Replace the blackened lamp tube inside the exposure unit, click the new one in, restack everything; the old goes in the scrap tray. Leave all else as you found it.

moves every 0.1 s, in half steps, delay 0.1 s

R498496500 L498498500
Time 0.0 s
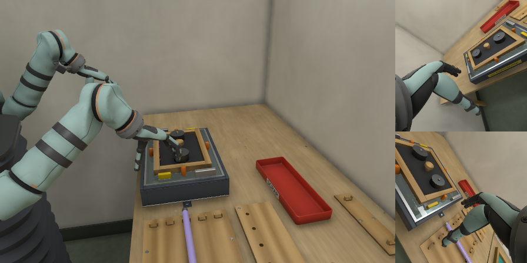C527 R472585384500600500589500545081t513490603i518589604m503590605e404573326 L421566449500600500411500455080t513510603i518411604m503411605e349573432

Lm500501500
Li498500500m500516499
L498496498i497500500m500537488
R498498498 Li496500500m501547468
Li497500500m502536463
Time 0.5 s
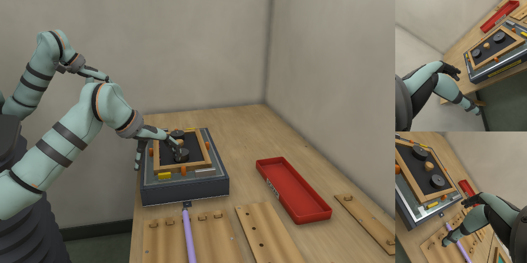C527 R472585384500600500589500545081t513490603i518589604m503590605e404573327 L421566449500600500411500455074t513510603i516411604m503437600e349573432

Lm501517472
Li499500500
Lm500502494
Lm500500496
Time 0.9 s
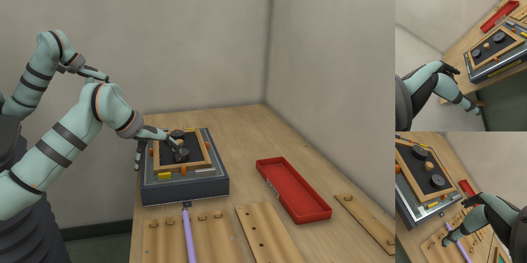C527 R472585383500600500589500545081t513490603i518589604m503590605e404573326 L421566449500600500411500455060t513511603i513411604m505463566e349573431

Rm500499500
Ri498500500m500484499
Ri496500500m500463488
Ri496500500m501453468
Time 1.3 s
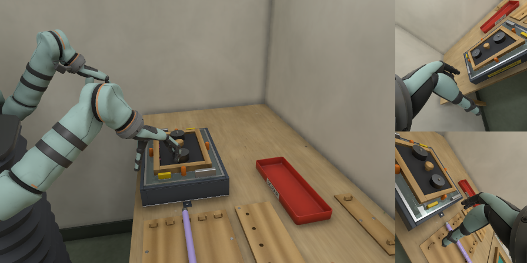C527 R472585383500600500589500545081t513490603i517589604m503580605e404573326 L421566449500600500411500455061t513511603i513411604m505463563e349573431

Ri497500500m502464463
Rm501483472
hold
Rm500498494
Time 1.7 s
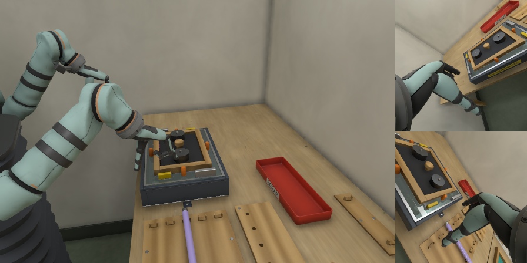C527 R472585383500600500589500545061t513490603i513589604m505537568e404573326 L421566449500600500411500455061t513511603i513411604m505463563e349573431

Rm500500496
B504501504
B515504514
B530509526
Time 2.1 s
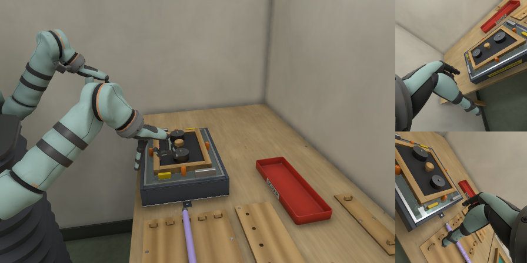C527 R472585385500600500589500546061t513489603i513589604m505537563e404573327 L421565450500600500411500454061t513511603i513411604m505463563e349573432

B542513537
B550516545
B554517548
B554516547
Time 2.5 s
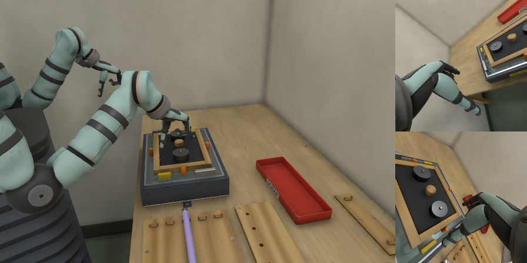C527 R486586414500600500583500556061t513489603i513589604m505537563e422572346 L427566472500600500417500444061t513511603i513411604m505463563e356573444

B547515543
B537512534
B524507522
B510503509
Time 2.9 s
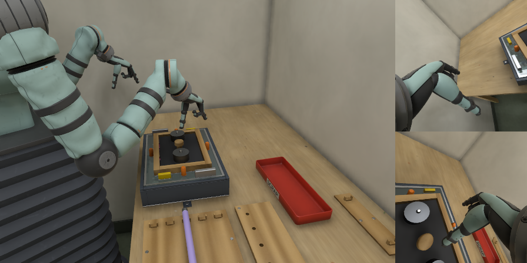C527 R494586445500600499576501565061t513489603i513589604m505537563e440573370 L429566496500600500424500435061t513511603i513411604m505463563e362573459

hold
hold
hold
hold
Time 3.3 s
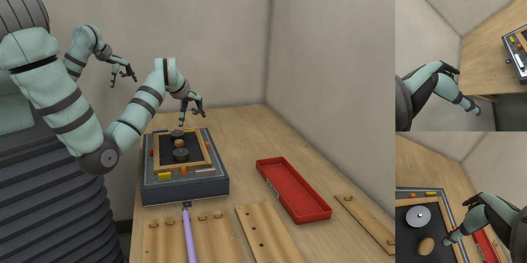C527 R493585445500600500575500566061t513489603i513589604m505537563e442573373 L428565495500600500425500434061t513511603i513411604m505463563e362573461

hold
hold
hold
hold
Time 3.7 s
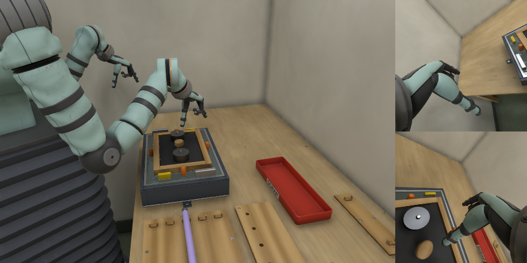C527 R494586446500600500575500566061t513489603i513589604m505537563e442573373 L429566497500600500425500434061t513511603i513411604m505463563e363573461

hold
R501500482500506500500t500503501i500498501e505500481 L510506488502506502500t500497501i500503501e491500522
R505504463500514500500t500505501i500496501e512500460 L527520478505514503500t500495501i500505501e483500547
R508506446502520502500t500504501e506500447 L542530468509520507500t500496501e480494572
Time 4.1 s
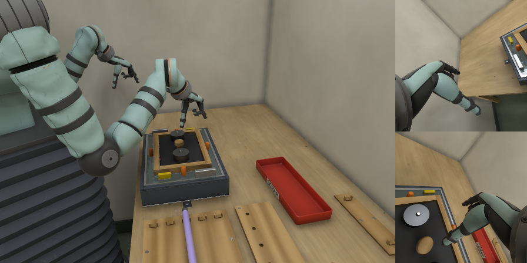C527 R494586443500600500578500563059t513491604i513588604m505537563e443573372 L430567494499600501422500437059t513509604i513413604m505463563e362573463

R508506432502524502500t500504501i500496501e489504449 L550538456511526508500t500496501i500503501e489484591
R509506422502528502500t500514502i500489502m501500499 L554542452513530506500t500489502i500510502m500500499e500474595
R508508418500530502500t500502500i500502499m501500500 L553546450513530506500t500498500i500501500m501500500e516474568
R510508418500530500500t500514501i500491501m500500499 L553544450513530506500e528478538
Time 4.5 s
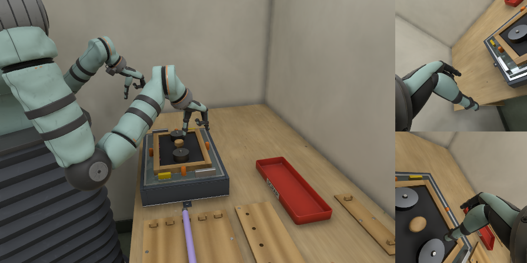C527 R497588428499600502588500547043t513500606i513575607m505537562e441573360 L442576486494599512412500453047t513501605i513421606m505463562e360570480

R511510420502530500500t501530498i501474498m500500497 L553544450513530504500e534480523
R511514420502530502500t500501500i500505499m499500500 L556544452513530504500
R509518424500528502500t500486498i499517497m500500501 L554546452512530502500
R507524436500524500500 L545552459510526501500
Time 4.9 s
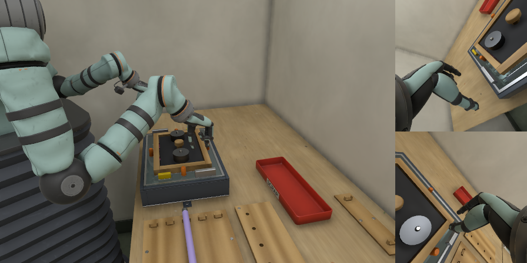C527 R500591410498600504597501526024t513514606i513564608m505537561e433574351 L454587476493597524404500473051t513504605i513417605m506463562e368565486

R505532451500518500500 L532558471508520501500
R502536471500510500500i500507498 L518552483504512499500
R498534486t500498500 L505540493
R497518496500502498500 L500520498
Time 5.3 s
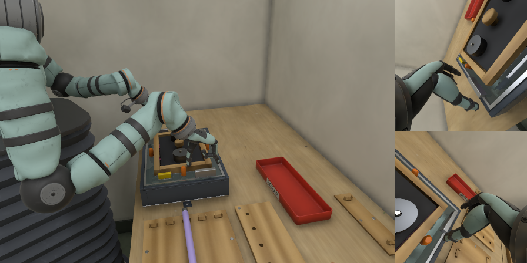C527 R501599401498600504599501515049t513496604i513578607m505537562e428573345 L461599470495595530401500485051t513504604i513417605m506463562e373563487

hold
hold
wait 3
R496494501 L496496501
L496494501
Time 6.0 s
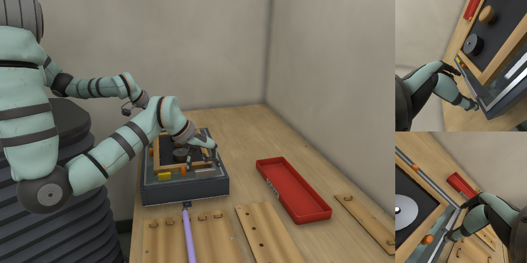C527 R501601401499600504599501514050t513496604i513579607m505537562e427573344 L461601470496596529401500486051t513504604i513417605m506463562e373563487

R496494501
hold
hold
R500510502 L498508500
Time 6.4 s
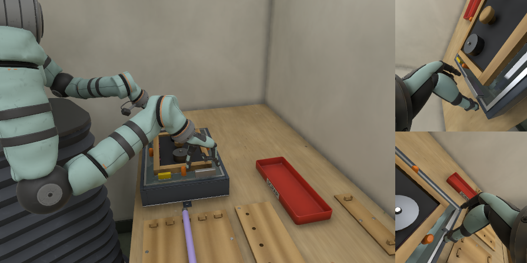C527 R501600401499600504599501514050t513496604i513579607m505537562e427573344 L460600470496596529401500486051t513504604i513417605m506463562e372563487

R503522504 L500520500
R502524502500500502500 L500524500e505498503
R500520500 L500522500
R498510500 L500512500
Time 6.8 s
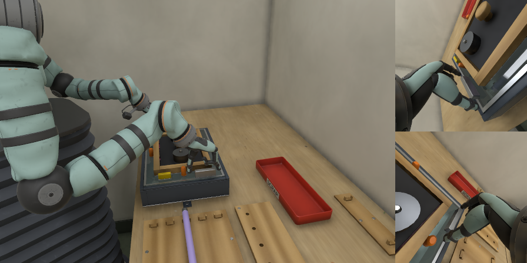C527 R502604402498600504599501514050t513496604i513579607m505537562e427573344 L461604470496596529401500486051t513504604i513417605m506463562e373563487

L498500500
L496496501502500500500
Rt500503500 Lt500497500i500504500
Rt500505500 Lt500495500i500506500
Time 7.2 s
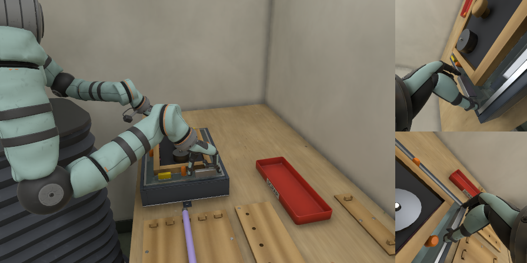C527 R502606402498600504599502514050t513496604i513579607m505537562e427573344 L461606470496595530401500486051t513504604i513417605m506463562e373563487

Rt500505500i500506499
Rt500505500 Lt500495500i500505500
Rt500504500 Lt500495500i500506500
Rt500504500 Li500506500
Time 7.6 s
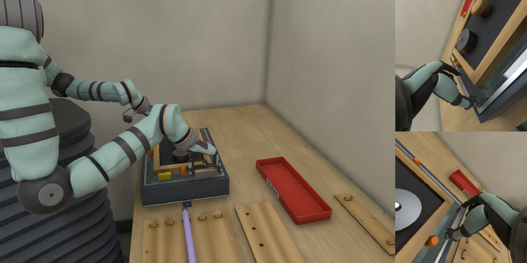C527 R502606402498600504599502514046t513501605i513583606m505537562e427573344 L461606470496595530401500486043t513499605i513423605m506463562e373563487

Rt500504500 Lt500496500i500501500
Rt500504500 Lt499500500i500502500
Rt500503500i500495501 Lt500490500i500512500m500500499
Rt500511500i500487502m500500498 Lt501480499i501523498m500500497
Rt501521498i501477502m500500497 Lt502472496i502530495
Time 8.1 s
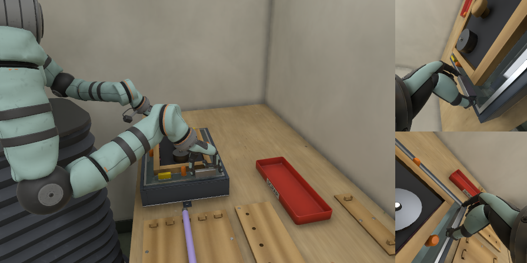C527 R501606402498600504599502514042t513505604i513582606m505537562e427573344 L461606470496595530401500486037t513495605i513426605m506463562e373563487

Rt501527496i501473500 Lm500500497
Rm500500497 Lt502472496i503529495m500500497
Rt501527495i501476498
Rt502527495m500500497 Lm500500497
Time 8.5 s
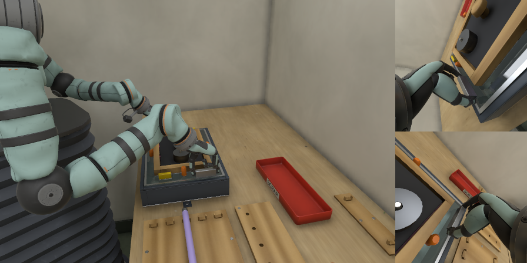C527 R501606402498600504599502514035t513508605i513575607m505537558e427573344 L461606470496595530401500486036t513494605i513427605m506463558e373563487

R500492500e505498495 L500492500
R500486500m500500497 L500486500
R500480500 L500482500m500500498
R498476500500500498500 L498478498
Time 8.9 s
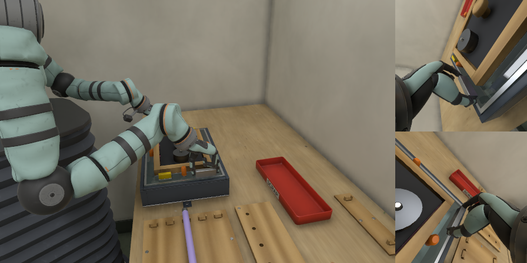C527 R501606402497600504599502514035t513508605i513574607m505537555e428573344 L461606471495595530401500485036t514494605i514428606m506463556e373563487

Rm500500498
Lt500472495m500499498
R498488500 L496484499
hold
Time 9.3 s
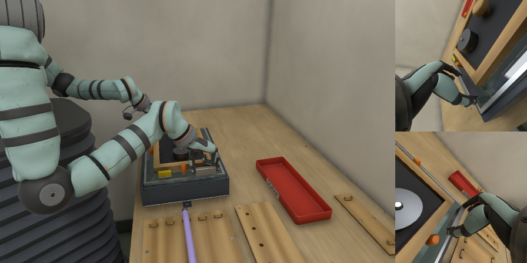C527 R501604402498600504599502515035t513508605i513574607m505537553e428573344 L461604470495595530401500485036t514494605i514428606m506463553e373563487

L498490498
R498488500 L498490498
R497474505 L496476503
R496462515 L494464513
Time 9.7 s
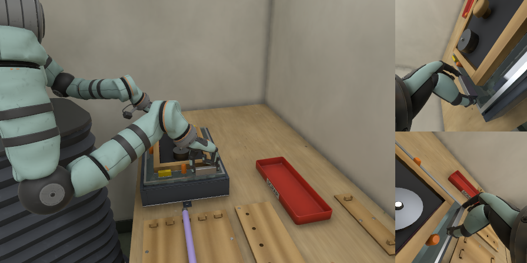C527 R501604402498600504599502515035t513508605i513574607m505537553e428573344 L461603470496595530401500486036t514494605i514428606m506462553e373563487

R488468544 L488470544
R483476575e521508549 L482484573e477482552
R479482592e537504547 L479492592
R478488596e543500546 L479492594
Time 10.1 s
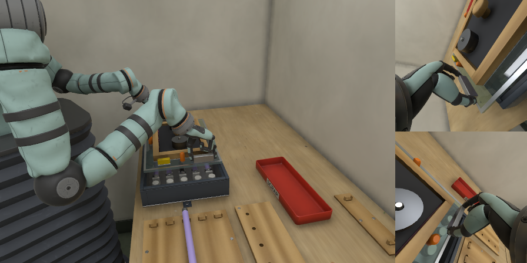C527 R500599413498600504599501514035t512509605i513575607m505537553e430574351 L459599482496595530401500486036t515494605i514428606m506462553e370561493

R479492594e545498548 L479492592
R479492590e542496555 L481490590
R479490590e546492556 L481490590
R479490590e553486557 L479490590
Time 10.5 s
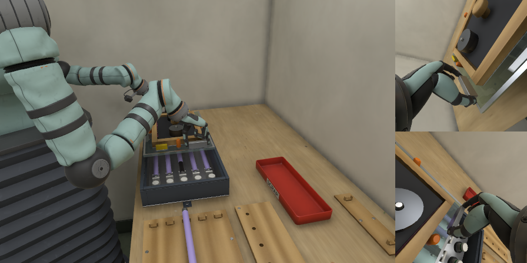C527 R495599434498600503599501514035t512509605i513575607m505537553e439574362 L455599503496595530401500486036t514494605i514428606m506462553e363556505

R481490590e549480562 L479490590
R481490592e552476565 L481490590
R479488592e556468567 L481490590
R479490590e555462571 L479492590
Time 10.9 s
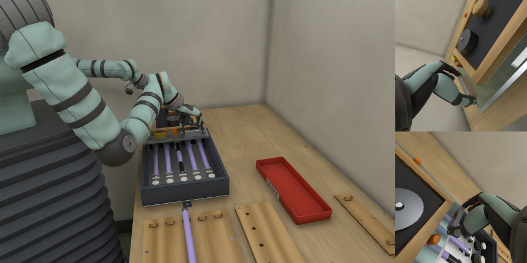C527 R491599455498600503599501514035t512509605i513575607m505537553e450570376 L451599524496595530401500486036t514494605i514428606m506462553e357549513

R480488588e539460577 L481490590
R482490587e516462585 L480490588
R480490588e501462589 L480490588
R480492586 L482492585
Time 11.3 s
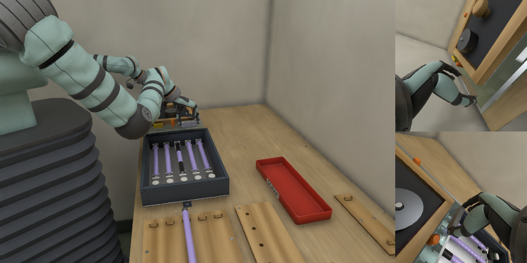C527 R487599475498600503599501514035t512509605i513575607m505537553e458562393 L447599544496595530401500486036t514494605i514428606m506462553e354542519

R484512571 L482512571
R487534552 L487534552
R494554525 L493552523
R499560504 L498558502
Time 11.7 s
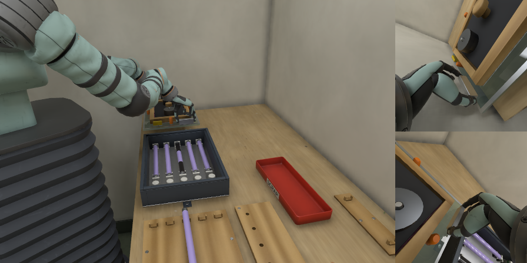C527 R484606491498600503599501514035t513509605i513575607m505537553e455554409 L444606560496595529401500485036t514494605i514428606m506462553e357539521

R499554492e499486520 L499554492
R499540492e501480522 L499540490
R499528492e499484522 L499526490
R497516494e497488519 L497514492
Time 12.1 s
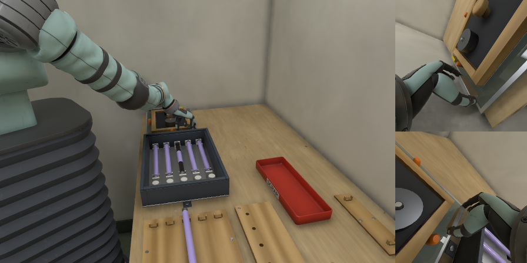C527 R484619491498600504599501514035t513509605i513575607m505537553e454551414 L444619560496595530401500485036t514494605i514428606m506462553e363543516

R497504494e498494512 L497504494
Re499496508
hold
hold
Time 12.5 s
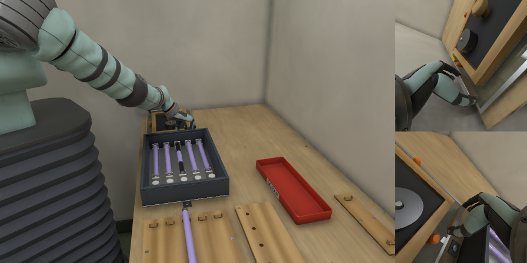C527 R484621491498600504599501515035t513509605i513575607m505537553e453549416 L444621560496595530401500485036t514494605i514428606m506462553e365544515

R499500496t501513499i501487500 L497500496t500486499i500515499
Rt500501500i500500501 Lt500499500i500499500
Rt500499500i500501500 L497498496t500501500
R499498496t500498500i500501500 Lt500502500i500499500
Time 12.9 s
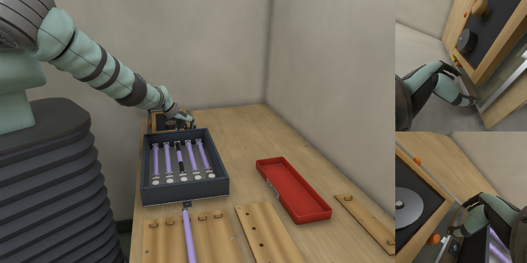C527 R484621491498600504599501515037t513508605i513578607m505537553e453549416 L444621560496595530401500486038t514495605i514426605m506462553e366544514

Rt500498500i500499500 Lt500502500i500499500
R497500496t500498500i500501500 Lt500502500i500498500
Rt500491499i500507498m500499503 Lt500508500i500492500m500501504
Rt500487499i500510497m500500505 Lt499507500m500500505
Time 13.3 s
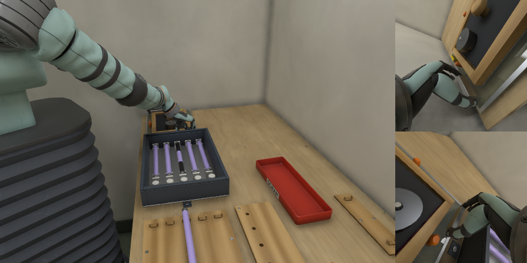C527 R484621491499600504599501515041t513505605i513580607m505537553e453549416 L444622560496595530401500486042t514498605i514424605m506462553e366544514

Rt500491500i500510497m500501506 Li499495500m500500505
Rt500497500m500500505 Lm499500505
R499486496i500502499m500500504 Lm499501504
R499468496i500498501m500500503 Lm500501504
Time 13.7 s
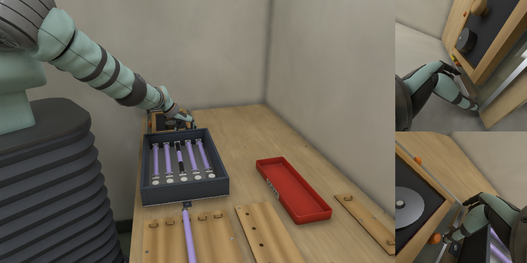C527 R484621491498600504599501515056t513495604i513590603m505537560e453549416 L444622560496595530401500486052t513504605i513417605m505463559e366544514

R499446494i500496501m500500502
R501422490i500496501
R497424468500500498500t500506500i500491501
R493446436499500496500t500512500i500487501e521536432
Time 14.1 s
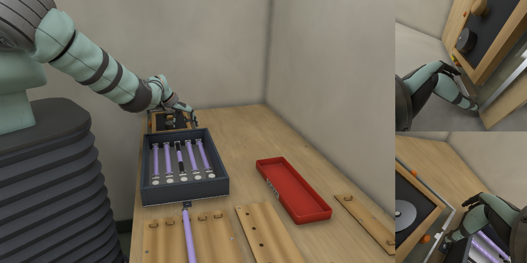C527 R484608489499600504599501515052t513496604i513585605m505537562e457551411 L444622560496595530401500486051t513504605i513417606m506464562e366544514

R490470415499500494500t500512500i500487500e513542419
R488486405497500492500t500512500i500488500e504544415
R488496403497500492500t500513500i500489500e498538413
R488500401497500492500t500512500i500488500e493532412
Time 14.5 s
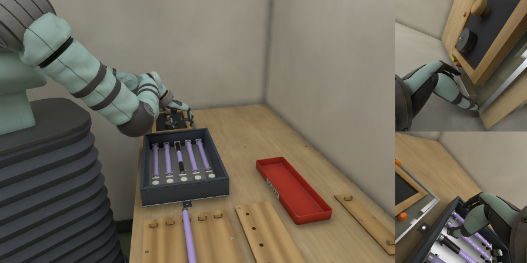C527 R482603471503600504599496515030t513510605i513569605m505537562e460560393 L444622560496595530401500486051t513504605i513417606m506464562e366544514

R488500403497500492500t500509500i500489500e492524414
R488504405497502494500t500503499i500494499e492518414
R490520419497502494500t502520494i503478493m500500498
R494542442t500502500i500498500m500500501
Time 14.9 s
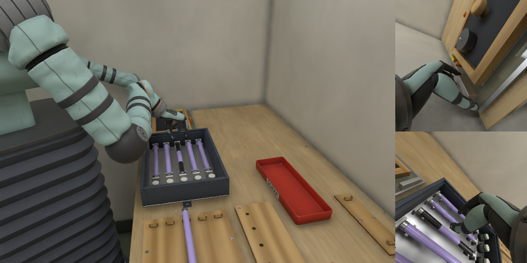C527 R480604451508600502599491514014t513520604i513557605m505537562e458566373 L444621560496595530401500486051t513504605i513417606m506464562e366544514

R495552466498500498500t501511497i501489497m500500499
R498548484t503524489i504478489m500500498
R499532494t500495502i499506502m500500501
R500512498t499488504
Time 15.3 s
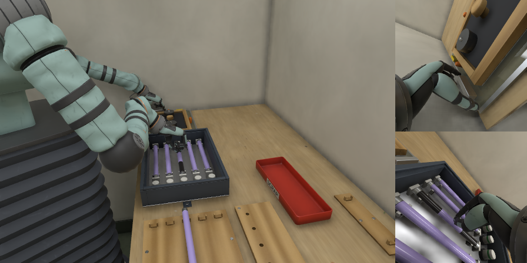C527 R480615444510599501598490514000t514535601i515542601m505537560e458567366 L444621560496595530401500486051t513504605i513417606m506464562e366544514

Rm500500502
hold
hold
hold
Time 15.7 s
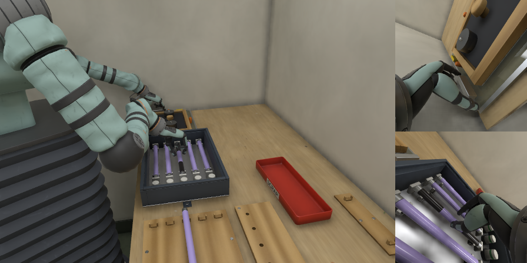C527 R480616444510600501598490514011t513522605i513555606m505536563e458567366 L444621559496595530401500486051t513504605i513417606m506464562e366544514

hold
R500498498 L499496496
hold
L499496496
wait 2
R500510498e508496503
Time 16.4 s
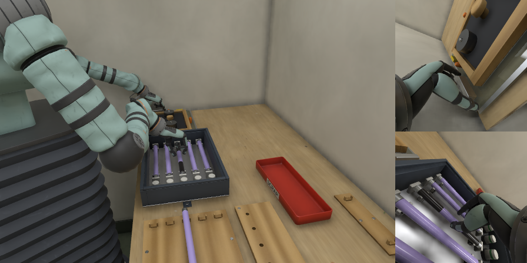C527 R480616444510600501598490514011t513522605i513556606m505536563e458567366 L444621559496595530401500486051t513504605i513417606m506464562e366544514

R500524498
R502528498502500498500
R500526500
R500514498
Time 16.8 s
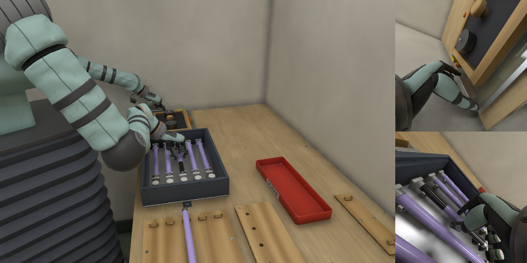C527 R480620444511599502598489514011t513522605i513556606m505536563e458566366 L444621559496595530401500486051t513504605i513417606m506464562e366544514

R500502498
hold
Rt500504500i500496500
Rt499506500i500494500
Ri500494500
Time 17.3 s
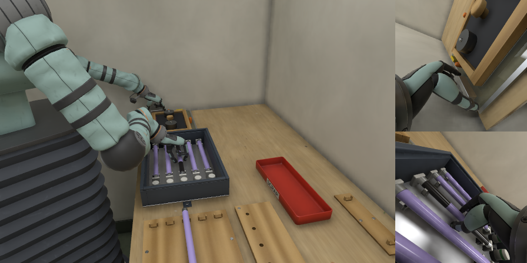C527 R480622444511599502598489514011t513522605i513555606m505536563e458567367 L444621559496595530401500486051t513504605i513417606m506464562e366544514

Rt500506500i501494500
Rt500506500i501494500
Rt500505500i501494500
Rt500502499
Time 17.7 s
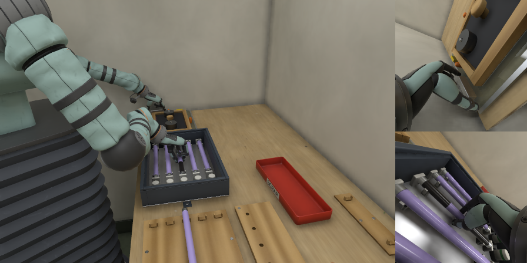C527 R480623444511599502598489514000t513529605i514548606m505536563e458567367 L444621559496595530401500486051t513504605i513417606m506464562e366544514

Rt501510496i502488495m500500499
Rt502519492i504479490m500500497
Rt503525489i505475486
R498494498i505478488m500500497
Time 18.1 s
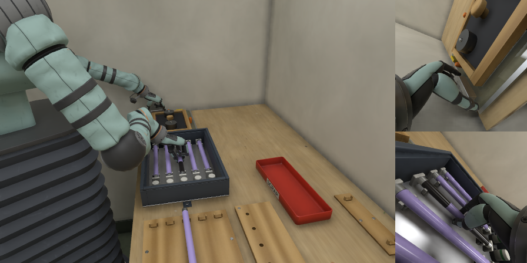C527 R480623444511599502598489514000t513531604i514545605m505537562e458567367 L444621559496595530401500486051t513504605i513417606m506464562e366544514

R498488498t502522490i504480489m500500497
R498484498t503521490i504483491
R500482498m500500497
R500480498
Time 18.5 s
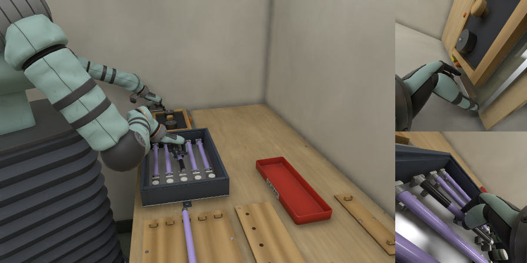C527 R480621444511599502598489514000t512534603i514542604m505537558e458567366 L444621559496595530401500486051t513504605i513417606m506464562e366544514

R500472498
R498464498m500500498e506498499
R500454498
R500446498
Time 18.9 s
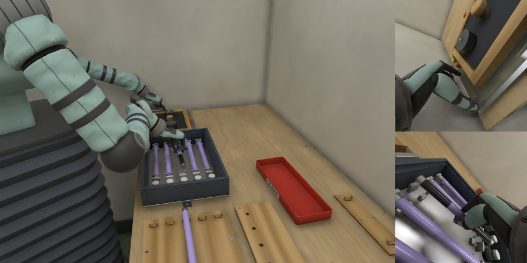C527 R480615444511599502598489514000t512534603i514542604m505537556e458567365 L444621559496595530401500486051t513504605i513417606m506464562e366544514

R498446498m500501498
R498454498
R500470500
hold
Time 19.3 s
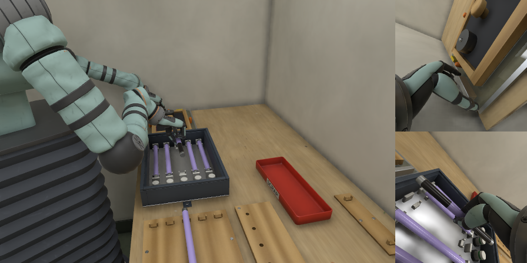C527 R480605444511599502598489514000t512534603i514542604m505538553e457567365 L444621559496595530401500486051t513504605i513417606m506464562e365545514

hold
hold
R519498489e519488491
R541498478e533480479
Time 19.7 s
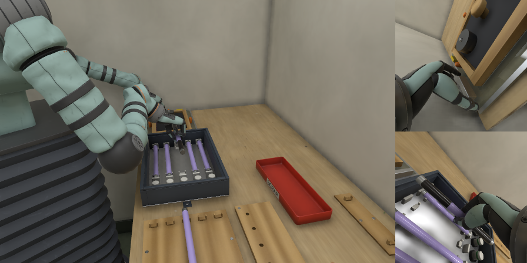C527 R481604444511599502598489514000t512534603i514542604m505538553e457567365 L444621559496595530401500486051t513504605i513417606m506464562e366545514

R566496466e542472468
R583498458e549466461
R590498453e549460459
R592496452e547456461
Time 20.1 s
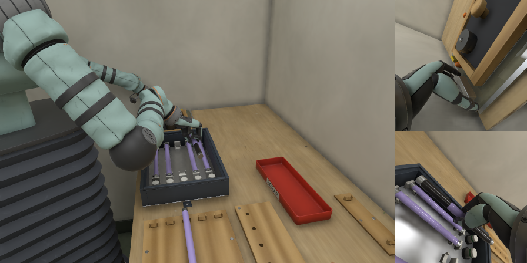C527 R496604437511599502598489514000t512534603i514542604m505538553e466561359 L444621559496595530401500486051t513504605i513417606m506464562e366544514

R592494454e543454463
R590496455e538456468
R590496455e532458473
R590496455502502500500e529460478
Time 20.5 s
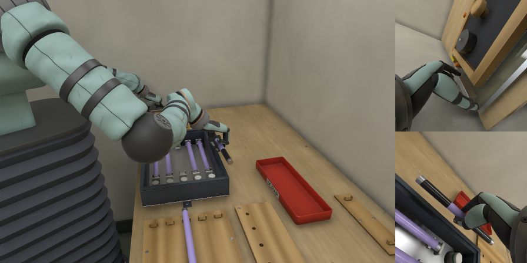C527 R517604427511599502598489515000t512534603i514542604m505538553e475552350 L444621559496595530401500486051t513504605i513417606m506464562e365545514

R592496452e526462484
R592496454e525464490
R590496455
R590496455
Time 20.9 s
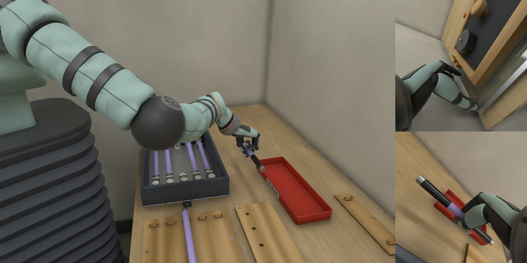C527 R538604418510599503599490514000t512534603i514542604m505538553e481543346 L444621559496595530401500486051t513504605i513417606m506464562e366544514

R590496455
R587500457t505521490
R570520464
R551540472
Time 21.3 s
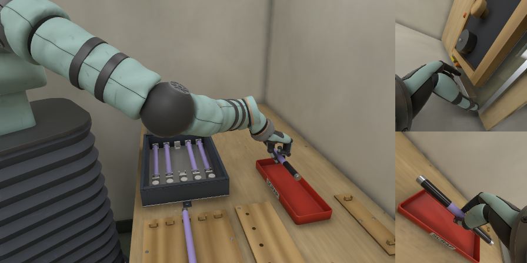C527 R558605408510599503599490513000t513534603i514542604m505538553e486538348 L444621559496595530401500486051t513504605i513417606m506464562e365544514

R526548486
R505542495
R496524499
R496506501
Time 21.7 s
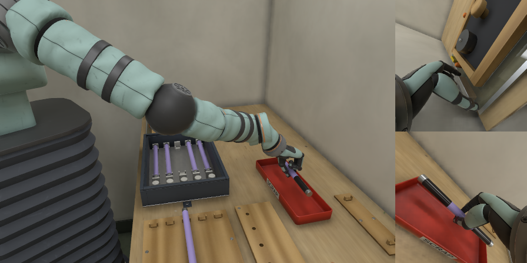C527 R563615405510599503599489513000t513534603i514542604m505538553e486541356 L444621559496595530401500486051t513504605i513417606m506464562e365544514

hold
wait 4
R496496501
hold
hold
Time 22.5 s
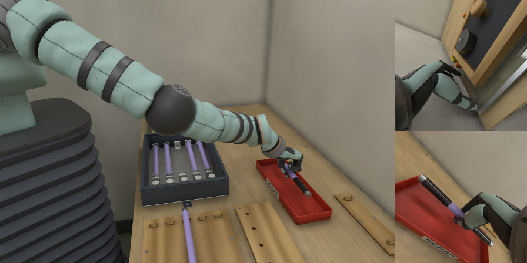C527 R563615406511599503598489513000t513534603i514542604m505538553e485541357 L444621559496595530401500486051t513504605i513417606m506464562e365544514

R496512499i503483492
R496526501500498500500
R498530500498496500500
R498528500498496498500
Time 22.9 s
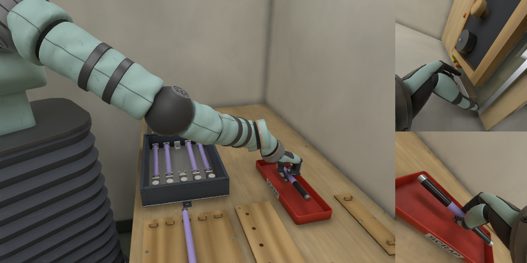C527 R563620406510599503598489515000t514534603i515543604m505538553e485543359 L444621559496595530401500486051t513504605i513417606m506464562e365544514

R498514500
R498502498500498500500
hold
hold
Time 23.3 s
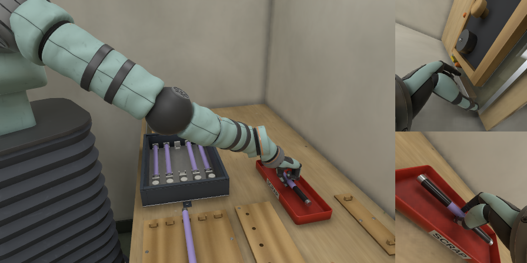C527 R563623406511599502598489517000t514534603i515543604m505538553e484544363 L444621559496595530401500486051t513504605i513417606m506464562e365544514

Rt503516493i502486493
Rt501505498i501495498
Rt500499500i500501500
Rt500499500i500501500
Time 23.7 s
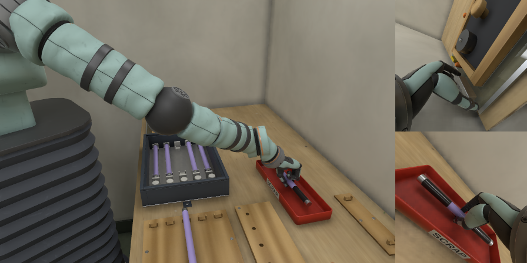C527 R563623406511599502598489517000t513533603i515544604m505538553e484544363 L444621559496595530401500486051t513504605i513417606m506464562e365544514

Rt500499500i499502500
Rt501498500i500502500
Rt500494500i499507500m500500501
Rt500491500i499510500m500501503
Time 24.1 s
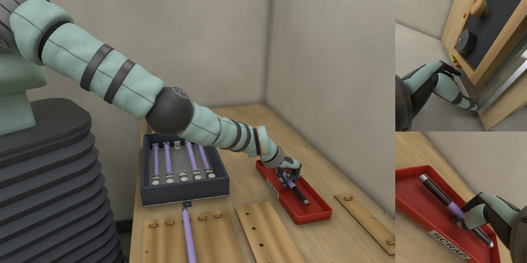C527 R563623406511599502598489517000t514531604i514546605m505538553e484544363 L444621559496595530401500486051t513504605i513417606m506464562e365544514

Rt499492501m500499506
Ri499505501m500499503
R496492501m500499505
R496474501m500500504
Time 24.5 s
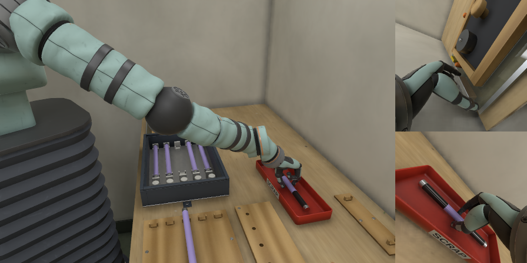C527 R563623406511599502598489517011t513522604i513556605m506537558e484544363 L444621559496595530401500486051t513504605i513417606m506464562e365544514

R498450498m500500504e511476464
R493422495t500501500e514464443
R480408487t500501500e510458430
R453428468t500501500e496464414
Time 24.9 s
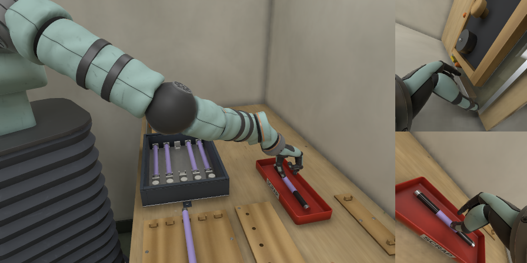C527 R562611405511599502598489517012t513522605i513556606m506537562e486540354 L444622559496595530401500486051t513504605i513417606m506464562e365545515

R426458452t500499500e480474406
R413482442t500499500e468480408
R408494439500502500500e464478416
R408498439
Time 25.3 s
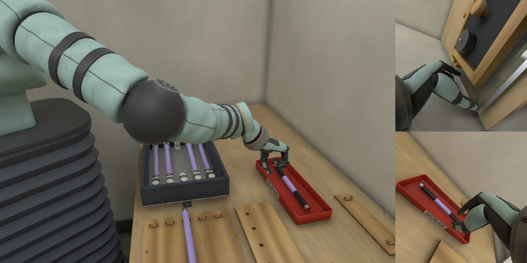C527 R547603394511599502598489516012t513522605i513556606m506537562e482533334 L444621559496595530401500486051t513504605i513417606m506464562e365545514

R408498439
R408498437
R408498437
R408500437e462462445
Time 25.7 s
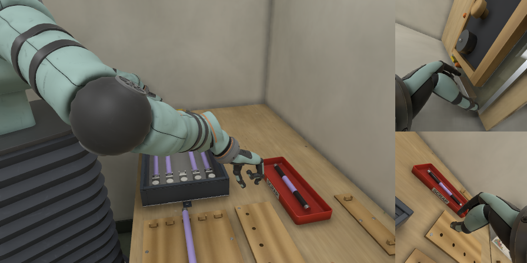C527 R527603381512599502598488516012t513522605i513556606m506537562e473527318 L444621559496595530401500486051t513504605i513417606m506464562e366544514

R408500439500502502500e465460453
R406498439 L498498500
R408498439
R410502438
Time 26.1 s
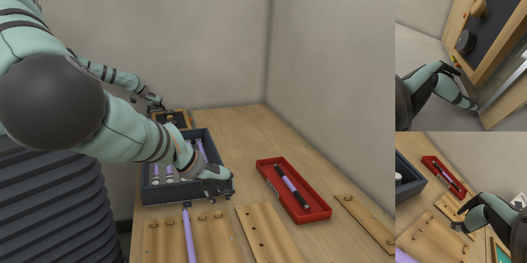C527 R507603367511599502598489515012t513522605i513556606m506537562e465518306 L444621559496595530401500486051t513504605i513417606m506464562e366544514

R415510442e461474469
R435532457
R460552473
R482556486
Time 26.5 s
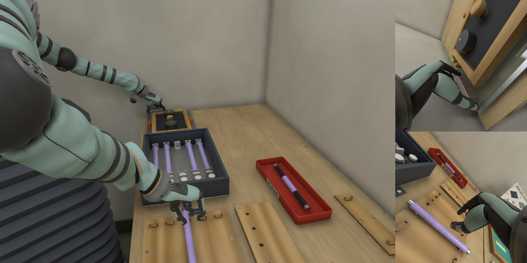C527 R492608356511599502598489515012t513522605i513556606m506537562e456515299 L444621559496595530401500486051t513504605i513417606m506464562e366545514

R491548495
R496526501
hold
hold
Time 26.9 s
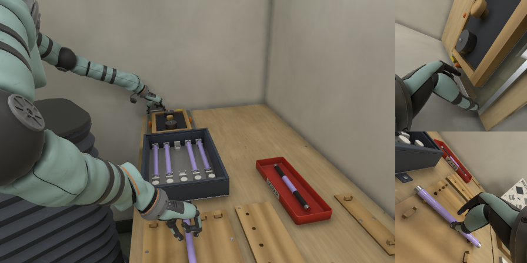C527 R490617355511599502598489515012t513522605i513556606m506537562e451524299 L444621559496595530401500486051t513504605i513417606m506464562e366545514

hold
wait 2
R502496500
hold
hold
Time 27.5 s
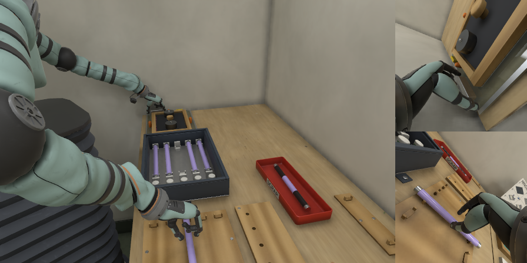C527 R491617355510599502598489515012t513522605i513556606m506537562e451524299 L444621559496595530401500486051t513504605i513417606m506464562e366545514

hold
R496506499
R496516499
R498520500e499518508
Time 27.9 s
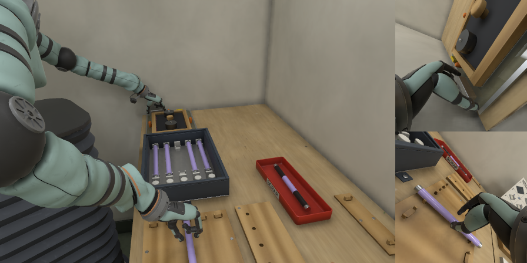C527 R490618355510599502598489515012t513522605i513556606m506537562e451524299 L444621559496595530401500486051t513504605i513417606m506464562e366545514

R498518500500502500500e501516508
R498510500
hold
hold
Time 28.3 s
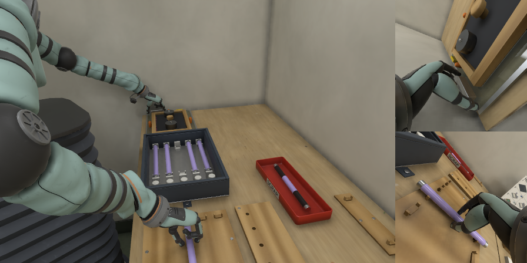C527 R491622355511599502598489514012t513522605i513556606m506537562e450528301 L444621559496595530401500486051t513504605i513417606m506464562e366544514

Rt500503500i500496500
Rt500505500i500494500
Rt500505500i500494500
Rt500505500i501494500
Rt500505500i500499499
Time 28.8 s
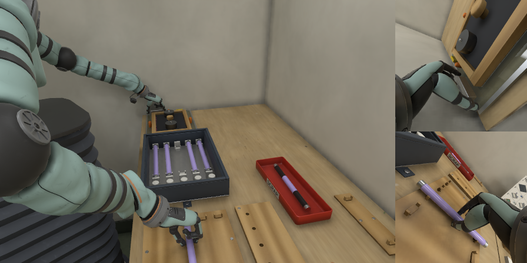C527 R490622355510599502598489514006t513525605i513552606m506537562e451528301 L444621559496595530401500486051t513504605i513417606m506464562e366544514

Rt500503499i501494498
Rt501508497i502489496m500500499
Rt501512496i502484495m500500497
Rt501513496
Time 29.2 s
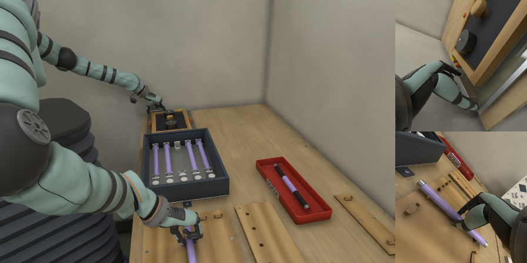C527 R491622355510599502598489514005t513527605i513551606m506537562e451528301 L444621559496595530401500486051t513504605i513417606m506464562e366544514

R496488499t501513496i502485495m500500497
R496478499m500500497
R498468500
R498462500m500500497
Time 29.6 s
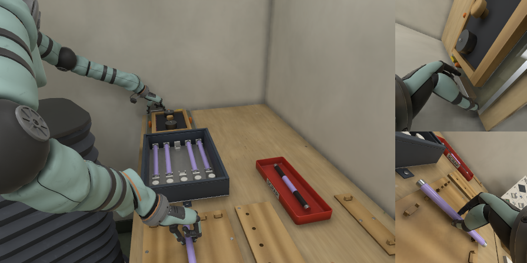C527 R490620355510599502598490514004t513527604i513550606m506537558e451526300 L444621559496595530401500486051t513504605i513417606m506464562e366544514

R498462498
R498466500
R498478500m500500498
hold
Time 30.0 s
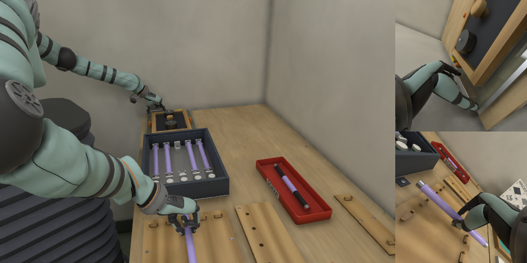C527 R490613355510599502598490514004t513527604i513550606m506537555e452520299 L444621559496595530401500486051t513504605i513417606m506464562e366544514

hold
Rm500501498
R498492500
R499474504
R496458515e518470501
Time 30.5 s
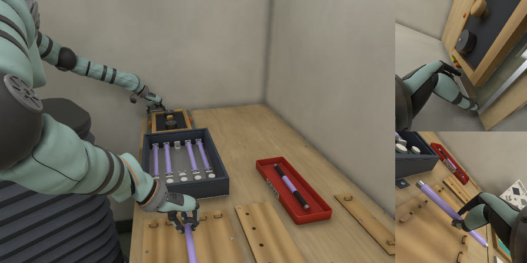C527 R490612355510599502598489514004t513527604i513550606m506538553e452519298 L444621559496595530401500486051t513504605i513417606m506464562e366544514

R491458548
R490470582
R488484601
R487492607
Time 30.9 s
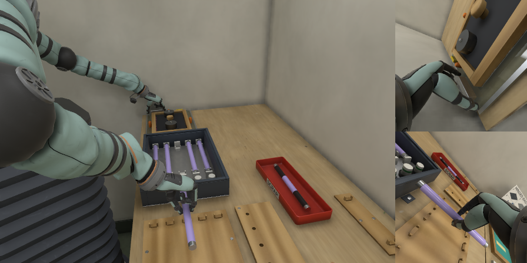C527 R489604365510599502598489514004t513527604i513550606m506538552e455521300 L444621559496595530401500486051t513504605i513417606m506464562e366544514

R485494609e502604558
R485496607e504600570
R487498607e500596581
R487496607e497588589
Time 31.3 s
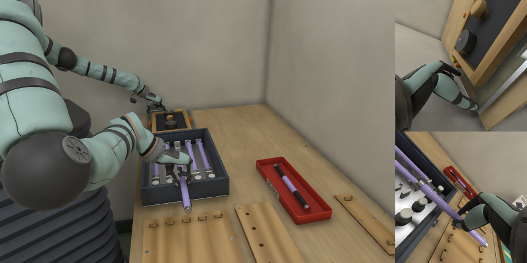C527 R487604389511599501598489514004t513527604i513550606m506538552e455543313 L444621559496595530401500486051t513504605i513417606m506464562e366544514

R485496607e496578596
R485496605e495566602
R487496605e495556606
R487496605e495544608
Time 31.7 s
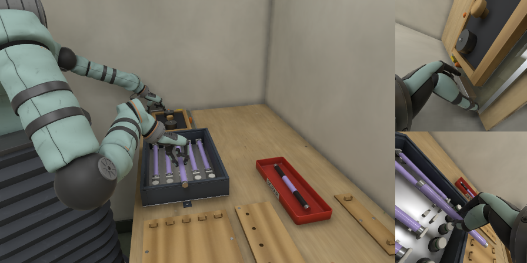C527 R484604413510599501598489514004t513527604i513550606m506538552e453561334 L444621559496595530401500486051t513504605i513417606m506464562e366544514

R487498605e497534607
R486502601502500500500e497522604
R490520582e500510583
R492540558e504500558
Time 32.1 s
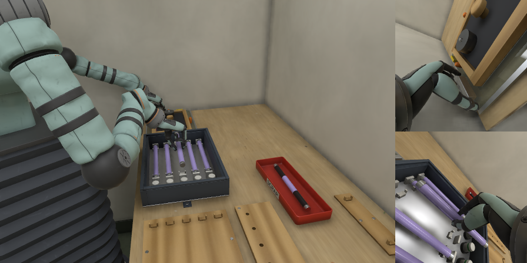C527 R481604437510599501598489514004t513527604i513550606m506538552e452569358 L444622559496595530401500486051t513504605i513417606m506464562e366545514

R496550529e506498529
R499546506e507498509
R501528496
R501506494
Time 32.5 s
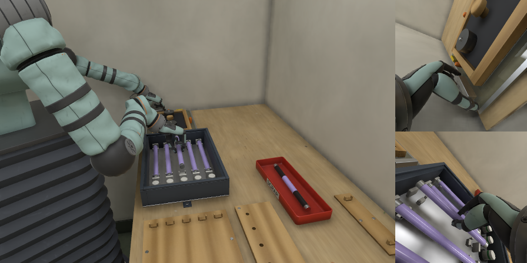C527 R480614445511599501598489514004t513527604i513550606m506538552e453569366 L444622559496595530401500486051t513504605i513417606m506464562e366544514

hold
hold
hold
hold
R500498498t502514495i502487495
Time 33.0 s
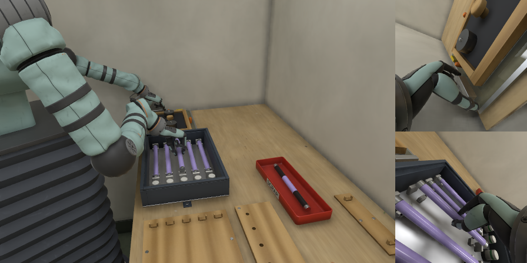C527 R480615445511599502598489514004t513527604i513550606m506538552e453569365 L444622559496595530401500486051t513504605i513417606m506464562e366544514

hold
hold
R497504496
R497512496500502500500
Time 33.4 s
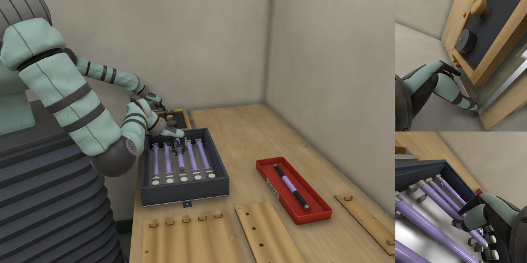C527 R480616445511599502598489514004t513527604i513550606m506538552e453569365 L444622559496595530401500486051t513504605i513417606m506464562e366544514

R500514498
R500514498
R498510498
R498504498
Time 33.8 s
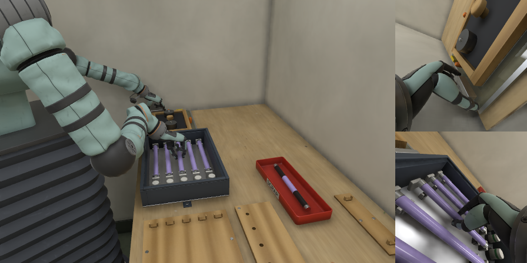C527 R480619444510599502599489513004t513527604i513550606m506538552e453569366 L444622559496595530401500486051t513504605i513417606m506464562e366544514

R500500498
hold
R500498498
hold
Rt502510497i502489496
Rt501503499i501496499
Rt500499500i500501500
Rt500499500i500501500
Rt500498500i499502500
Rt500498500i499502500
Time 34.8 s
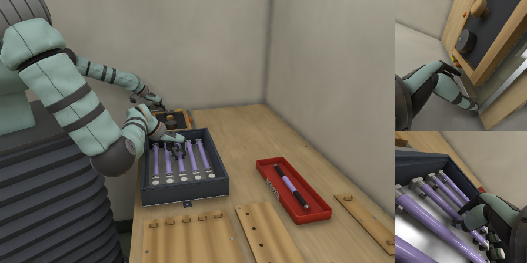C527 R480620445510599502599489513007t513525604i513552606m506538552e453569366 L444622559496595530401500486051t513504605i513417606m506464562e366544514

Rt500496500i499504500
Rt500497500i500504500m500500501
Rt500499500m500497503
Rm500497505
R498496498m500500506
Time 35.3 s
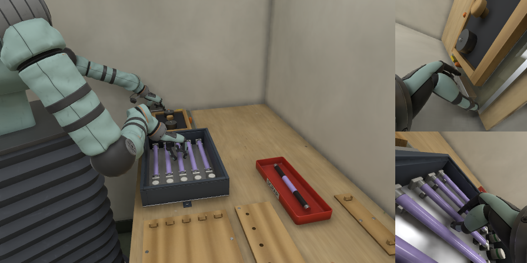C527 R480620445510599502599489513012t513522604i513556606m506537553e453569366 L444622559496595530401500486051t513504605i513417606m506464562e366544514

R498482498500498500500m499501506
R495472497500496500500
R497478496i500499499
Rm500500502
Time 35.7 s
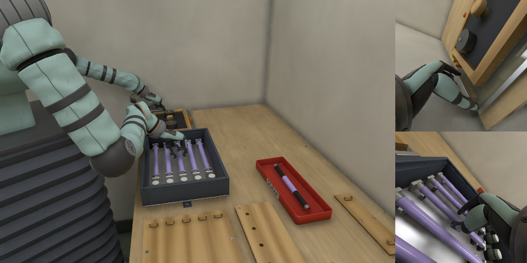C527 R480617444510599502598489514011t513523604i513557606m505537560e453569365 L444622559496595530401500486051t513504605i513417606m506464562e366544514

hold
Rt500502500i500497500
Rt500504500i500496500
hold
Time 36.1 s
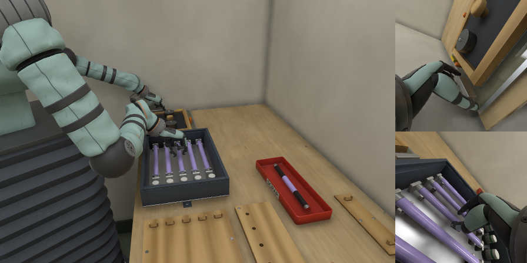C527 R480616444510599502598489515010t513524604i513555605m505536562e453569365 L444622559496595530401500486051t513504605i513417606m506464562e366544514

Rt500504500i500496500
Rt500503500i500496500
Rt500503500i501496500
Rt500503500i501495500
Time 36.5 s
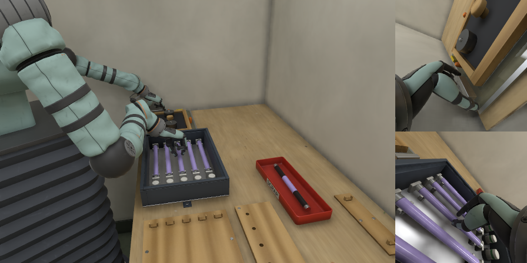C527 R480616444510599502598489515003t513528604i513550605m505537562e453569365 L444622559496595530401500486051t513504605i513417606m506464562e366544514

Rt500504500
Ri500496500
Rt499504500i500495500
Rt499504500
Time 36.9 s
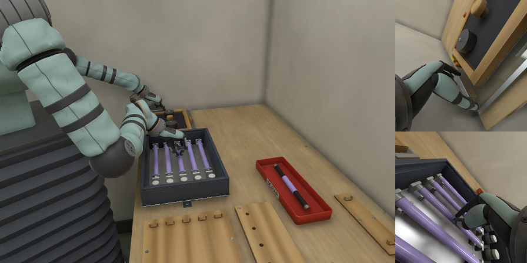C527 R480616444510599502598489515000t513532604i514546605m505537562e453569365 L444622559496595530401500486051t513504605i513417606m506464562e366544514

Rt500504500
R498498498t500501500i500497499
R498502498t501505498i501492497m500500499
R500508498i501493498m500500497
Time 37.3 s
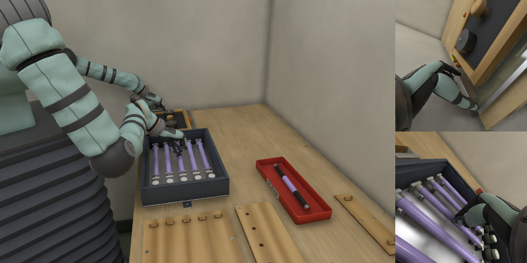C527 R479616444510599502598489515000t512534605i514544606m505537562e452569365 L444622559496595530401500486051t513504605i513417606m506464562e366544514

R500512498t501509497i502490496e507496505
R498516498t501507498i502492497m500500497e507496505
R498522498m500500498
R498524498m500500498
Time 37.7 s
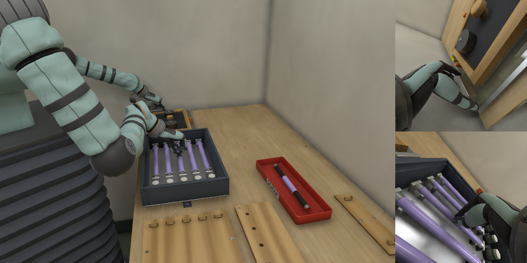C527 R480617444511599502598488515000t513534604i515544606m505537559e453569365 L444621559496595530401500486051t513504605i513417606m506464562e366544514

R498524498t501502499i500496499m501500500
R500524498498500502500t500494500i499505500m500500503
Rt500488500i498511499m500500504
Rt500488501i498513499m500500504
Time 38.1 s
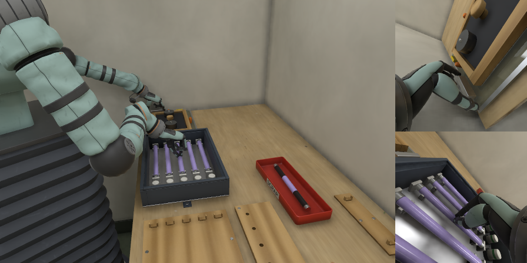C527 R480617445512599502598488514000t512533604i514544606m506536560e453569365 L444621559496595530401500486051t513504605i513417606m506464562e366544514

Rt500488501i498515498m500500502
Rt501495500i499511498
R498498498t501499500i500504500
Rt500501500i500499501
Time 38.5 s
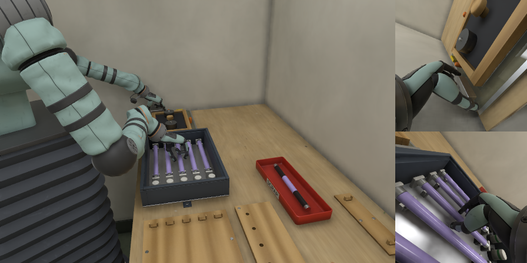C527 R480621445511599501598489515014t513521605i512559604m505537562e453569366 L444622559496595530401500486051t513504605i513417606m506464562e366544514

R498494498i500497501
R502494498
Rt500506500i500497500
Rt500505500i500497501
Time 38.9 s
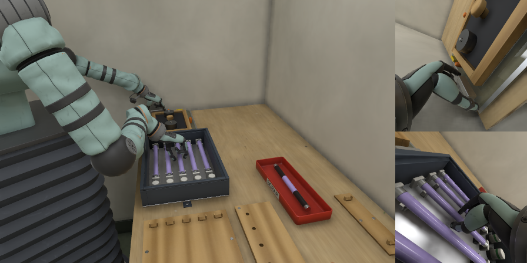C527 R480620444511599501598489515012t513522605i513557605m505536562e453569365 L444621559496595530401500486051t513504605i513417606m506464562e366544514

Rt500505500i500496501
Rt500505500i500495500
Rt500500499i501493500
Ri501493500
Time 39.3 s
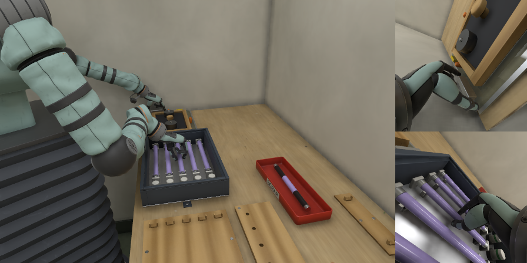C527 R480620444511599501598489515005t513527605i513553606m505536562e453569365 L444621559496595530401500486051t513504605i513417606m506464562e366544514

Rt500504499i500497499
Rt501510498i501492497m500500499
Rt501516496i502488495m500500497
Rt501516495i502487495
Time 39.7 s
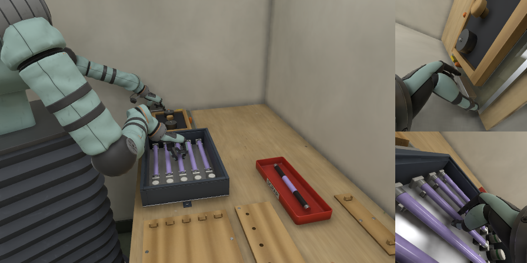C527 R480620444510599501598489515004t513527605i513551606m505537562e453569365 L444622559496595530401500486051t513504605i513417606m506464562e366544514

Rm500500497
R500494500m500500497
R500492500
Rt502514495m500500497
hold
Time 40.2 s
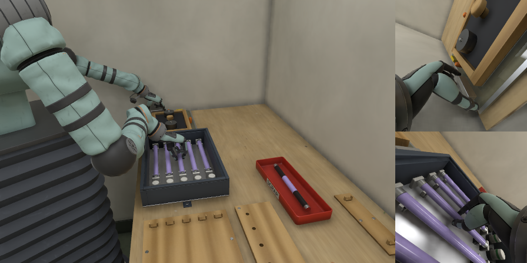C527 R480620444510599501598490515003t512528605i513551605m506537557e453569366 L444622559496595530401500486051t513504605i513417606m506464562e366544514

hold
Rt501507498i501493498
Rt499500500i500500501m500500501
Rt500499500i500501500
Rt500499500i500502500
Rt500499500i500502499
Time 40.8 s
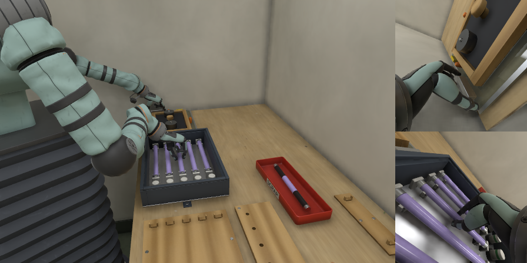C527 R480620445511599501598489515006t512526605i513552606m506537556e453569366 L444621559496595530401500486051t513504605i513417606m506464562e366544514

Rt501498500i500503500
Rt501496500i500504500m500500502
Rt501497500i500503500m500499503
Rm500499503
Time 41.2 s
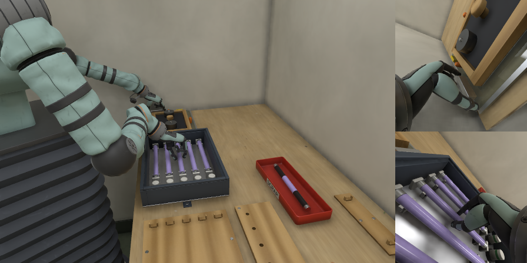C527 R480620445511599501598489515010t513524605i513555606m506537557e453569366 L444622559496595530401500486051t513504605i513417606m506464562e366544514

Rm500499503
R498488498m500500502
R500470498
R500446502m500501501
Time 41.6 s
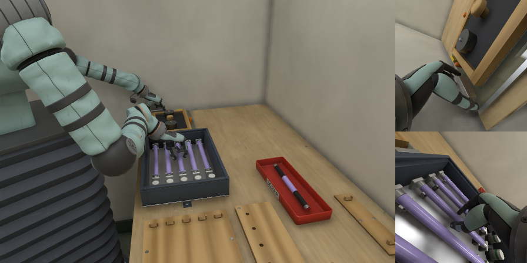C527 R480619445511599502598489515012t513522605i513557606m506536561e453569365 L444622559496595530401500486051t513504605i513417606m506464562e366544514

R499426510e500502512
R503432532500500502500t500496500i500505500e505498536
R507458564501500506500t500490500i500510500
R511480587501500506500t500485500i500515500
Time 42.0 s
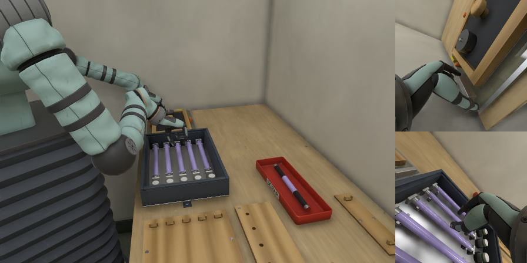C527 R480606448510600502598490515013t513521605i513558606m506536562e453569369 L444621559496595530401500486051t513504605i513417606m506464562e366544514

R512492595501498506500t500482500i500517500
R512494595503498506500t500482500i500517500
R511496593503500508500e517460590
R511498591503500508500e517452590
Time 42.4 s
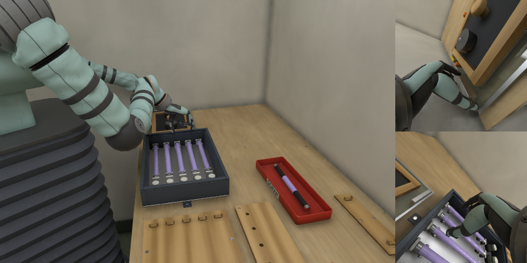C527 R483604469505600502599495515042t513502605i513577606m506537562e454565388 L444622559496595530401500486051t513504605i513417606m506464562e366544514

R511502587503500506500t500498499e509448590
R508518572503500506500
R507540548
R505550521
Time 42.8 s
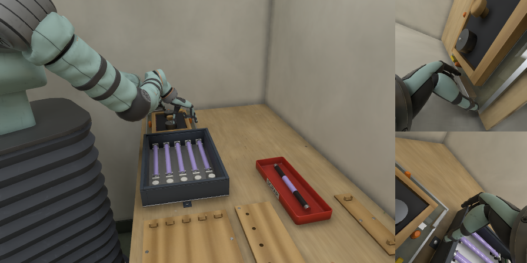C527 R484606488499600503599501515051t513496605i513583606m506537562e456554408 L444622559496595530401500486051t513504605i513417606m506464562e366544514

R503546504
R501532496
hold
R499500496
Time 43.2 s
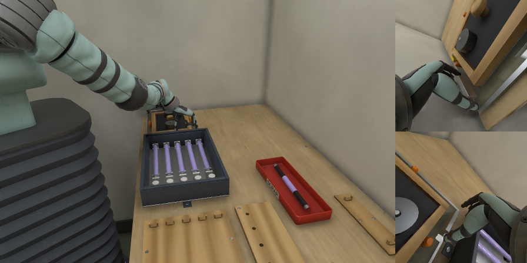C527 R485616491499600503599501515051t513496604i513583606m506537562e454551414 L444622559496595530401500486051t513504605i513417606m506464562e366544514

hold
hold
R500506498502498502500
R500516498e503490508 L499494496498500500500
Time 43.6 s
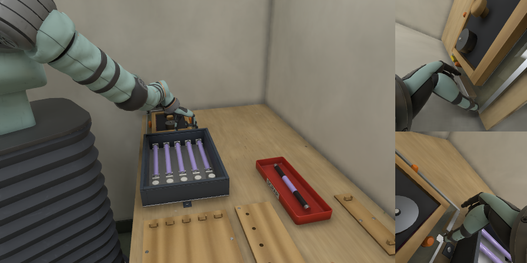C527 R485617491499600504599501515051t513496604i513583606m506537562e453551414 L444622559496595530401500486051t513504605i513417606m506464562e366544514

R497520496e502488514
R499518496e498488514 L500494498500498500500
R499510496
hold
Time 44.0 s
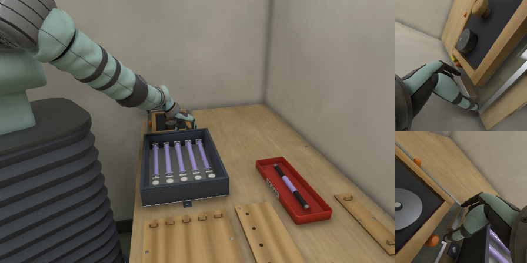C527 R485621491498600504599501516051t513496604i513583606m506537562e454549415 L444621560496596529401500485051t513504605i513417606m506464562e366544515

hold
Rt500504500i500499499 Lt500498500i500502500
Rt500506500i500497499 Lt500495500i500504500
Rt500506500i500496499 Li500504500
Rt500506500i500495500 Lt500496500i500504500
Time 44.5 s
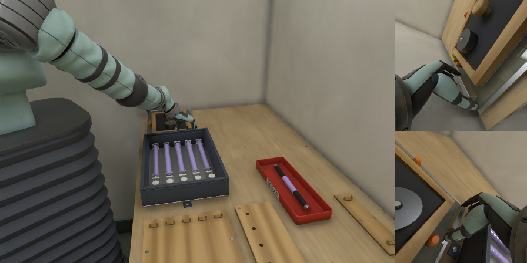C527 R485621491498600504599501516047t513499604i513581605m506537562e453549416 L444621559496596529401500485048t513502605i513419606m506464562e366544515

Rt500506500i500493500 Lt500496500i500504500
Rt500506500i500493500 Lt500496500i500504500
Ri500494500 Lt500496500i500504500
Rt500505500i500494500 Lt500497500i500504500
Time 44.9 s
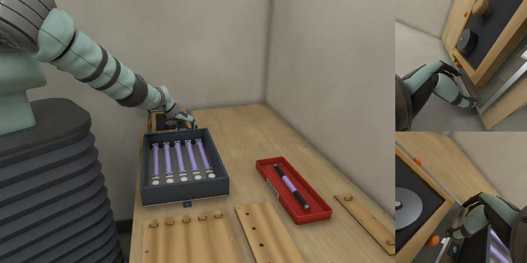C527 R485622491498600504599501516038t513505604i513574605m506537562e453549416 L444621560496596529401500485040t513497605i513425606m506464562e366544515

Rt501516500i501483500m500500498 Lt500502500i500504500
Rt501526497i502473497m500500497 Lt500496500i500504500
Rt501528496i502471496 Lt501484499i501514499m500500498
Rt501529495i502471495m500500497 Lt501473497i502524497m500500497
Rt502529495m500500497 Lt501472497i502527496
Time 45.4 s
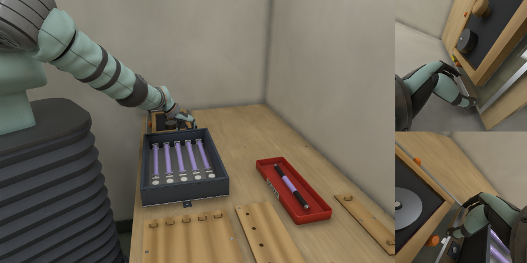C527 R485621491498600504599501516036t513506605i513573605m506537559e453549416 L444621560495596529401500485037t513495605i513428605m506464561e366544515

R499490496 L499490496t501471496i502529495m500500497
R499484496t502528495m500500497 L499484496t501471495m500500497
R499480496 L499478496
R499476496 L499474496m500500497
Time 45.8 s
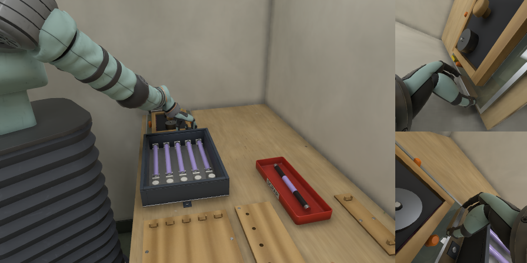C527 R485621491498600504599501516036t513506605i512573605m506537556e454550415 L444621560495596529401500485036t513494605i513428606m506464558e365544515

Rm500500498 L497478494
hold
R499482494 L499482492t501472495m500500498
Rm500501499
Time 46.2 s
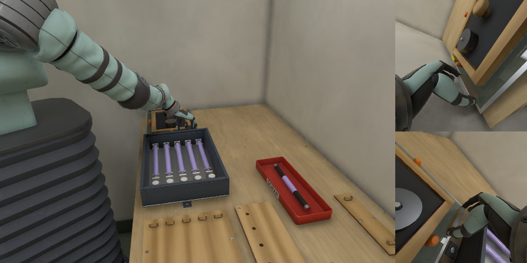C527 R485619491498600504599501516036t513506605i512573605m506537554e455550414 L444619560495596529401500485036t513494605i513428606m506464555e363544516

hold
R497492496 Lm500499499
hold
L497488494
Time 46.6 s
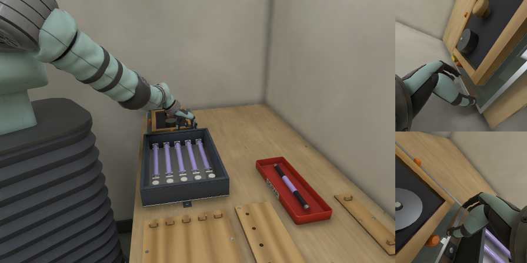C527 R485619491498600504599501516036t513506605i512573605m506538553e455550413 L444618560495596529401500485036t513494605i513428606m506463553e363543516

hold
hold
hold
R499472496 L499470494
R499452496 L499450494
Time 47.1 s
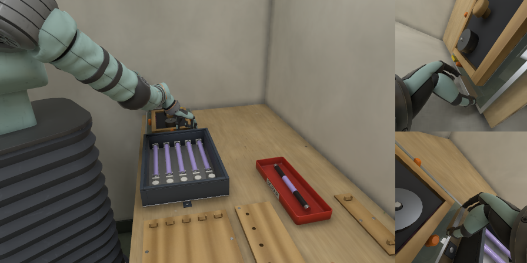C527 R485619491498600504599501516036t513506605i512573605m506538553e455550413 L444618560496596529401500485036t513494605i513428606m506463553e363543516

R497434494 L499432492
R499424490 L498420488
R502424471 L502424469
R506434447e523520450 L508436446
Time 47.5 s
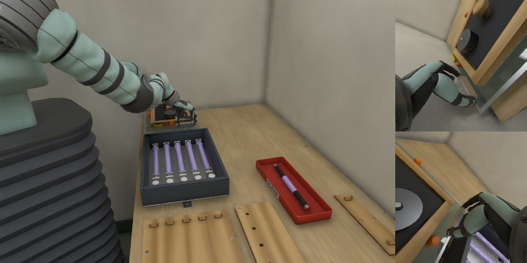C527 R485607491498600504599501516036t512506605i512573605m506538553e458552410 L444607559495596529401500485036t513494605i513428606m506463553e357540520

R511458424e523526432 L513460423
R515482409e519530420 L515480407
R516492403500502500500e514528415 L516490401
R516492403e510524416 L516492403
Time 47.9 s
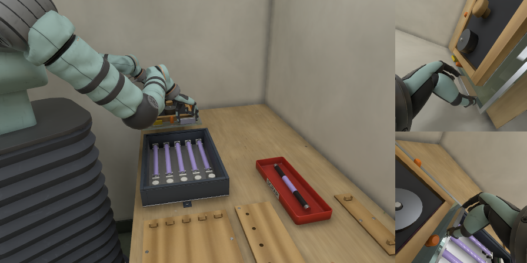C527 R488599476498600505599501516036t512506605i512573605m506538553e462558394 L447599545496595529401500485036t513494605i513428606m506463553e354541520

R515492405e508516416 L517490405
R513494405e508510416 L515492405
R515494405e508504414 L515490405
R515494405e506500414 L515492405
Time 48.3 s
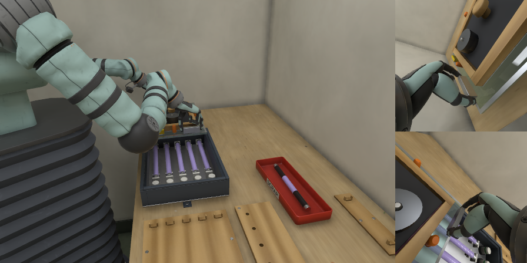C527 R491599456498600505599501516036t512506605i512573605m506538553e464562375 L451599524496596529401500485036t513494605i513428606m506463553e356548514

R515492405e506492414 L515492405
R515492405e506486412 L515490405
R515494407e504480413 L515492405
R513494407e502474413 L515492405
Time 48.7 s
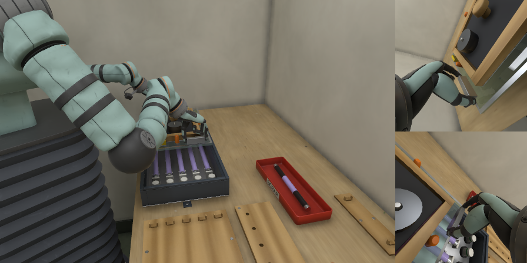C527 R495599435498600505599501516036t512506605i512573605m506538553e465561354 L455599504496596529401500485036t513494605i513428606m506463553e362554507

R513492407e500466413 L515490407
R513492407e500458415 L513492407500502500500
R511490411e498454419 L513492409
R510492418e496454430 L512494415
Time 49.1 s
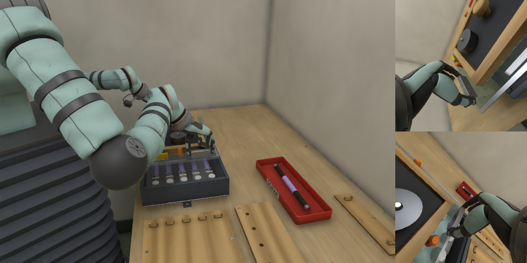C527 R499599415498600505599501515036t512506605i512573605m506538553e465554334 L459599484496595529401500485036t513494605i513428606m506463553e369560496

R508502442e495468454 L506502441
R501510467e495484479 L501510465
R498506488e497494492 L498506488
Re500498500
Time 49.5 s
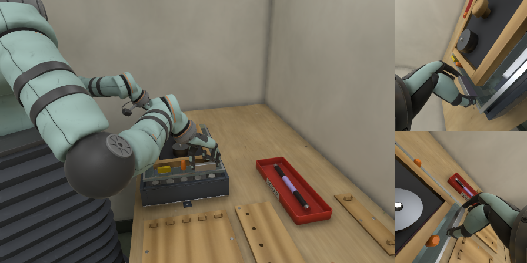C527 R501602401498600505599501515036t512507605i512573605m506538553e464547323 L461601470495595530401500486036t513494605i513428606m506463553e373563488

L496492501
R496490499
hold
R494494501 L496494499
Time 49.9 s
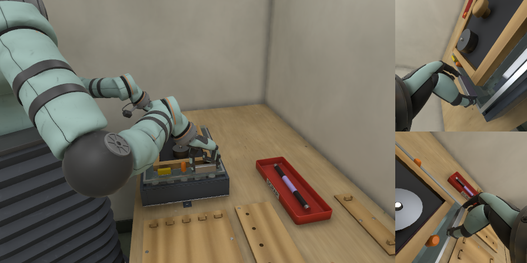C527 R502602401498600505599501515036t512507605i512573605m506538553e463546323 L461602470495596529401500486036t513494605i513428606m506463553e373562488

R494498503 L496498503
R494502503 L496502503
R496504503 L496504501
R496504501 L496506501
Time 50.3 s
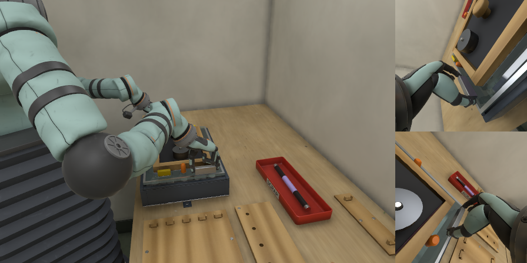C527 R501604401498600505599501515036t512507605i512573605m506538553e463547323 L461603470496595529401500486036t513494605i513428606m506463553e373562488

R496502501 L496504499
R496498501 L496498499
hold
hold
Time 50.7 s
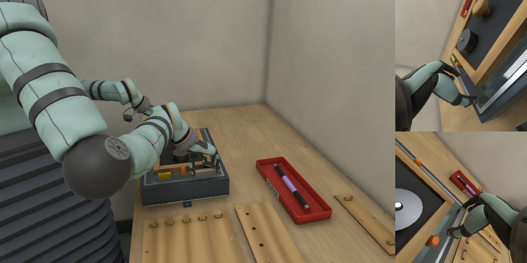C527 R501606402498600505599501515036t512506605i512573605m506538553e463548324 L461606470495595529401500486036t513494605i513428606m506463553e373563488

R496500501t501522497i503478497 L496498501t500478497i502522497
Rt500507500i501492500 Lt500493500i501508500
Rt500499500i500501500 Lt500501500i500499500
R496498499i499501500 Li500499500
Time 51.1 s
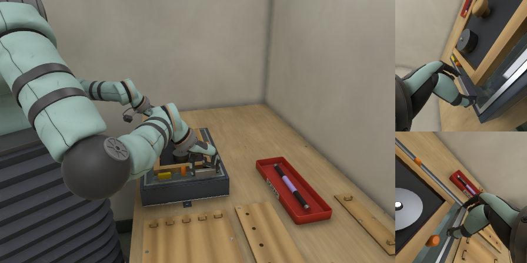C527 R501606402498600505599501515037t512506605i512573605m506538553e462549324 L461606470496596529401500486037t513495605i513428606m506463553e373563488

Rt500498500i499501500 Lt500502500i500499500
Rt500498500i500501500 Lt500502500i500498500
Rt500494500i500505500m500500501 Lt500506500i500495500m500500501
Rt501492500i501509500m500499505 Lt500507500i500491500m500501505
Ri501507500m500498506 Li500494500m500501506
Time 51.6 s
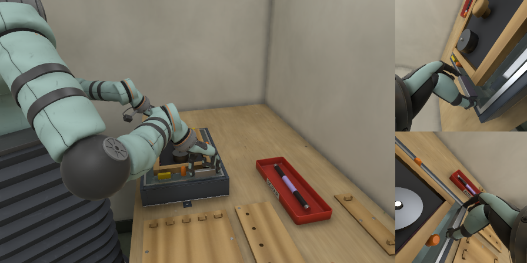C527 R501607402498600505599501515042t512502605i512577605m506538553e462549324 L461606470496595529401500486043t513499605i513424606m506463553e373563488

Ri501502500m500499506 Lm500501506
R498492500m500500505 L498494500m500500505
R498478500e508490497 L498478500
R498460500e511484494 L498460500
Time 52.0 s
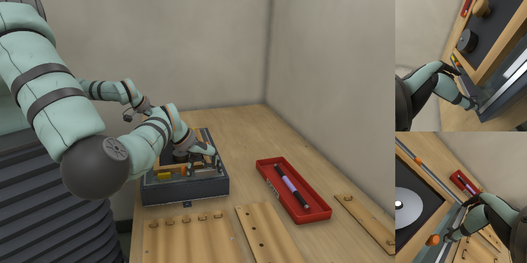C527 R501606402498600505599501515051t513496605i513583605m506536560e462548324 L461606470496595529401500486051t513505605i513418606m506464560e373563488

R497440496e512478488 L494440503t500499500
R500426488m499500501e516468482 L487428506
R501426467500502500500e511452466 L470428516
R503434449 L453434527
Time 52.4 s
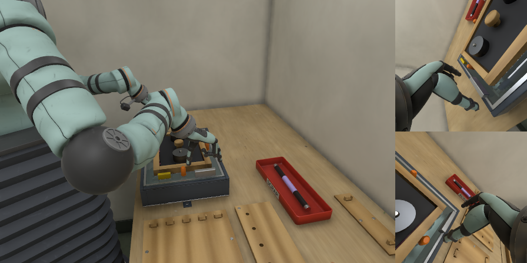C527 R502595400498600505599501515051t513496605i513583605m506536562e465543321 L460594471496596529401500486050t513504605i513418606m506464562e373562488

R505444437 L442444533
R506452432 L440452535
R506460445 L450462531e465500521
R504472461 L463472524
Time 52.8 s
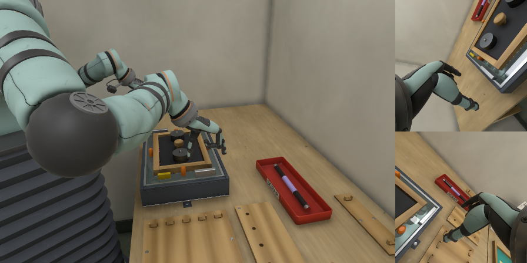C527 R503583387498600505599501514051t513496605i513583605m505536562e465527309 L449582477496596529401500486050t513504605i513418606m506464562e364564492

R501484480 L480486513
hold
hold
hold
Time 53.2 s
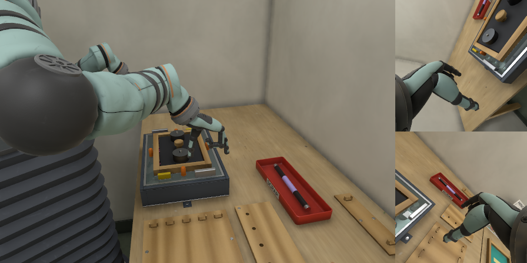C527 R504579382498600505599501514051t513496605i513583605m505536562e463519305 L444579480496596529401500486050t513504605i513418606m506464562e361563494

hold
L496496501
R496496503
R496496503
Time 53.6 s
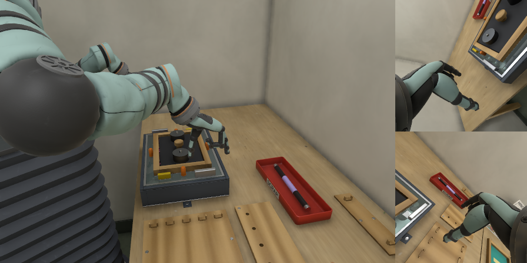C527 R504579382498600505599501514051t513496605i513583605m505536562e463519305 L444578480496595529401500486050t513504605i513418606m506464562e361563494

R496496503
hold
hold
hold
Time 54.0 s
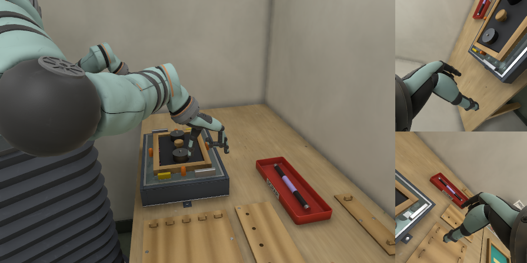C527 R504579382498600505599501514051t513496605i513583605m505536562e464519305 L444578480496595529401500486050t513504605i513418606m506464562e361563494

hold
hold
hold
hold
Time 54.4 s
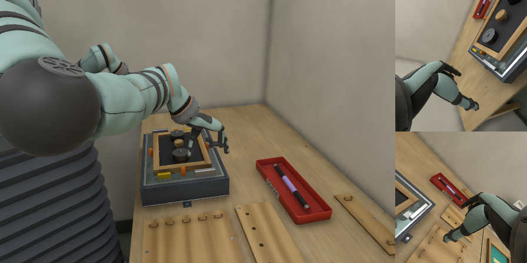C527 R504579382498600505599501514051t513496605i513583605m505536562e464519305 L444578480496595529401500486050t513504605i513418606m506464562e361563494

done
